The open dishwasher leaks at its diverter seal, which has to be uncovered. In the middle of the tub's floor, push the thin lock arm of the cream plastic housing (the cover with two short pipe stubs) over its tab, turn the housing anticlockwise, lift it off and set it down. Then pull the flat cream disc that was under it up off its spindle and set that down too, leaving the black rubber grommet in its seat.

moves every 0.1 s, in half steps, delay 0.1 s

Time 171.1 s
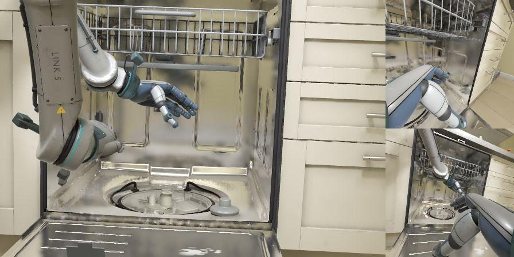C508 R449549494472568567548449572093t515490622i521603619m504605623r487605619l472601598e446454410 L496534562573566483460521411093t515510622i521397619m504395623r487394619l472398598e401442533

hold
Lt507496501i500497499m500499500
Lt534477501i501491496m500490498r500496499
Lt556447489i503477487m500481494r498486493l497496497
Lt550422469i505471479m500466482r497476485l494491493
Lt514414455i504475478m501470481r496471477l491485487
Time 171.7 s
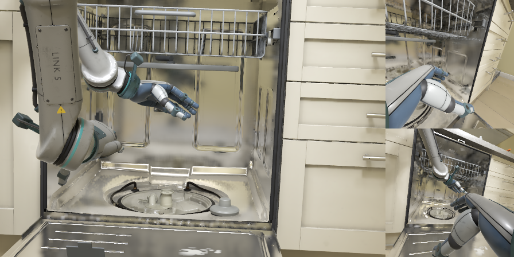C508 R449549494472568567548449572093t515490622i521603619m504605623r487605619l472601598e446454410 L496534562573566483460521411080t563475619i523380611m504380619r486385615l470396597e401442533

Lt485436462r497479481l492486485
Lt479467481i501497497m500491491r498494494l495494494
Lt487491497i499506506m500496496r499499498l498498497
Lt495506506i494524520m499512510r500506506l499502502
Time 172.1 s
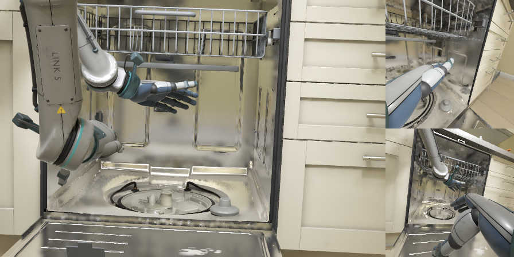C508 R449549494472568567548449572093t515490622i521603619m504605623r487605619l472601598e446454410 L496534562573566483460521411028t563401576i526361594m505355602r483361596l461382584e401442533

Lt492521511i491553527m499566522r502545521l502520514
Lt483534510i492570519m501596502r506588507l510557516
Lt471542500i498562505m503587473r508593475l516575495
Lt474535494i500535497m499547467l515561475
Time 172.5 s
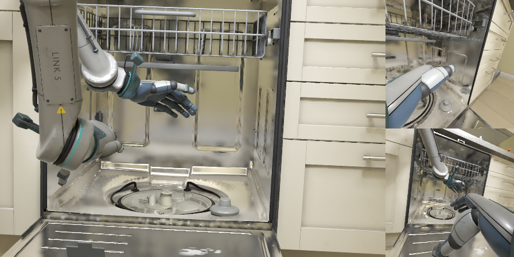C508 R449549494472568567548449572093t515490622i521603619m504605623r487605619l472601598e446454410 L496534562573566483460521411000t550418587i517413623m506416622r485409618l465406600e401442533

Lt481523493m500517480r503520475l514530471
Lt492509497i500504499m501505492r501505492l507508484
Lt498503499i501503499r500502494l502502493
R500506500 L500506500t498502499
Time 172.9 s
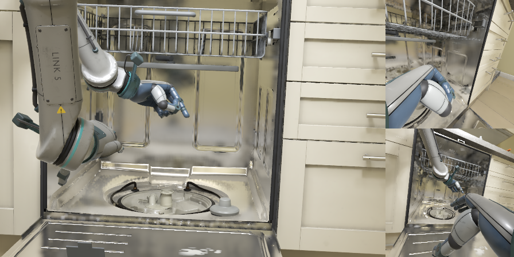C508 R449549494472568567548449572093t515490622i521603619m504605623r487605619l472601598e446454410 L496534562573566483460521411000t523453581i517448620m506464588r491468582l480468573e401442533

R500520500e502520499 L500520500m500500499e500518500
R500536500e500536500 L500536500i500502499e500536500
R500546500e503546501 L500546500i500503499e503544501
R500546500e507546501 L500546500e505542502
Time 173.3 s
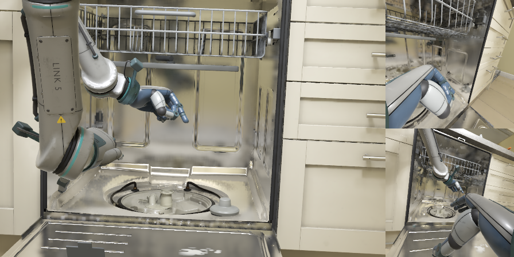C508 R449555494471568567548449572093t515490622i521603619m504605623r487605619l472601598e447461410 L496540562573566483460521411000t522455580i518451619m506464587r491468579l481468571e401449533

R500542500e503542501 L500542500e503540501
R500530500e491532499 L500530500e495536498
R500514500e486516497 L500514500i500499500e490522496
hold
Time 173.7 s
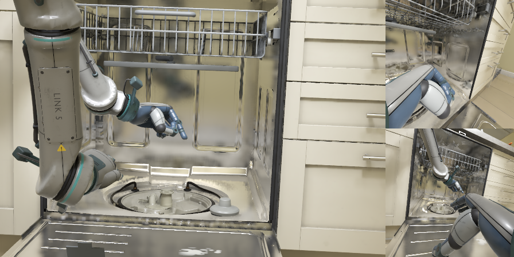C508 R449563494471568568548449571093t515490622i521603619m504605623r487605619l472601598e447467410 L496547562573566483460521411000t522455580i518453618m506464587r491468579l481468571e401455533

Li500500501
hold
hold
Li500499500
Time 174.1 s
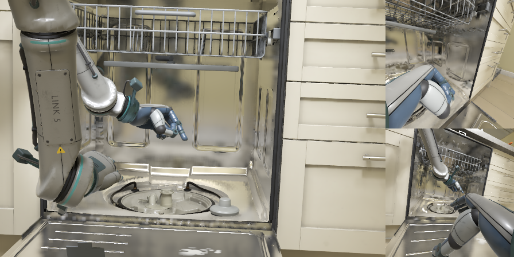C508 R449563494472568567548449572093t515490622i521603619m504605623r487605619l472601598e446468410 L496548562573566483460521411000t522455580i518452619m506464587r491468579l481468571e400456532

L502504504i500499500
L503510518500498500500
L504520540498494501500e520514511
L505530559499492503500e531522513
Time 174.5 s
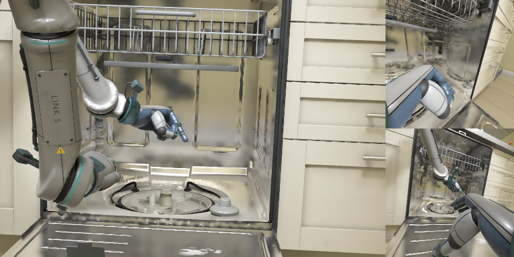C508 R449563494472568567548449572093t515490622i521603619m504605623r487605619l472601598e446468410 L497550566573566484462520410000t522455580i518450619m506464587r491468579l481468571e403458534

L503544581500492504500e541532520
L497556601500490506500e546542528
L486566618503488507500e552552530
L475572632506488510500e554562532
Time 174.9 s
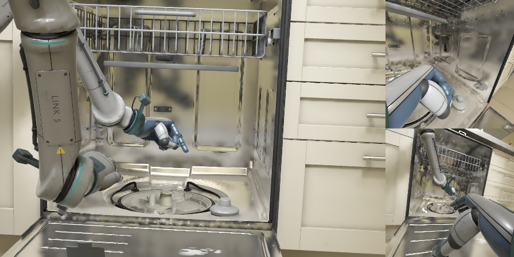C508 R449563494472568567548449572093t515490622i521603619m504605623r487605619l472601598e446468410 L496562588571570489467519408000t522455580i518450619m506464587r491468579l481468571e413467540

L462580644509488516500e555574533
L452580644512490519500e552582532
L438580643514494522500e547588530
L429578636515496526500e542594528
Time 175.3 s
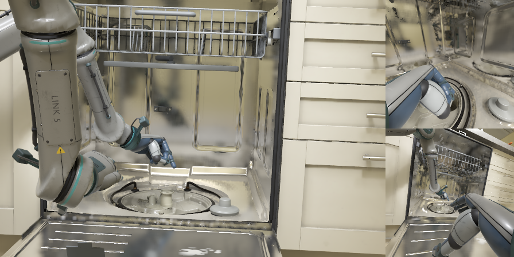C508 R449563494472568567548449572093t515490622i521603619m504605623r487605619l472601598e446468410 L487578616563578498470522407000t522455580i518450619m506464587r491468579l481468571e421479547

L426570624517500530500e534596525
L427560611516502532500e526596522
L430554598515504535500e517590519
L440544579514506533500e511582515
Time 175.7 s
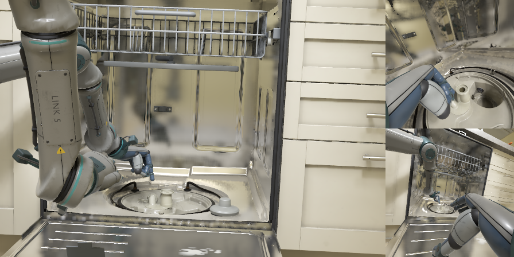C508 R449563494472568567548449572093t515490622i521603619m504605623r487605619l472601598e446468410 L469594645540591507462524411000t522455580i518450619m506464587r491468579l481468571e428504555

L449536565513506531500e506574510
L459530547511506526500e503562503
L467524535509506522500e500548504
L480516524507504517500e499536503
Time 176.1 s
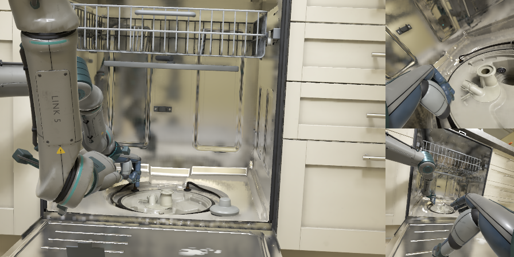C508 R449563494472568567548449572093t515490622i521603619m504605623r487605619l472601598e446468410 L459601655523597512454522414000t522455580i518450619m506464587r491468579l481468571e429516557

L488510514504502509500
hold
hold
hold
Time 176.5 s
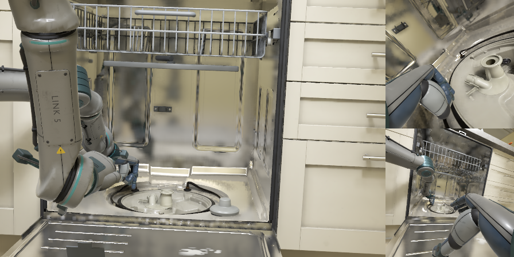C508 R449563494472568567548449572093t515490622i521603619m504605623r487605619l472601598e446468410 L457603658517597514451521415000t522455580i518450619m506464587r491468579l481468571e428520558

L504512494
L508524488
L510528483
L509524485
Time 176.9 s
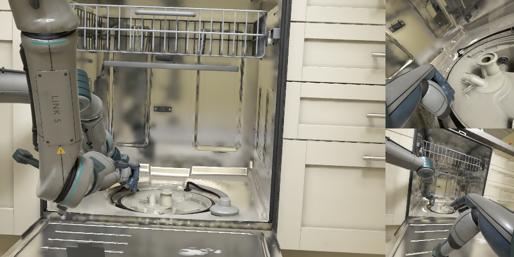C508 R449563494472568567548449572093t515490622i521603619m504605623r487605619l472601598e446468410 L458607656517597514451521415000t522455580i518450619m506464587r491468579l481468571e429522557

L505524491
L503522497
hold
L500504500
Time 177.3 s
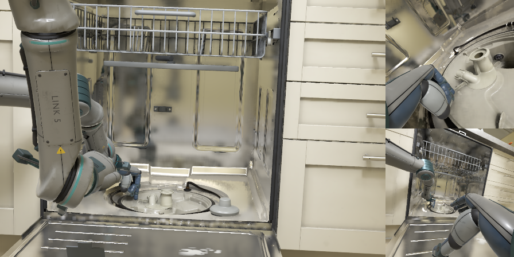C508 R449563494472568567548449572093t515490622i521603619m504605623r487605619l472601598e446468410 L459611654517597514451521415000t522455580i518451619m506464587r491468579l481468571e429525556

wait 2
L504504498
L508504499
L510504498i499499500
L513504495
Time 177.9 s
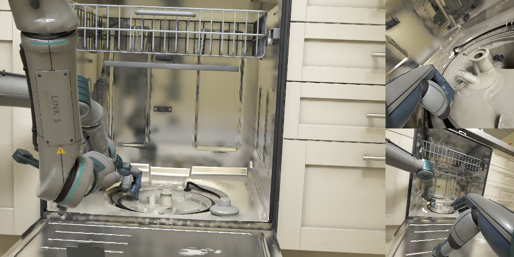C508 R449563494472568567548449572093t515490622i521603619m504605623r487605619l472601598e446468410 L460611654517597515451521415000t522455580i518451619m506464587r491468579l481468571e429526556

L517504493
L520504492
L522502491i499495502
L526502489
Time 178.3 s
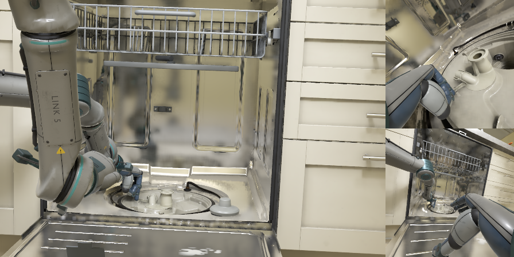C508 R449563494472568567548449572093t515490622i521603619m504605623r487605619l472601598e446468410 L460611654516598515452521415000t522455580i518454618m506464587r491468579l481468571e429525556

L528500490499502498500i499494502
L528498490
L528496488i498493502
L530496488
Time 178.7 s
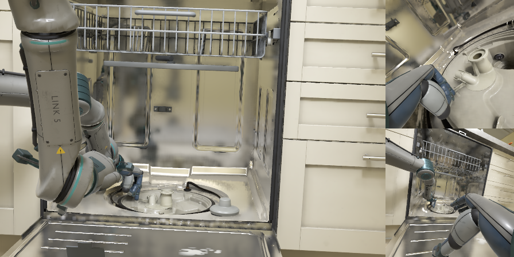C508 R449563494472568567548449572093t515490622i521603619m504605623r487605619l472601598e446468410 L460611654515598515452521415000t522455580i518453618m506464587r491468579l481468571e429525555

L532494489i498493502
Li498492502
L532494489
hold
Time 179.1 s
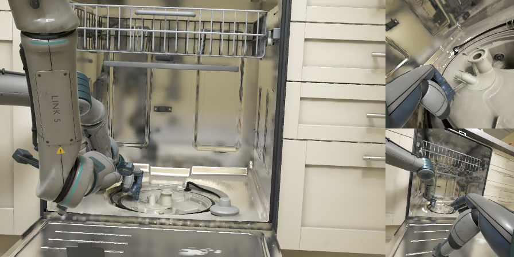C508 R449563494472568567548449572093t515490622i521603619m504605623r487605619l472601598e446468410 L460611654514598516452521415000t522455580i518453618m506464587r491468579l481468571e430524555

Li498491502
hold
hold
L530494483
L530494479i498491503
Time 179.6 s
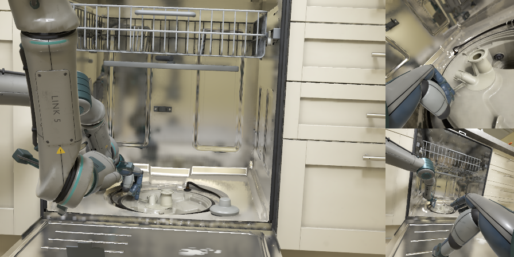C508 R449563494472568567548449572093t515490622i521603619m504605623r487605619l472601598e446468410 L460611654514598516452521415000t522455580i518452619m506464587r491468579l481468571e430524555

L530496479i498492502
L531496481i499493501
Li499494501
L532496484i499495501
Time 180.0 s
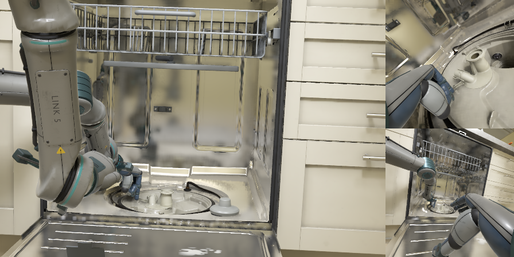C508 R449563494472568567548449572093t515490622i521603619m504605623r487605619l472601598e446468410 L460611652514598516453521414000t522455580i517445621m506464587r491468579l481468571e431524553

hold
L533496486i499497500
L533496486i500498500
L532496484i500500499e505506491
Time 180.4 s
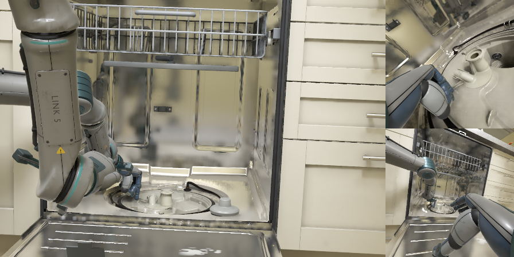C508 R449563494472568567548449572093t515490622i521603619m504605623r487605619l472601598e446468410 L459611651514598516453521414000t522455580i516443621m506464587r491468579l481468571e431523553

Li500502500
L532496484i501504499
Li501505499
hold
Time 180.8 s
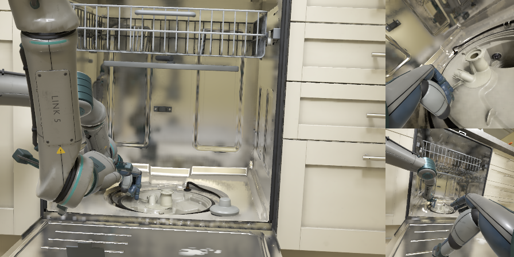C508 R449563494472568567548449572093t515490622i521603619m504605623r487605619l472601598e446468410 L459610651514598516453521414000t522455580i516442621m506464587r491468579l481468571e431524552

Li501507498
Li501508498
Li502510497
Li502510497
Li502510496
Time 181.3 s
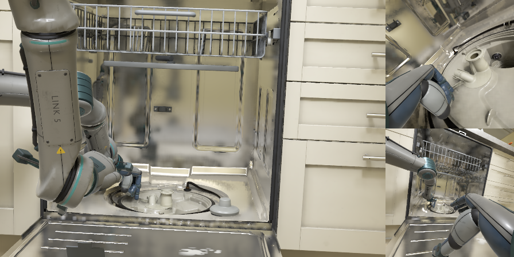C508 R449563494472568567548449572093t515490622i521603619m504605623r487605619l472601598e446468410 L459610651514598516453521414000t522455580i517444621m506464587r491468579l481468571e431524552

Li502509497
Li501507497
L534498482i502510496
Li502511495
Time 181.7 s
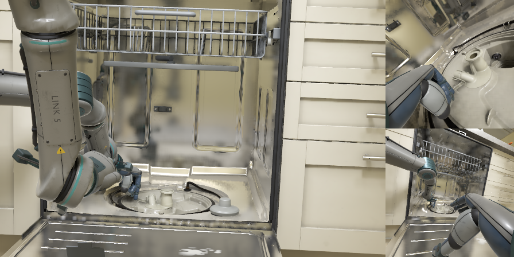C508 R449563494472568567548449572093t515490622i521603619m504605623r487605619l472601598e446468410 L459610651514598516453521414000t522455580i518450619m506464587r491468579l481468571e431524552

Li501508497
Li499495502
R500500500 L500500500i499492504
hold
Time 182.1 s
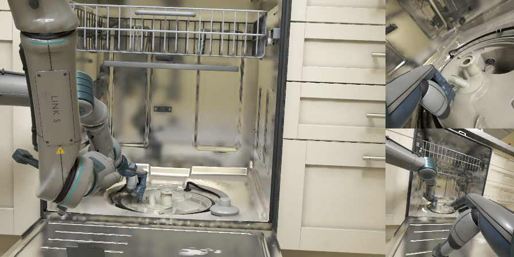C508 R449563494472568568548449571093t515490622i521603619m504605623r487605619l472601598e446468410 L464610649517597515451521415000t522455580i519457617m506464587r491468579l481468571e432524550

L500498500i499497501
R500500500
L487488501
L470470502
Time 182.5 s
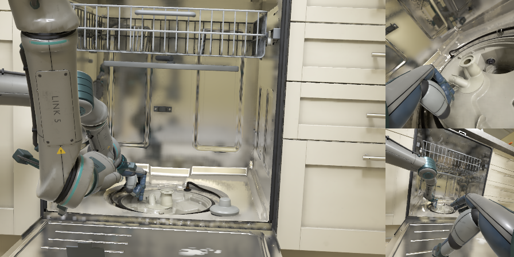C508 R449563494472568567548449572093t515490622i521603619m504605623r487605619l472601598e446468410 L464610649517597515451521415000t522455580i518450619m506464587r491468579l481468571e432524550

R500500500 L478444498
L501426493e507444480
L510438492
L505476496
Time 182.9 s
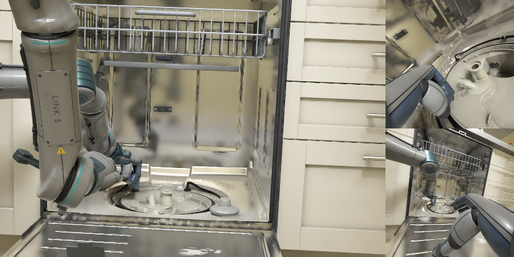C508 R449563494472568567548449572093t515490622i521603619m504605623r487605619l472601598e446468410 L460598648517597515451522415000t522455580i518450619m506464587r491468579l481468571e433515548

hold
hold
L494514511501498502500
L487530521502496504500
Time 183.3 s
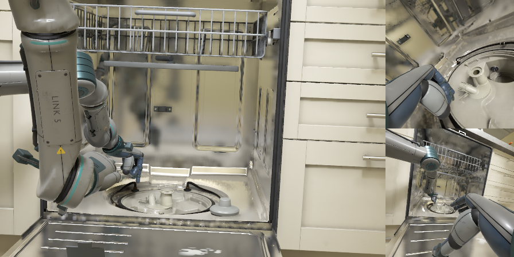C508 R449563494472568567548449572093t515490622i521603619m504605623r487605619l472601598e446468410 L461595648517597515451521415000t522455580i518450619m506464587r491468579l481468571e433513547

L487540521502494506500
L490542517502494506500
L495544513502494506500
L496542510502494506500
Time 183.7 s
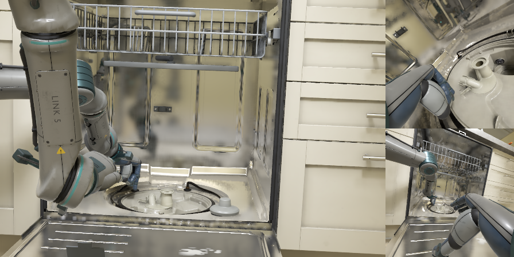C508 R449563494472568567548449572093t515490622i521603619m504605623r487605619l472601598e446468410 L459603652513598516454520414000t522455580i518450619m506464587r491468579l481468571e432518551

L500534504
L503524501
L506512498
L509506496
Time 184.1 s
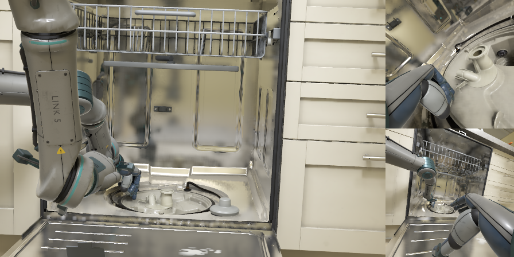C508 R449563494472568567548449572093t515490622i521603619m504605623r487605619l472601598e446468410 L458611653510598517456520413000t522455580i518450619m506464587r491468579l481468571e431524553

L513506495501500502500
L514504496
L516504496
L518504492i500499500
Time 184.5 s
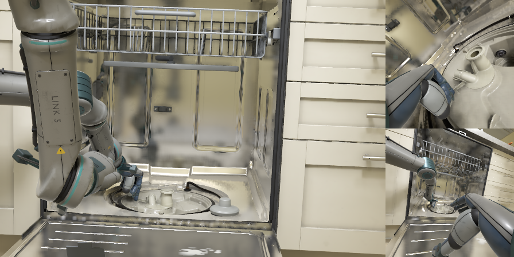C508 R449563494472568567548449572093t515490622i521603619m504605623r487605619l472601598e446468410 L460611653509598518456520413000t522455580i518451619m506464587r491468579l481468571e431524553

L522504491
L526502489
L526500489
Li500498501
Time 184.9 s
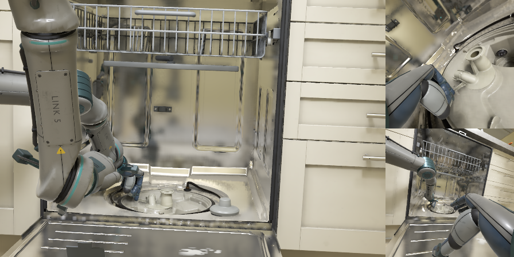C508 R449563494472568567548449572093t515490622i521603619m504605623r487605619l472601598e446468410 L460611653508598519456520412000t522455580i518451619m506464587r491468579l481468571e431523553

R501500502 L528498488
L528496488
L530494488e504498490
L530494488
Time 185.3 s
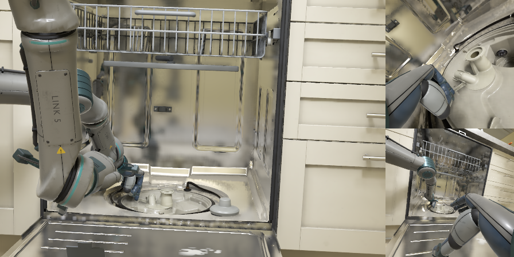C508 R449563494472568568548449571093t515490622i521603619m504605623r487605619l472601598e446468410 L460611653507598519456520412000t522455580i518451619m506464587r491468579l481468571e431523553

L530496488
L530496488
hold
hold
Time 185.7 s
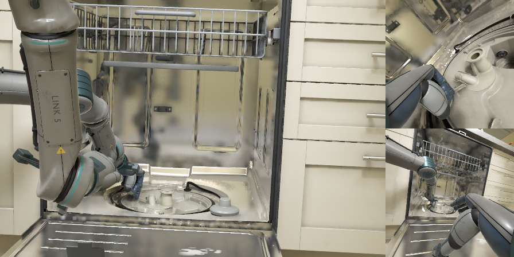C508 R449563494472568567548449572093t515490622i521603619m504605623r487605619l472601598e446468410 L460610653507598519456520412000t522455580i518450619m506464587r491468579l481468571e431523552

hold
L528498484
L526498480
hold
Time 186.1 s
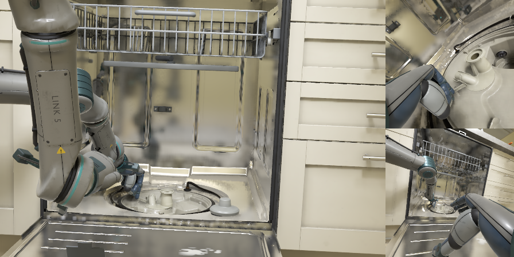C508 R449563494472568567548449572093t515490622i521603619m504605623r487605619l472601598e446468410 L460610652507598519457520412000t522455580i517449620m506464587r491468579l481468571e431522552

L528500484
L527500482
Li500502499
L528500484
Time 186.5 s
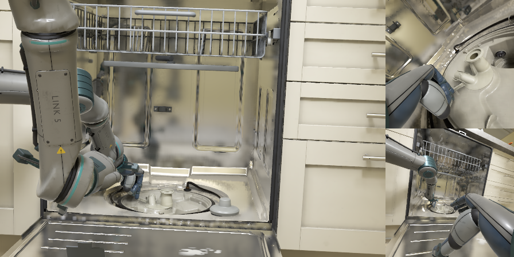C508 R449563494472568567548449572093t515490622i521603619m504605623r487605619l472601598e446468410 L460610651507598519457520412000t522455580i517446620m506464587r491468579l481468571e432522551

L528500484i501503499
Li502509497
L528498484i501507498
Li501507498
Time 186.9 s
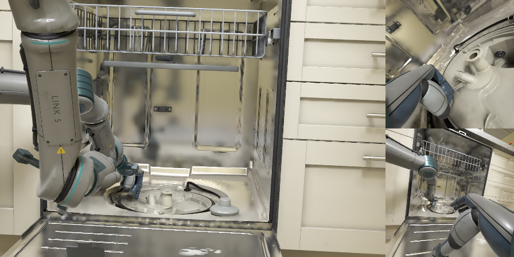C508 R449563494472568567548449572093t515490622i521603619m504605623r487605619l472601598e446468410 L460610651507598519457520412000t522455580i517448620m506464587r491468579l481468571e432522550

L529498486i500502500
Li500501500
Li500499500
hold
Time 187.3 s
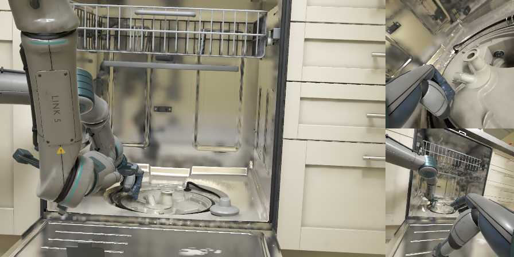C508 R449563494472568567548449572093t515490622i521603619m504605623r487605619l472601598e446468410 L460610650507598519456520412000t522455580i518454618m506464587r491468579l481468571e432522550

Li500497501
hold
Li499496501
L526500489i499495502
L511498491
L498494494i499494502
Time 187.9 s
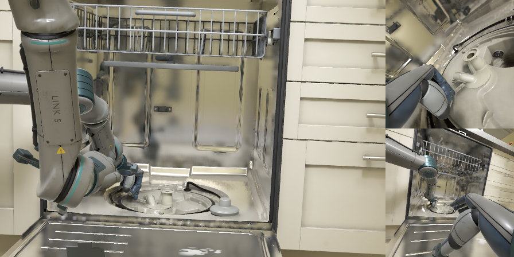C508 R449563494472568567548449572093t515490622i521603619m504605623r487605619l472601598e446468410 L460610650508598518456520412000t522455580i518453618m506464587r491468579l481468571e432522550

R499500498 L498482496
L492468501i500499500
R500500500 L507442495i500502500
L513426490e504440483
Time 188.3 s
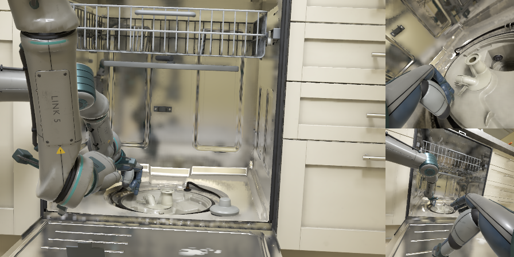C508 R449563494471568567548449572093t515490622i521603619m504605623r487605619l472601598e446468410 L460602649509598518456520413000t522455580i517449620m506464587r491468579l481468571e433516548

L510448492e503462486
Le498482496
L498502501
R500500500
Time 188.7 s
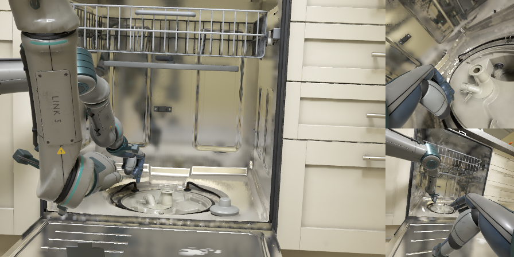C508 R449563494471568567548449572093t515490622i521603619m504605623r487605619l472601598e446468410 L461596648509598518456520413000t522455580i518450619m506464587r491468579l481468571e433511546

hold
Lt499501507i499492502m500498503
Lt497510526i498476504m499488519
Lt495534539i502462502m499461534
Lt494551533i504459498m500441531l501500500
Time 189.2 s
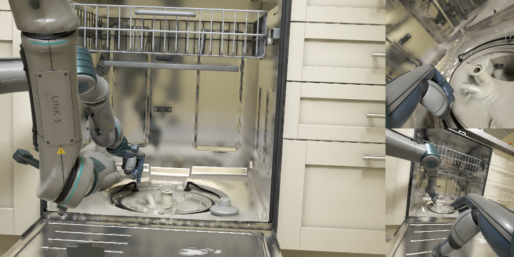C508 R449563494472568567548449572093t515490622i521603619m504605623r487605619l472601598e446468410 L461596648509598518455520413000t520459597i516434623m505457599r491468579l481468571e433511546

Li505475497m500446516
Li505484496m502471502
Lt500510499m501487499l501500500
Lt500505499
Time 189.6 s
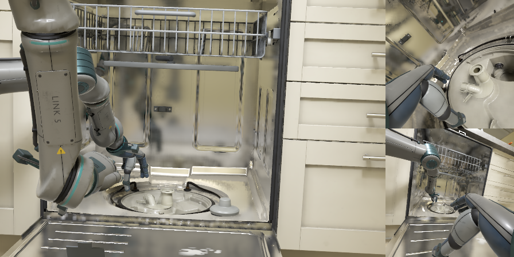C508 R449563494472568567548449572093t515490622i521603619m504605623r487605619l472601598e446468410 L461596648509598518455520413092t515506623i522399620m506399623r491468579l481468571e433511546

Li501499500
L502500499498498496500
L509504496497494488500
L517506495495490478500e498498501
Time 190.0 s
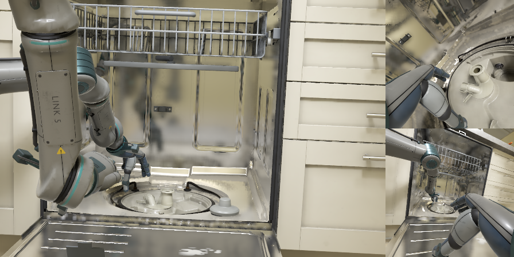C508 R449563494472568567548449572093t515490622i521603619m504605623r487605619l472601598e446468410 L461596648510598518456520412093t515510622i524396619m506395623r491468579l481468571e433511546

L527508493492484471500e495492509
L531506491488478462500e496496510
L535506490486472456500e496496510
L532504493484468452500e495496513
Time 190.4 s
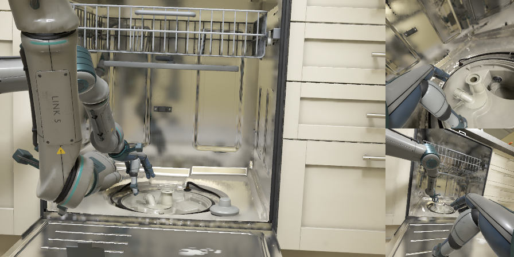C508 R449563494472568567548449572093t515490622i521603619m504605623r487605619l472601598e446468410 L467597646530594514472523407093t515510622i524397619m506395623r491468579l481468571e433510548

L530502494486466450500e494494511
L524502494485466454500e494494511
L517500495484466457500e495494509
L514500496485468463500e496496510
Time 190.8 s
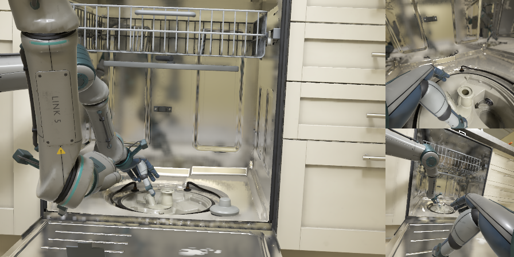C508 R449563494472568567548449572093t515490622i521603619m504605623r487605619l472601598e446468410 L475597645558580515504516401093t515510622i524397619m506395623r491468579l481468571e431509550

L507502497488472470500e496496510
L506502498490480476500
L504502498494488485500
hold
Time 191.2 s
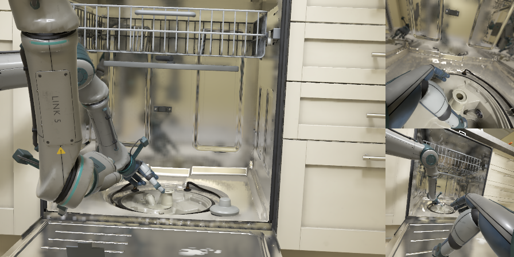C508 R449563494472568567548449572093t515490622i521603619m504605623r487605619l472601598e446468410 L477597644572566521527502404093t515510622i524397619m506395623r491468579l481468571e430508552

hold
L513520505500500500500t500498500i500502501m500502500
L525540509t500488500i500511503m500512500
L528544510t500488500
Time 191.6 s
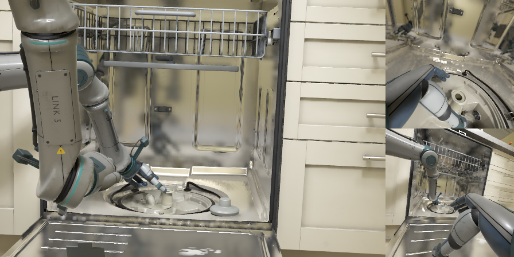C508 R449563494472568567548449572093t515490622i521603619m504605623r487605619l472601598e446468410 L480600645573564522529500404093t515508622i524398620m506397623r491468579l481468571e431513553

L526532511t500489500i500510503m500511500
L520522507t500489500i500509502m500511500
L515516505t500489500i500509501m500510500
L509508501i500505500m500504499
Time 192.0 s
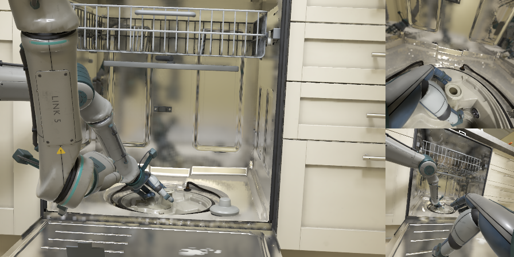C508 R449563494472568567548449572093t515490622i521603619m504605623r487605619l472601598e446468410 L484606647573564522529500404070t515495622i524410623m506410623r491468578l481468571e431520553

Lt500501500i500503500m500503500
Lt500502500i500502500m500502500
Lt500500499i500505500m500505500
Lt500496500i500503500m500505500
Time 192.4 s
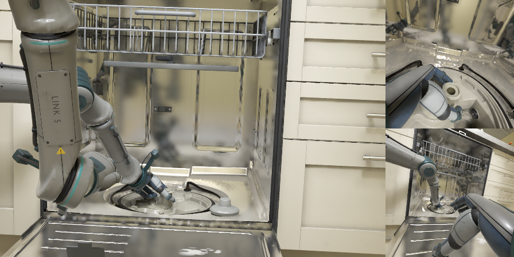C508 R449563494472568568548449572093t515490622i521603619m504605623r487605619l472601598e446468410 L485606647573564523529500404058t515490622i524417623m506417623r491468578l481468571e431522553

Lt500496500i500503500m500505500
Lt500497500i500504500m500505500
Lt500497500m500505500
Lt500497500i500504500m500505500
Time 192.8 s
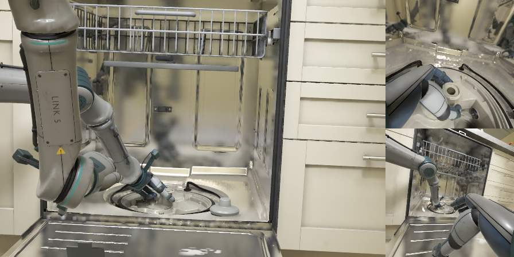C508 R449563494472568568548449572093t515490622i521603619m504605623r487605619l472601598e446468410 L485606647573564523529501404049t515486622i524421623m506423623r491468578l481468571e431522553

Lt500496500i500506500m500505500
Li500506500m500505500
Lt499496500i500507500m500505500
Lt499496500i500502500m500505500
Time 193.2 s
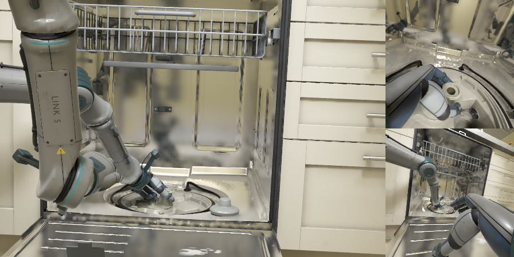C508 R449563494472568568548449571093t515490622i521603619m504605623r487605619l472601598e446468410 L485606647573564523529501404039t516482622i524428623m506429623r491468578l481468571e431522553

Lt500495500m500505500
Lt500495500m500506500
Lt500495500m500500499
Lt500495500m500500499
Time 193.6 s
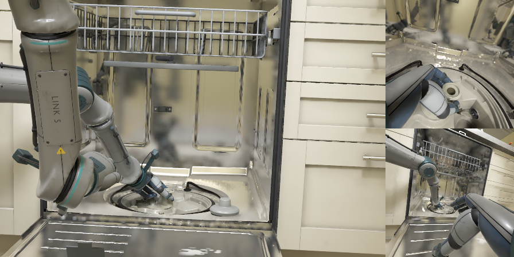C508 R449563494472568568548449572093t515490622i521603619m504605623r487605619l472601598e446468410 L485606647573564523529500404031t515477622i524428623m506434624r491469578l481468571e431522553

Lt500495500
Lt500498500
Lt501484495i499512498m500509497r501501498l501500499
Lt504468485i498521495m499518492r501501496l502501496
Lt506457475i497527492m499524488
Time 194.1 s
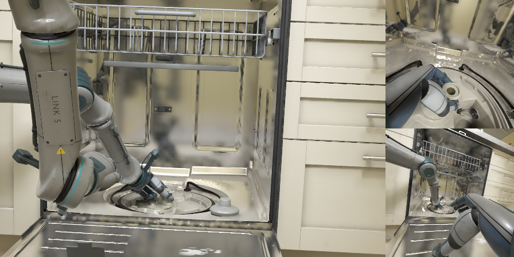C508 R449563494472568568548449572093t515490622i521603619m504605623r487605619l472601598e446468410 L485606647573564523529501404025t515472622i524430623m506434623r491469578l482468570e431522553

Lr500501496l502500496
Lt506458476m500523489r500501496l502500496
Lr500501496l501501496
Lr500501496l501501496
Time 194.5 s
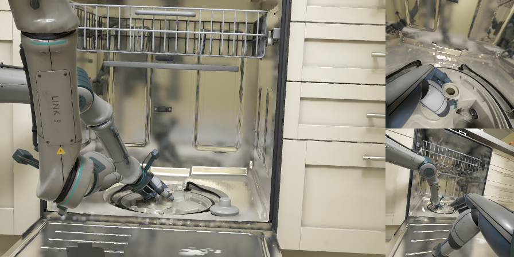C508 R449563494472568567548449572093t515490622i521603619m504605623r487605619l472601598e446468410 L486606647573564522529500404023t515471622i525432623m505435622r491470574l483469565e431522554

L497506499500496500500
L498504501500486500500t506458475r501501496l501500497
L496504502500478500500
L495502504502474499500r501501496l500500498
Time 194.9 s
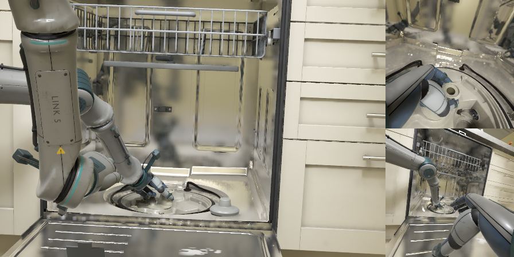C508 R449563494472568567548449572093t515490622i521603619m504605623r487605619l472601598e446468410 L486606648572565525532500405022t516471622i525433623m511437622r491470571l484470560e431523552

L495502504502472499500
L499500503501472497500r500501496l500499498e493604436
L504500498501474497500i496522493r500500496
L504500498501474497500
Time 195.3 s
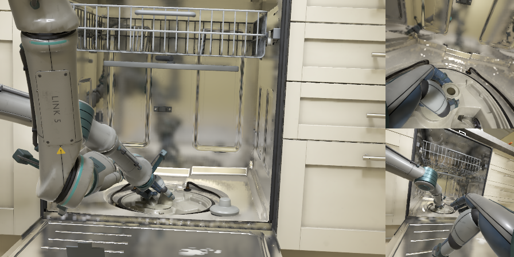C508 R449563494472568567548449572093t515490622i521603619m504605623r487605619l472601598e446468410 L485607649566565538550500413021t517472622i525434623m510438622r492471568l484469558e433540539

R500500500 L504500498501472497500
L502500499501472497500r500500497
L502500499502474499500e484522520
L503500501502474499500
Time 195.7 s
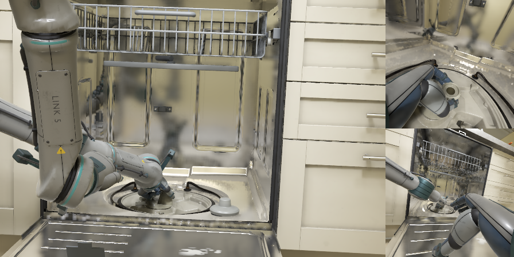C508 R449563494472568567548449572093t515490622i521603619m504605623r487605619l472601598e446468410 L485607650557565550566499425021t516471621i525433623m511437622r492472565l484469556e429549538

L501500502502474499500
L500496500502482499500
L502492499t508458475i495524492m494522488
L502486499
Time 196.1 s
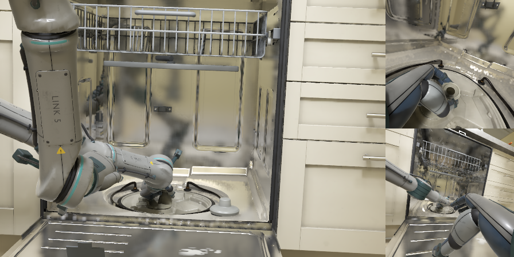C508 R449563494472568567548449572093t515490622i521603619m504605623r487605619l472601598e446468410 L484606651548564560578500438021t515471621i525433623m511436622r492472565l484469556e427550545

L502480499
Lt507460477i498522493m496521489
L498492501t505463481i499519495m496518492
Lt504466484i499517496m499515494
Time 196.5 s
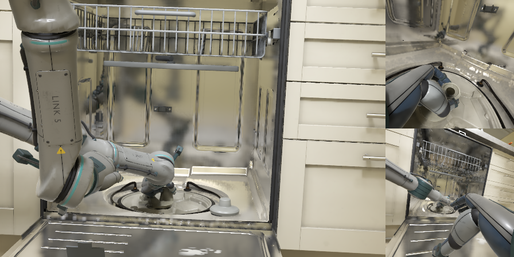C508 R449563494472568567548449572093t515490622i521603619m504605623r487605619l472601598e446468410 L485604651548564560578500438021t517471621i523433623m506437622r492472565l484469556e428549543

Lt506462480i498520494m502516493
Lt506459477i498523493m501519491
Lt507458475i497524492m500520489
L500488500m499521489
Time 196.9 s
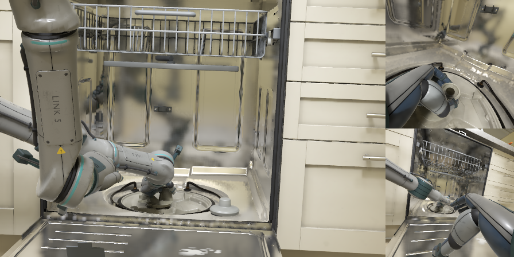C508 R449563494472568567548449572093t515490622i521603619m504605623r487605619l472601598e446468410 L484603651548564560578500438022t516471621i524433623m508437622r492472565l484469556e428549543

L500464500m496521489
L502444499
L500438500t505458476m499520490e518476475
L500438500m503518491e517476478
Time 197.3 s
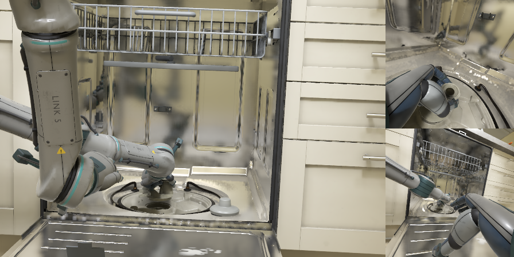C508 R449563494472568567548449572093t515490622i521603619m504605623r487605619l472601598e446468410 L484596651548564560578500438021t516471621i522433622m503437622r492472564l484469556e430546539

L500438500e516472480
L500452500e513476490
L500476500t505460478i499521494m497519491e507486495
Lt503467484i499516496m496516493r500500498e502496499
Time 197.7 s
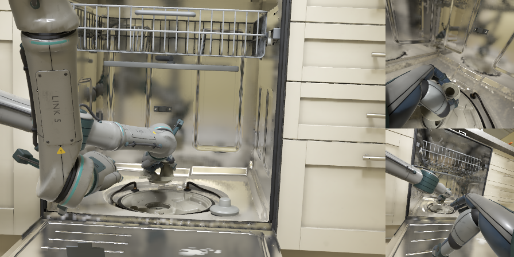C508 R449563494472568567548449572093t515490622i521603619m504605623r487605619l472601598e446468410 L484584651548564560578500438021t517471621i522434622m509437622r492472564l484469556e434540535

Lt503469486i499515497m498514494
Li499516496m500513494
Li499517496
L497498503
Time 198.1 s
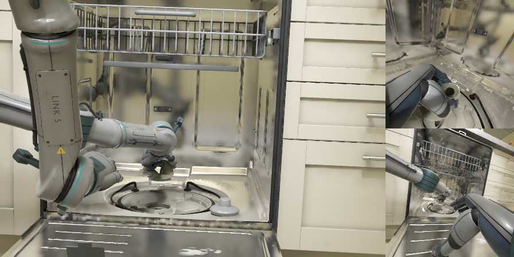C508 R449563494472568567548449572093t515490622i521603619m504605623r487605619l472601598e446468410 L484583651548564560578500438022t516471621i524432623m506437622r492472564l484469556e434540535

L493494509500502500500
L486492514500506500500e504486500
L483492516500508500500e508474499
L481496512500512500500e509470496
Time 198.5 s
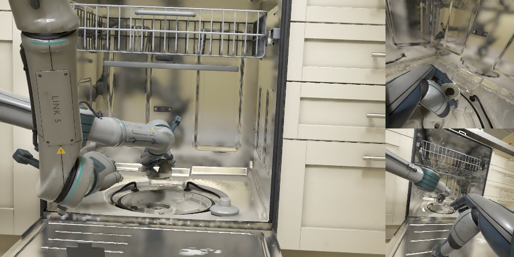C508 R449563494472568567548449572093t515490622i521603619m504605623r487605619l472601598e446468410 L482582653550564559576500435022t516472621i524432623m505437622r492472564l484469556e435537535

L479504502498516501500e511464489
L484512487498518501500e511458480
L494522466500522500500t504464483i497519495m500516493r500499498e511458469
L506530441500528500500t505461479i497521494m500518492
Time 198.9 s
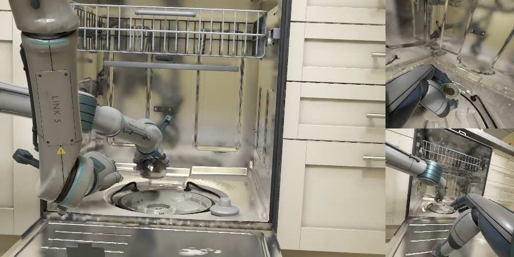C508 R449563494472568568548449572093t515490622i521603619m504605623r487605619l472601598e446468410 L479583653556564553569499428022t516472621i524432623m505437622r492472564l484469556e436531533

L517530421500530500500t506457476i497523493m499520490
L527524413500528500500
L530518416498526501500t506459477i496522493m499519490e500436480
L532512420499522503500m502518491e495426498
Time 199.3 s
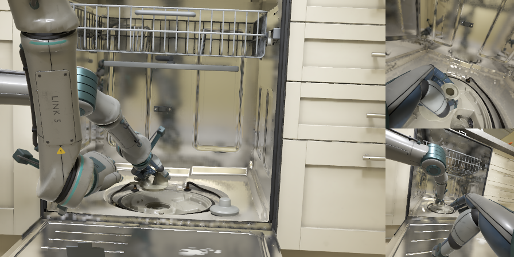C508 R449563494472568567548449572093t515490622i521603619m504605623r487605619l472601598e446468410 L483589637566564540552500415022t514471621i525433623m503437622r492471564l484469556e438519525

L534506416500522500500t508457476i496523493m503519491e492426506
L535500412500524500500e487428505
L536496409498526501500t508458476i498523492m500519490e484432509
L536492409498526501500e481436512
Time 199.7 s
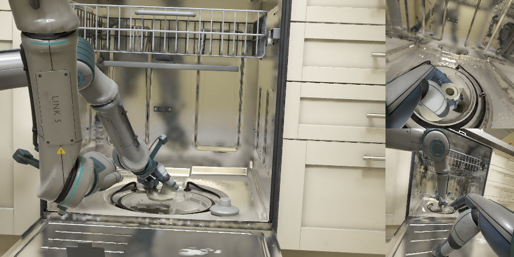C508 R449563494472568567548449572093t515490622i521603619m504605623r487605619l472601598e446468410 L490590618571564528537500407021t514471621i523433623m508437622r492471564l484469556e437504524

L536488409498524501500e481444512
L530486416500522500500e482452510
L526484426500520500500e483460507
L518488445498516501500e486470508
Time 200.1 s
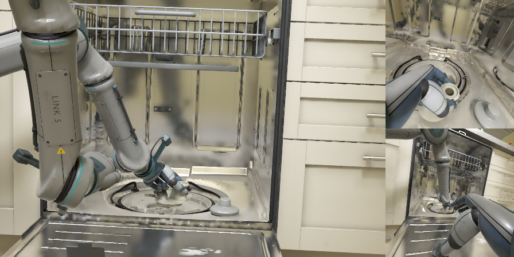C508 R449563494472568567548449572093t515490622i521603619m504605623r487605619l472601598e446468410 L498588597575564515520500402021t514471621i523433622m503437622r492471564l484469556e433492526

L512492462498510501500e490480506
L505496481500506500500t507463481i498519495m502516493l500500501
L500498496t506469486i498516496m502512495
hold
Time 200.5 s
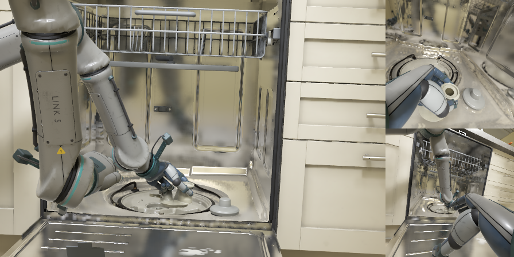C508 R449563494472568567548449572093t515490622i521603619m504605623r487605619l472601598e446468410 L500586588576564509512500401021t514471621i524433623m505437622r492471564l483469556e431487526

Lt505469486m500513494
hold
L500508500
L500526500
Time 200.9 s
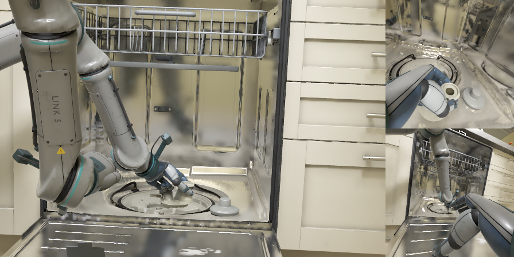C508 R449563494472568567548449572093t515490622i521603619m504605623r487605619l472601598e446468410 L500586588576564509512500401022t515471621i523432623m507437622r492471564l483469556e431487527

L500536500
L500530500
L500516500
L500512500
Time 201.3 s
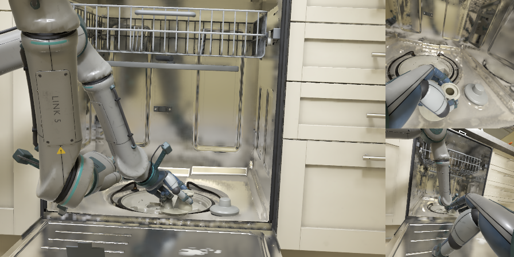C508 R449563494472568567548449572093t515490622i521603619m504605623r487605619l472601598e446468410 L501592588576564509512500401022t515471621i523432623m507437622r492471564l483469556e433492528

L500512500
L499512498t504465483i498520495m498516493
L499512498t504462480i498523493m498518492
Lt505459476i497526491m499520490
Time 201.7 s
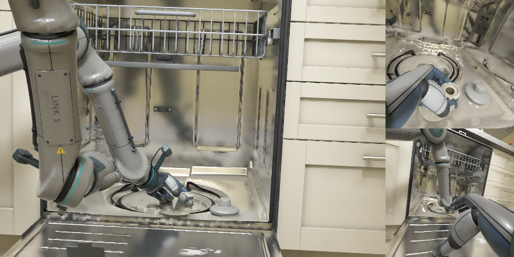C508 R449563494472568567548449572093t515490622i521603619m504605623r487605619l472601598e446468410 L501593588576564509512500401022t516471621i524431623m506437622r492471564l483469555e433493529

Lt505459477
L498510496i496525492
Lm494519490
Lt501475490i499514497m496512495l500500501
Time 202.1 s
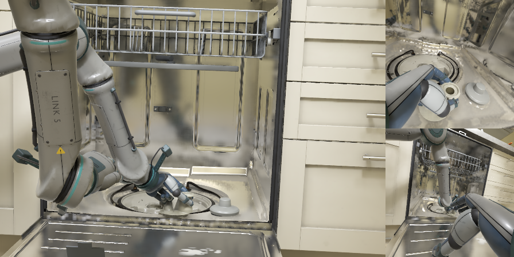C508 R449563494472568568548449572093t515490622i521603619m504605623r487605619l472601598e446468410 L501593588576564509512500401020t517471621i524433622m511438622r492471564l483469555e433493529

Lt500498500i501502500m501501500r500500499l501500500
Lt501502500i501499500m504499500r499500500l501500500
Lt500504500i500498500m502497500r500500501l500500501
Lt499509500i499492500m502488500r500500503l500500502
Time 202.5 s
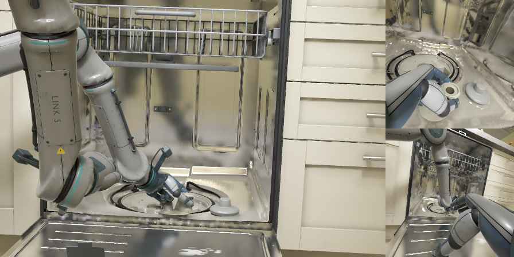C508 R449563494472568567548449572093t515490622i521603619m504605623r487605619l472601598e446468410 L500594588576564509512500401025t518473622i525429623m510437623r492471564l484469555e433493529

Lt498517500i499483500m500481500r500500504l500500505
Lt498514500i499489500m498485500r499499509l500500510
Lt498507500i499498500l500501509
L488488498t499506500i500498500m499492500l499499508
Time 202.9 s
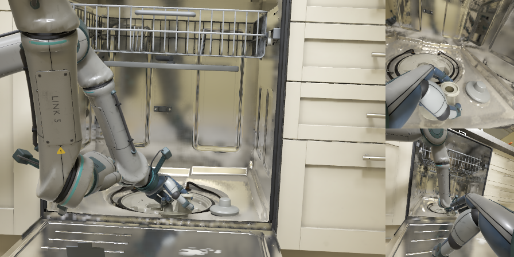C508 R449563494472568567548449572093t515490622i521603619m504605623r487605619l472601598e446468410 L500594588576564509512500401055t516487622i524415623m510420623r492471569l483469560e433494529

L464462496t500504500m498494500r500499503l499499505
L457434496t500503500m498496500r500499503l499498504
L476414499
L493424499r500499501l500499502e460436502
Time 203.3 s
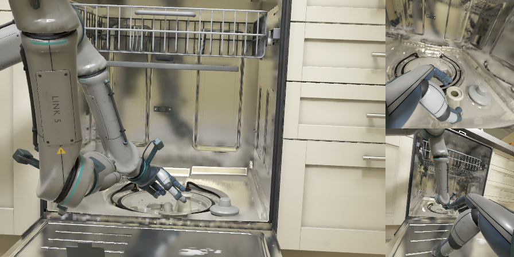C508 R449563494472568567548449572093t515490622i521603619m504605623r487605619l472601598e446468410 L494584587576564509512500401065t515492622i524413623m507413623r491469577l482468569e428481527

L499458498e475464508
L502490499e492490508
Le499500503
L501500502l501500501
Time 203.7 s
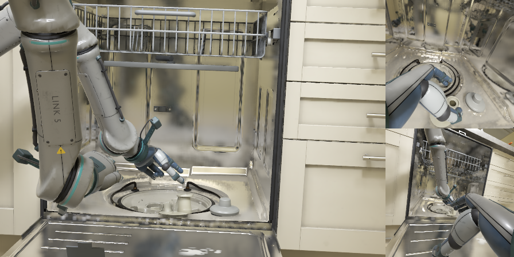C508 R449563494472568567548449572093t515490622i521603619m504605623r487605619l472601598e446468410 L494576587576564509512500401065t515492622i524413623m507413623r491469578l482468570e424476528

hold
hold
Lt500502500i499498499m499503500l500500501
Lt500507501i497493499m498515497
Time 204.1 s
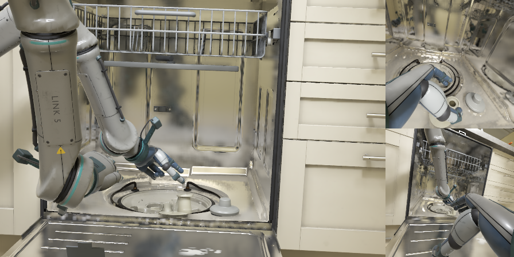C508 R449563494472568567548449572093t515490622i521603619m504605623r487605619l472601598e446468410 L494576587576564509512500401065t515492622i524413623m507413623r491469578l482468570e424477528

Lt500512501i494488497m498532488
Lt500514500i494487496m500542472
Lt500511499i495491497m501533470
Lm501515483
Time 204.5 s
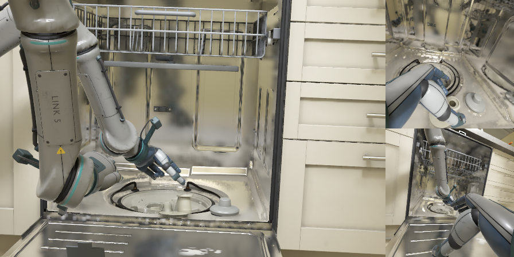C508 R449563494472568567548449572093t515490622i521603619m504605623r487605619l472601598e446468410 L494576587576564509512500401065t515506623i518399620m505453604r491469578l482468570e424477528

Lm501506492
Lm500503494
L500498504t500495500i499504501
L501492534t500487500i499511503m500501497
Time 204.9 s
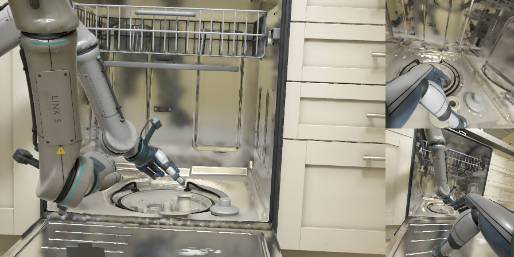C508 R449563494472568567548449572093t515490622i521603619m504605623r487605619l472601598e446468410 L494576587576564509512500401064t515510622i516397619m506463588r491469578l482468570e424477528

L504484566
L501488554t500490498i500508502
Lt500490490i500508495
Lt500489486i500511486
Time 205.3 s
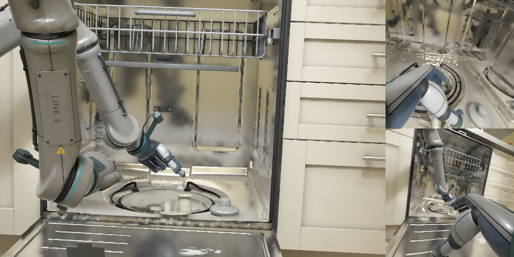C508 R449563494472568567548449572093t515490622i521603619m504605623r487605619l472601598e446468410 L494574597576564509512500401044t515495621i515409622m506464587r491469578l482468570e423476535

Lt501490487i501511483
Lt502488491i502509488
Lt502489495i502510495
L501502502501500502500t501489497i501510499
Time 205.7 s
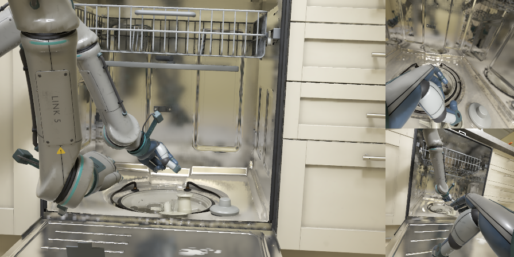C508 R449563494472568567548449572093t515490622i521603619m504605623r487605619l472601598e446468410 L494574597576564509512500401022t517480606i516423606m506464587r491469578l482468570e423476535

L501508513503502507500t500489499i501512499
L499516529506504515500t500494500i500504500
L497528545510506524500t500496498i501506497m500501498r500501498l501500499e512524519
L495538561511510532500t501502500i501505500m500499500r500501500l501500500e516534528
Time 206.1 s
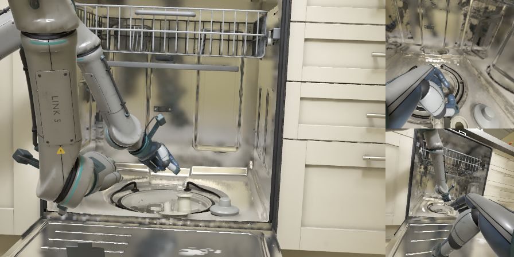C508 R449563494472568567548449572093t515490622i521603619m504605623r487605619l472601598e446468410 L494578603569572510508506401005t517469604i518434605m506464586r491469578l482468570e425480537

L490544576514514540500t500501500m500499501r499500500l500500501e519544529
L486548582517520547500t500499501i500502501m500499501r500499500e519552531
L480554588518526553500t500496500e518560534
L476554592518532558500t501493497i502508496m500501498r500501498l501500499e515568537
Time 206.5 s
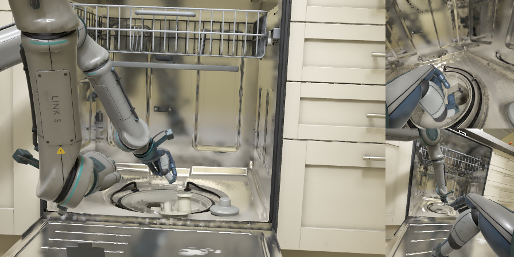C508 R449563494472568567548449572093t515490622i521603619m504605623r487605619l472601598e446468410 L491587618546588511493516402003t517469604i518438605m506463587r491468578l481468571e428487542

L472552590516540560500t502486493i503514491m500502496r500501496l502501496e511572537
L474546578516546558500t500500501i500498501m500500501r500501500l501499500e508572536
L475542569518550558500i498492504r500500501l500499502e502572532
L478538557516552554500l500499502e499570529
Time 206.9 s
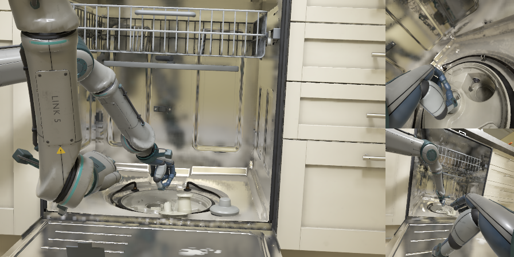C508 R449563494472568567548449572093t515490622i521603619m504605623r487605619l472601598e446468410 L484599637507599515454516413000t518461602i520444602m506464585r491469577l482468569e430503551

L480534545513554551500i499497501l500500501e493562525
L483530533510552546500e492556523
Re499502498 L490526522507548538500e491548519
L493522514506540530500e492540516
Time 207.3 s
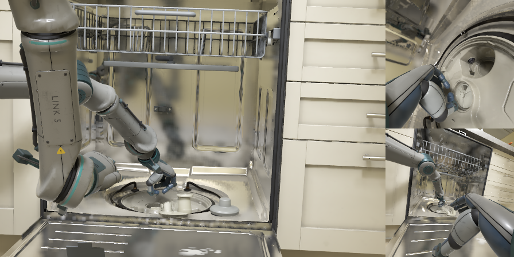C508 R449563494472568567548449572093t515490622i521603619m504605623r487605619l472601598e446468410 L478607647478594527420499440000t518466604i519438605m506464587r491469578l482468570e429518556

L495516509505530522500e492528508
L496512506504520514500
hold
hold
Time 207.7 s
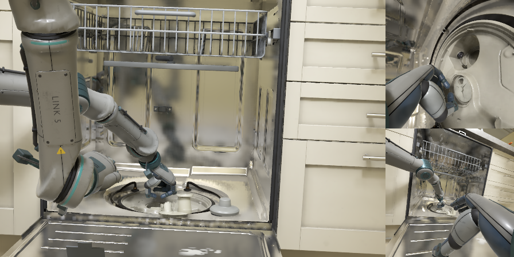C508 R449563494472568567548449572093t515490622i521603619m504605623r487605619l472601598e446468410 L477610649471589535411488457000t518466604i519438605m506464587r491469578l482468570e427525559

hold
hold
L500520496
L501538493
L502540495
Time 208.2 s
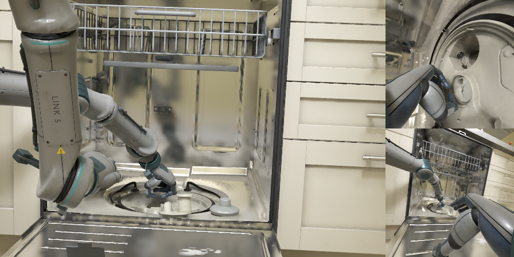C508 R449563494472568568548449572093t515490622i521603619m504605623r487605619l472601598e446468410 L477613648471589535411488457000t518466604i519438605m506464587r491469578l482468570e427528559

L502526499500500500500
L500520500
L498518501
L498514501t500501500
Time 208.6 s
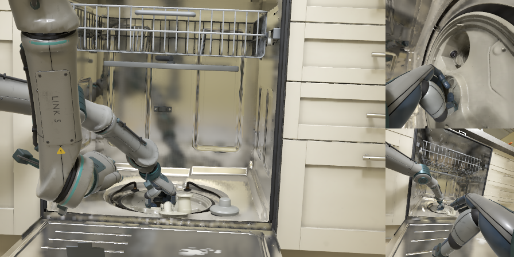C508 R449563494472568567548449572093t515490622i521603619m504605623r487605619l472601598e446468410 L478618648471589535411488457000t517465604i519439604m506464587r491469578l482468570e426532560

hold
hold
Li499496502
Lt500496501i500503501
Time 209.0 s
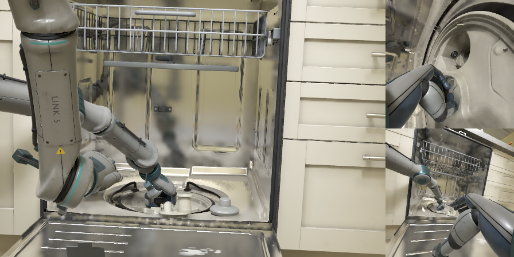C508 R449563494472568568548449571093t515490622i521603619m504605623r487605619l472601598e446468410 L478618648472589536410489457000t517466604i519441603m506464587r491469578l482468570e425532560

Lt500499500
Lt501500500i500504500
Lt501498499i501502499m500500499
Lt501495498i501503498m500501497r500500497l501500499
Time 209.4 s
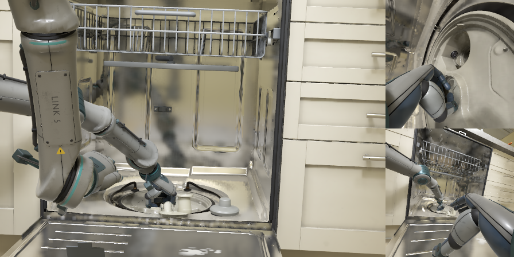C508 R449563494472568568548449571093t515490622i521603619m504605623r487605619l472601598e446468410 L478618648472589535410489457000t517465604i519443604m506464587r491469578l482468570e425532560

Lm500501496r500501496l501500497
Lt500496499m500502496
Lm500501497r500501496l501500498
hold
hold
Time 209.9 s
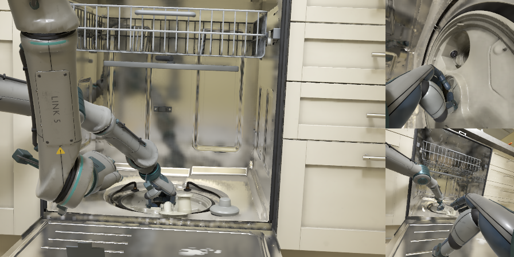C508 R449563494472568568548449571093t515490622i521603619m504605623r487605619l472601598e446468410 L478618648472589535410489457000t517464604i520443603m506465582r492470574l482468566e425532560

L500508500
L500506500
L500506500
hold
L500504500m500501499l501500500
hold
L500502500t500497498
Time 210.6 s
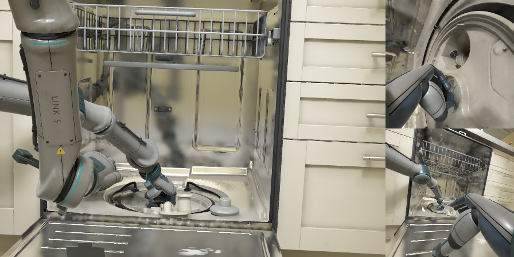C508 R449563494472568568548449572093t515490622i521603619m504605623r487605619l472601598e446468410 L478618648471589535411488457000t518464604i520443603m506466581r492470573l482469566e425532560

hold
L500500500
hold
L500498500
Lm500500499r500500498l501500499
L500496500t500496497i500505497m500500497r500500496l501500498
Lt500495497m500501496r500501496l501500497
L501496502t500494496i501506497m500501496r500501496l501500496
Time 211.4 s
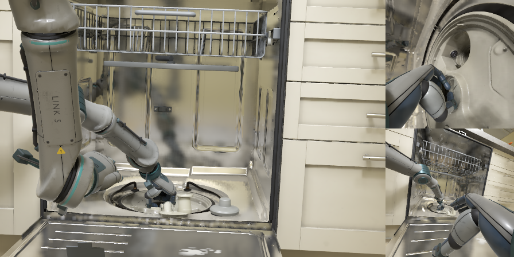C508 R449563494472568567548449572093t515490622i521603619m504605623r487605619l472601598e446468410 L478617648471589535411488457000t518463604i519443603m506466580r492470572l483469564e426531560

L500498500i501507497m500501496r500501496l501500496
L500498500m500501496r500501496l501500496
L500496500m500501496r500500496
hold
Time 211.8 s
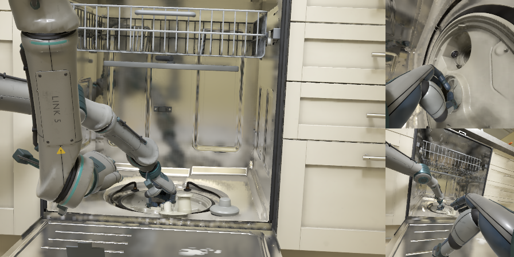C508 R449563494472568567548449572093t515490622i521603619m504605623r487605619l472601598e446468410 L478616648471589535411488457000t518463604i519443604m507467574r492471567l483469559e426531560

L500496500m500500497r500500497l501500499
hold
L500498500
L500496500
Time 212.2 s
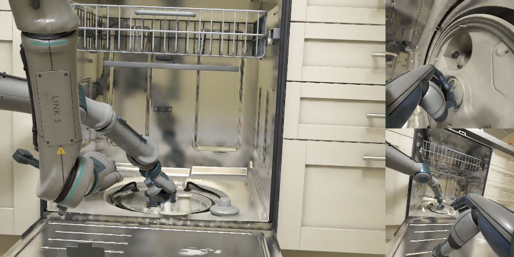C508 R449563494472568567548449572093t515490622i521603619m504605623r487605619l472601598e446468410 L478616648471589535411488457000t518463604i519443604m507468571r492472565l483469557e426530560

L500494500
L500490500
L500486500
L500480500
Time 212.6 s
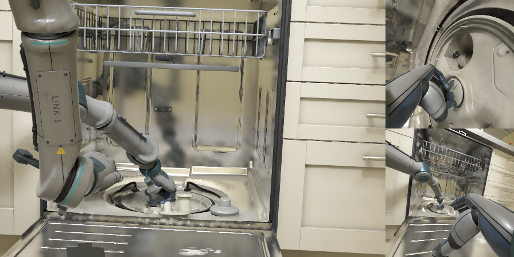C508 R449563494472568567548449572093t515490622i521603619m504605623r487605619l472601598e446468410 L478614648471589535411488457000t518463604i519443604m507468570r492472565l483469557e427528559

L500474500
L500466500
L500458500
L500450500e510464487
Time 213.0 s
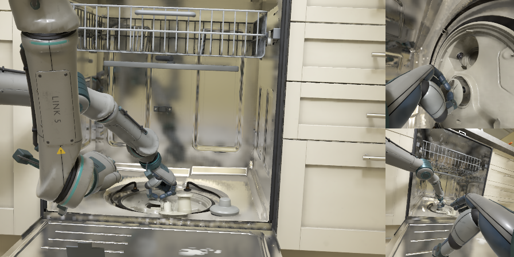C508 R449563494472568567548449572093t515490622i521603619m504605623r487605619l472601598e446468410 L478608648471589535411488457000t518463604i519443604m507468570r492472565l483469557e428521558

L500448500
L500468500
hold
hold
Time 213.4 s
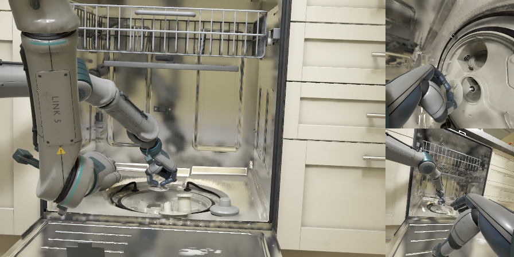C508 R449563494472568568548449572093t515490622i521603619m504605623r487605619l472601598e446468410 L478599648471589535410488457000t517463604i519443604m507468570r492472565l483469557e429516557

hold
hold
hold
L496500500
L490498502500498500500
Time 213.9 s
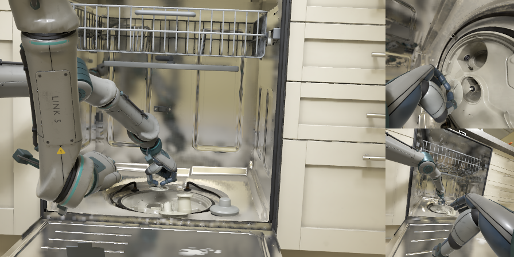C508 R449563494472568567548449572093t515490622i521603619m504605623r487605619l472601598e446468410 L478599648471589535411488457000t517463604i519443604m507468570r492472565l483469557e429516556

L486494504500494500500e498486505
L480494504500492500500e494476507
L475492502500494500500e492468508
L472492501500494500500e489464511
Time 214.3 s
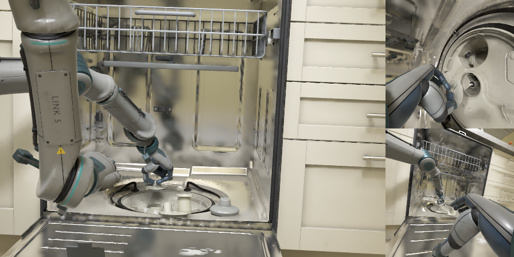C508 R449563494472568567548449572093t515490622i521603619m504605623r487605619l472601598e446468410 L474598649470589534412488453000t517463604i519443604m507468570r492472565l483469557e428513557

L471490499e488462512
L474488496500498500500e486460512
L475488493e481458517
L480488489498500501500e476458516
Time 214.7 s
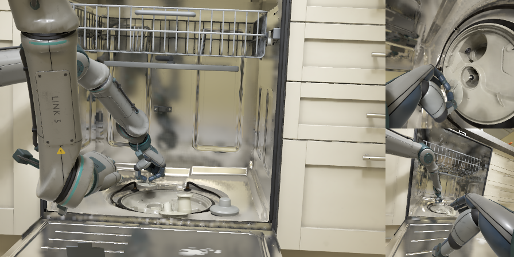C508 R449563494472568567548449572093t515490622i521603619m504605623r487605619l472601598e446468410 L467595648469589533414488451000t517463604i519443604m507468570r492472565l483469557e424502560

L482488484498502501500e476458514
L485490480500506500500e473458513
L487490475500510500500e470458512
L492492471498512501500e472462510
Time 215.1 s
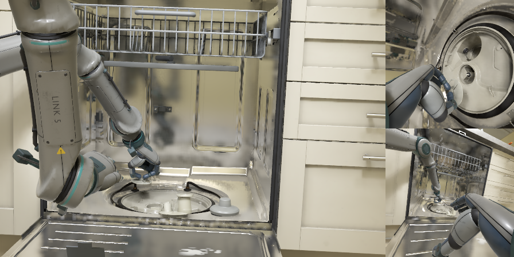C508 R450564494471568568548449571093t515490622i521603619m504605623r487605619l472601598e446468410 L465595643470589534412487455000t517463604i519443604m507468570r492472565l483469557e419493563

L500496500500500500500t500492495i502508495r499499498
R497498499
R499500498 L500496500
hold
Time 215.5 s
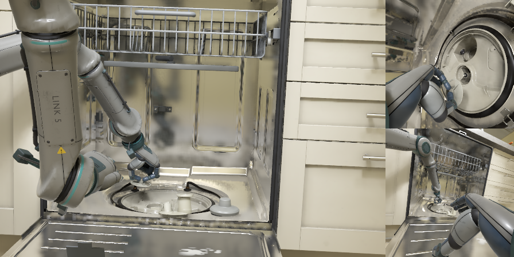C508 R449563494471568567548449572093t515490622i521603619m504605623r487605619l472601598e446468410 L464595643469589534412487455000t517463604i520443604m507468570r492471564l483469557e419494563

R500500500 L500496504
L499500498
L498506494
L499512492
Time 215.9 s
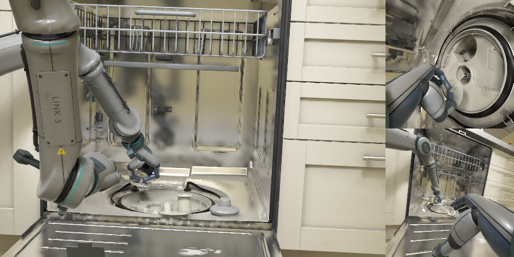C508 R449563494472568567548449572093t515490622i521603619m504605623r487605619l472601598e446468410 L464595642470589534412487455000t517463604i520443604m507468570r492471564l483469557e419494563

R500500500 L501516491
L500508494
hold
hold
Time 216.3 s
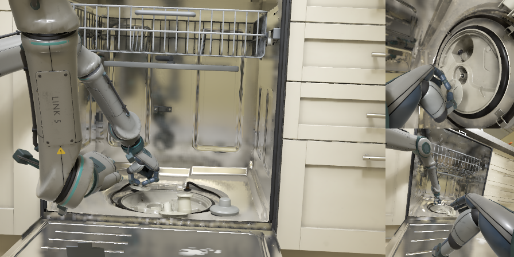C508 R449563494472568567548449572093t515490622i521603619m504605623r487605619l472601598e446468410 L464597641469589534412487455000t517463604i520443604m507468570r492471564l483469557e420494562

hold
L500500500t501494496i500507495m500500499
hold
Le508504492
hold
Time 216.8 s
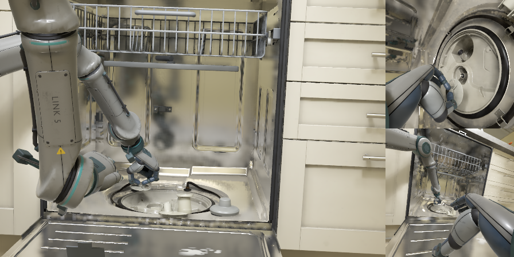C508 R449563494472568567548449572093t515490622i521603619m504605623r487605619l472601598e446468410 L464597641470589534412487455000t518463605i519443604m507468570r492471564l483469557e420494562

Le512506486
hold
Le515508483
Le518510480
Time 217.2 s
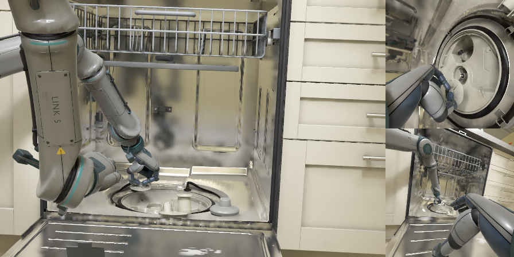C508 R449564494472568567548449572093t515490622i521603619m504605623r487605619l472601598e446468410 L464597641470589534412487455000t518463605i519443604m507468570r492471564l483469557e422495560

Le518512480
Le520516474
L500500500e522520474
Le523524471
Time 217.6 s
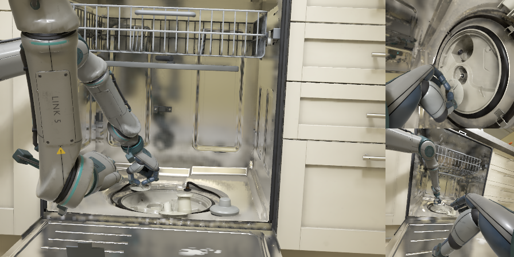C508 R449564494472568567548449572093t515490622i521603619m504605623r487605619l472601598e446468410 L464597641470589534412487455000t518463605i519443604m507468570r492471564l483469557e428499554

Le526532468
L500498500e525536466
Le520534470
hold
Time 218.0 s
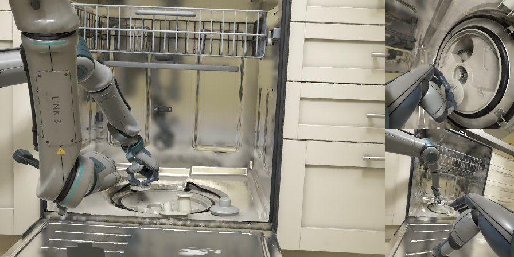C508 R449563494472568567548449572093t515490622i521603619m504605623r487605619l472601598e446468410 L464597641470589534412487455000t518463605i519444604m507468570r492471564l483469557e433507547

hold
hold
Le496492506
Le486474523
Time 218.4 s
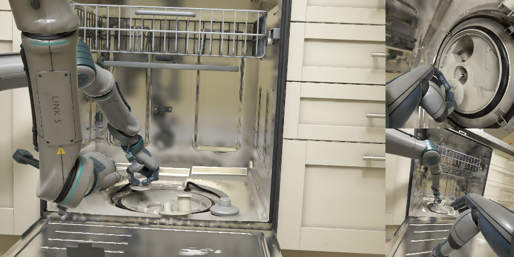C508 R449563494472568567548449572093t515490622i521603619m504605623r487605619l472601598e446468410 L464597641470589534412487455000t518463605i519444603m507468570r492471564l483469557e433507546

L500500500e477462533
Lt500493495i501506497e475466534
Le474470532
Le477476527
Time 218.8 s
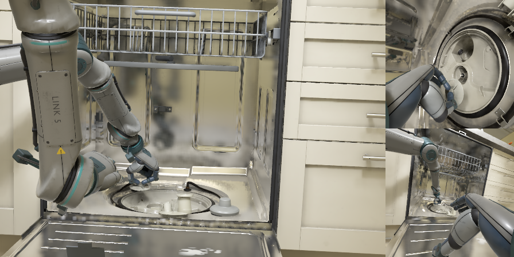C508 R449563494472568568548449572093t515490622i521603619m504605623r487605619l472601598e446468410 L464597641470589534412487455000t518463605i519444604m507468570r492471564l483469557e429501552

Le480482524
L500502500e481486523
Le484490520
L500500500e486492514
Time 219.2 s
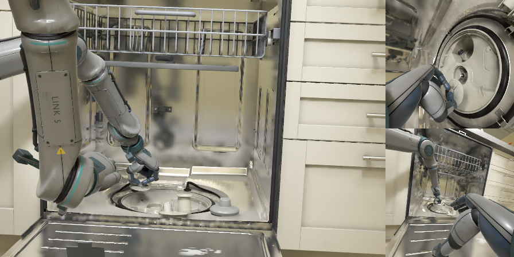C508 R449563494472568567548449572093t515490622i521603619m504605623r487605619l472601598e446468410 L464597641470589534412487455000t517463605i519443604m507468570r492471564l483469557e424496558

Le486492514
hold
Le491496510
Le488496514
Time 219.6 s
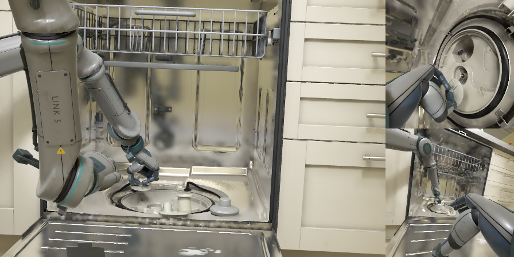C508 R449563494472568567548449572093t515490622i521603619m504605623r487605619l472601598e446468410 L464597641470589534412487455000t517463605i519443604m507468570r492471564l483469557e422495560

hold
L502500499e491496510
Le488496514
L500500500
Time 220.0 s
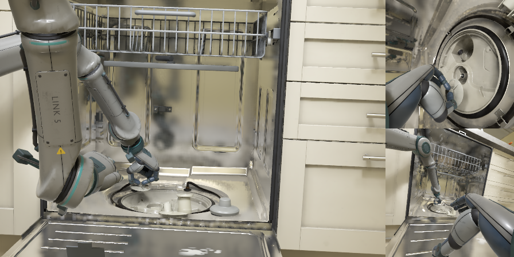C508 R449563494472568567548449572093t515490622i521603619m504605623r487605619l472601598e446468410 L464597641469589534412487455000t517463605i519443604m507468570r492471564l483469557e419494563

Le492498508
Le488496512
hold
Le485496515
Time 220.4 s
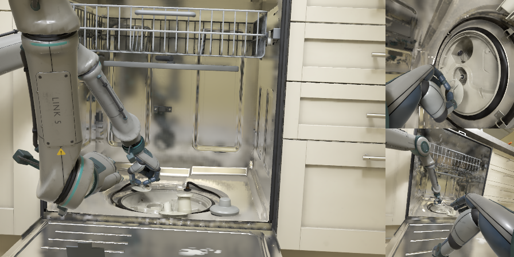C508 R450564493471568568548449571093t515490622i521603619m504605623r487605619l472601598e446468410 L465597640469589535411487456000t517463604i519443604m507468570r492471564l483469557e418493565

R499498503 L498502501499500498500e500500500
hold
R498500501 L497502503
hold
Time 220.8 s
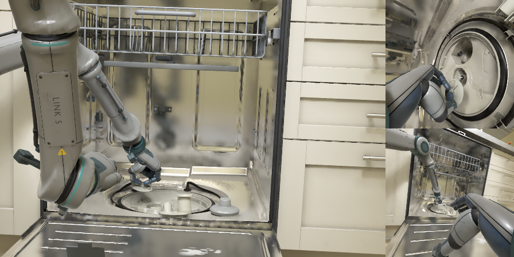C508 R450563493471568568548449571093t515490622i521603619m504605623r487605619l472601598e446468410 L466597640469589535411487456000t517463604i519443604m507468570r492471564l483469557e418493565

hold
L498502501
hold
hold
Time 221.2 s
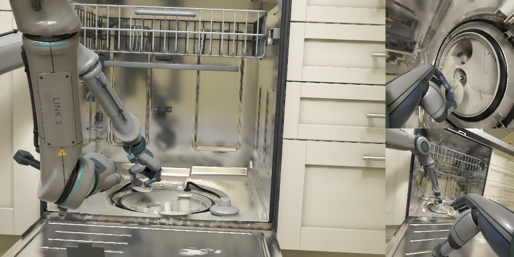C508 R450564494471568568548449572093t515490622i521603619m504605623r487605619l472601598e446468410 L466597639470589535411487456000t517463604i519443604m507468570r492471564l483469557e418493564

R499498503 L503500497
R499498503 L508500492
L511500489
L509498490
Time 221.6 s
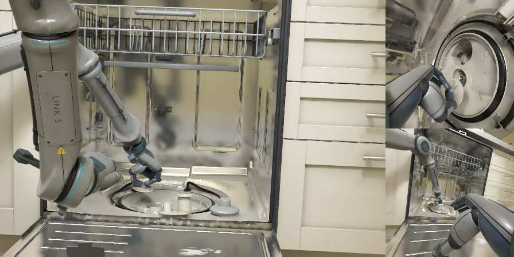C508 R449563494472568567548449572093t515490622i521603619m504605623r487605619l472601598e446468410 L466597639470589534411487455000t517463604i519443604m507468570r492471564l483469557e418493564

hold
L502500499
hold
hold
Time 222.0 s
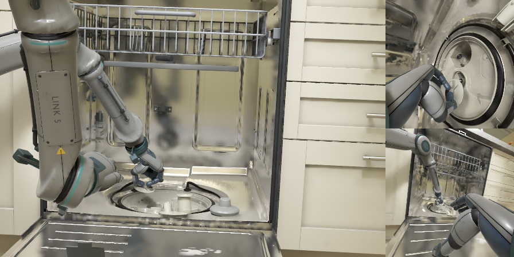C508 R449563494472568568548449571093t515490622i521603619m504605623r487605619l472601598e446468410 L468597637470589534411487456000t517463604i519443604m507468570r492471564l483469557e419493562

L506496489500488500500
L513494479500474500500
L517492473500470500500t500493495i502507495
L517492473500470500500i502507496
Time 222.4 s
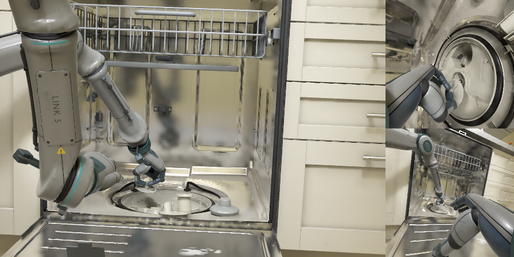C508 R449563494472568567548449572093t515490622i521603619m504605623r487605619l472601598e446468410 L470596634466589530417487445000t517463604i519443604m507468570r492471564l483469557e425495555

R499500498 L519492473501470502500
L517492473501470502500
R500500500 L517492473502470499500i500507495
L517492473502470499500t500494496
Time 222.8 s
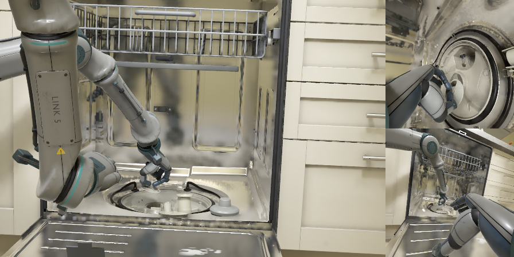C508 R449564494472568567548449572093t515490622i521603619m504605623r487605619l472601598e446468410 L473595629461589523430487430000t517463604i521443604m507468570r492471564l483469557e430497548

L515494474501470502500
L514492477500472500500
L509496485500484500500t500493495
Lt501492494i502509494
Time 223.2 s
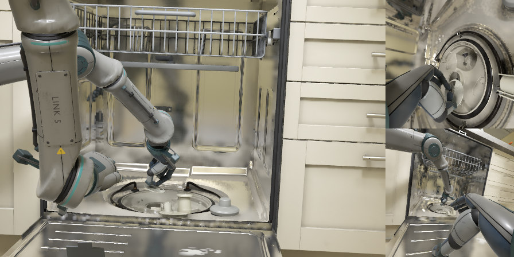C508 R449564494472568567548449572093t515490622i521603619m504605623r487605619l472601598e446468410 L476593623457589514448488416000t517463604i519443604m507468570r492471564l483469557e433501541

L500500500t500494496i501507496
hold
hold
L494502496500496500500
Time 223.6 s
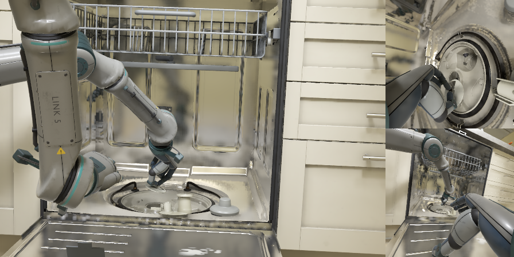C508 R449564494472568567548449572093t515490622i521603619m504605623r487605619l472601598e446468410 L476593622457589513449488415000t517463604i519443604m507468569r492471564l483469557e433502541

L480504484498492501500e497484497
L466506466498486501500e492468497
L457506449498482501500e489456494
L450506432497482503500e485448489
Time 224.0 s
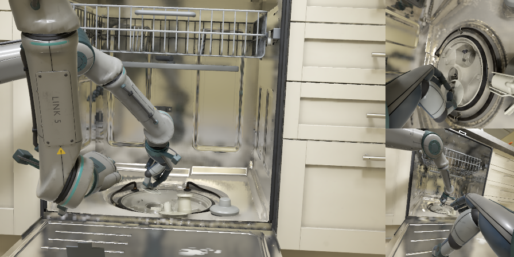C508 R449564494472568567548449572093t515490622i521603619m504605623r487605619l472601598e446468410 L472594618456589509455487412000t517463604i519443604m507468569r492471564l483469557e433498540

L452504420499484503500t501493495i502509494e481444486
L456502414501488502500t500491494i502510493e479446485
L464498418t501490494i503511493e477450486
L474496433502500499500t501489493i503512492e478460490
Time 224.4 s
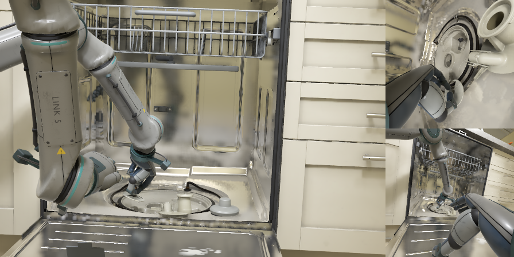C508 R449564494472568567548449572093t515490622i521603619m504605623r487605619l472601598e446468410 L462595601454589504466486407000t517463604i519443604m507468569r492471564l483469557e429486537

L483496455t501487492i503513491e485472495
L492498480t501489492i503512491e493488499
Lt501490493i503511492e497496503
Lt500494496i501507495r500500498l501500500
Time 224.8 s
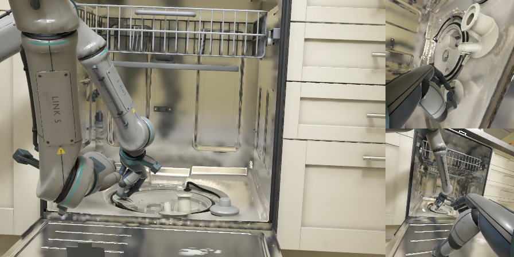C508 R449563494472568567548449572093t515490622i521603619m504605623r487605619l472601598e446468410 L458594591455589505465488407000t517463604i519443604m507468569r492471564l483469557e426480534

L500500500i502507495
hold
L500510500l500500501
L500524500
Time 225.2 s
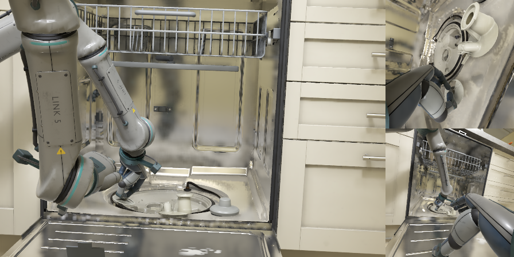C508 R449564494472568567548449572093t515490622i521603619m504605623r487605619l472601598e446468410 L457594591454589505466487407000t517463604i520443604m507468569r492471563l483469556e426481535

L500530500
L500524500
L500516500
L500514500
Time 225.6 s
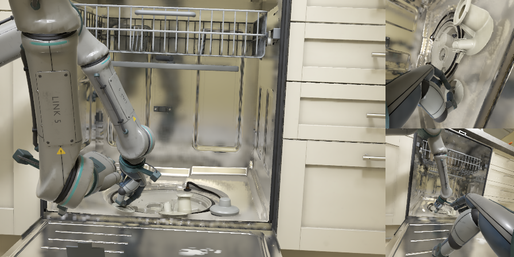C508 R449564494472568567548449572093t515490622i521603619m504605623r487605619l472601598e446468410 L457600591454589505466487407000t517463604i520443604m507468569r492471563l483469557e428484535

L500512500
L500508500
L500504500
hold
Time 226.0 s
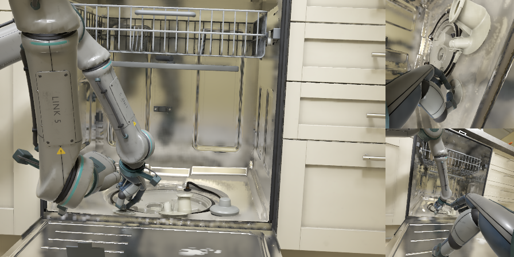C508 R449564494472568567548449572093t515490622i521603619m504605623r487605619l472601598e446468410 L457602591454589505466487407000t517463604i520443604m507468569r492471563l483469557e429486535

hold
L500504500
L500506500
Lt501494496i500508495
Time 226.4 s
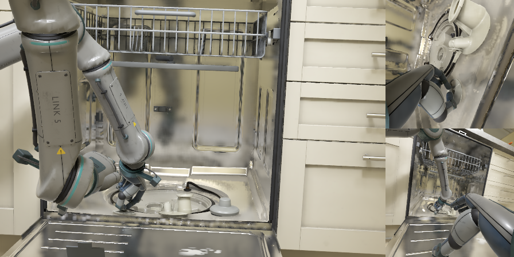C508 R449563494472568568548449572093t515490622i521603619m504605623r487605619l472601598e446468410 L458602591454589505466487407000t517463604i520443604m507468569r492471563l483469557e429486535

L500506500t502492495i501509494
Lt503491495i502511493
Lt503490494i502512492
Lt502491495i501510494r500500499
Lt501497498i501503498r500500499
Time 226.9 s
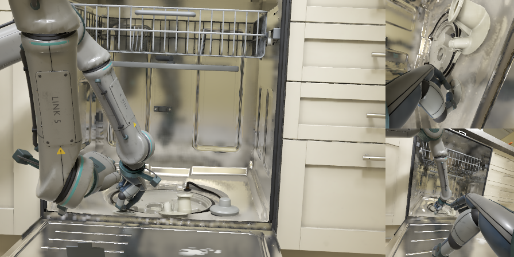C508 R449564494472568568548449572093t515490622i521603619m504605623r487605619l472601598e446468410 L458602591454589505465487407000t516463604i519443604m507468569r492471563l483469557e429486535

Lt500501500i500499500r499500500
Lt500504501i500497501r499500500
Lt500506501i500495501r500500499
Lt501507501i499491502m500499508r500500503l500501505
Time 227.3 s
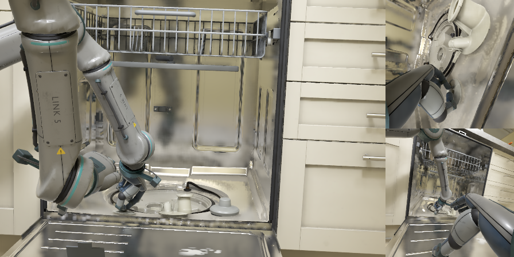C508 R449564494472568567548449572093t515490622i521603619m504605623r487605619l472601598e446468410 L458603591454589505466487407000t516465604i519441604m507468569r492471564l482469557e429487535

Lt501504500i499492501m500499511r500499510l500501507
Li499497500m500498511l500500506
L500498500m500497509r499499505l500499504
L500488500i500502500m500497506r499498505l500498507
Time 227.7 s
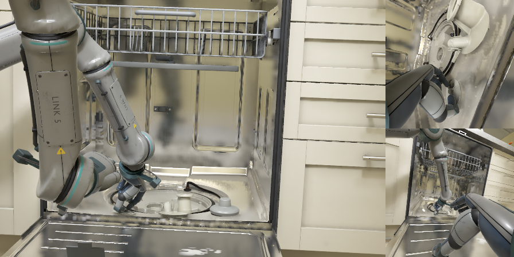C508 R449564494472568567548449572093t515490622i521603619m504605623r487605619l472601598e446468410 L458603591454589505466487407006t517470604i518433605m507467580r492471572l482470563e429487535

L500474500t500506501i499495500m500499503l500498507
L500456500t500507501i499493500m499499502r500499503
L501438497t500505500i499495500r500500501
L505420485t499510502i499490502e461442495
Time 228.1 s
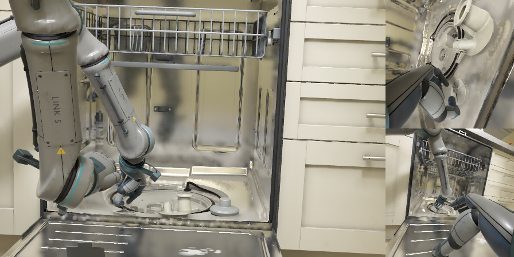C508 R449564494472568567548449572093t515490622i521603619m504605623r487605619l472601598e446468410 L458597591454589505465487407013t517475605i517430605m507464585r491469578l482468569e427482534

L507410475t499508502m500500501e455438491
L505440481i499494501
hold
hold
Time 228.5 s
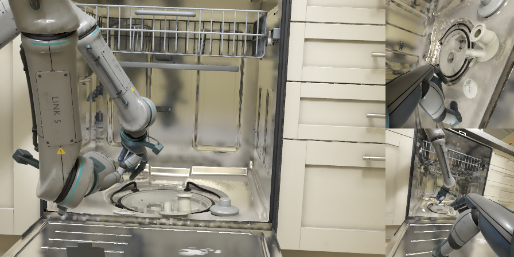C508 R449563494472568568548449571093t515490622i521603619m504605623r487605619l472601598e446468410 L459581587455589505465488407027t516484607i516420607m506464587r491469578l482468570e420471532

hold
hold
hold
hold
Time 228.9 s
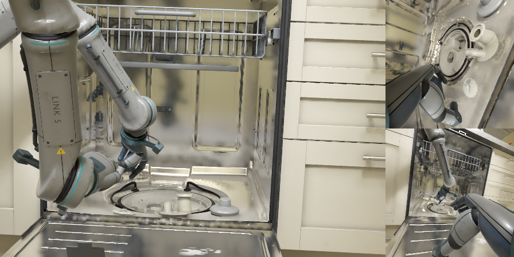C508 R449564494472568567548449572093t515490622i521603619m504605623r487605619l472601598e446468410 L458581587454589505465487407027t516484607i516420607m506464587r491469578l482468570e420472532

hold
hold
hold
hold
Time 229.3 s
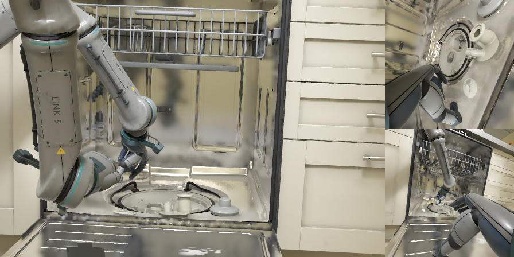C508 R449564494472568567548449572093t515490622i521603619m504605623r487605619l472601598e446468410 L459581587454589505466487407027t516484607i516420607m506464587r491469578l482468570e420472532

done
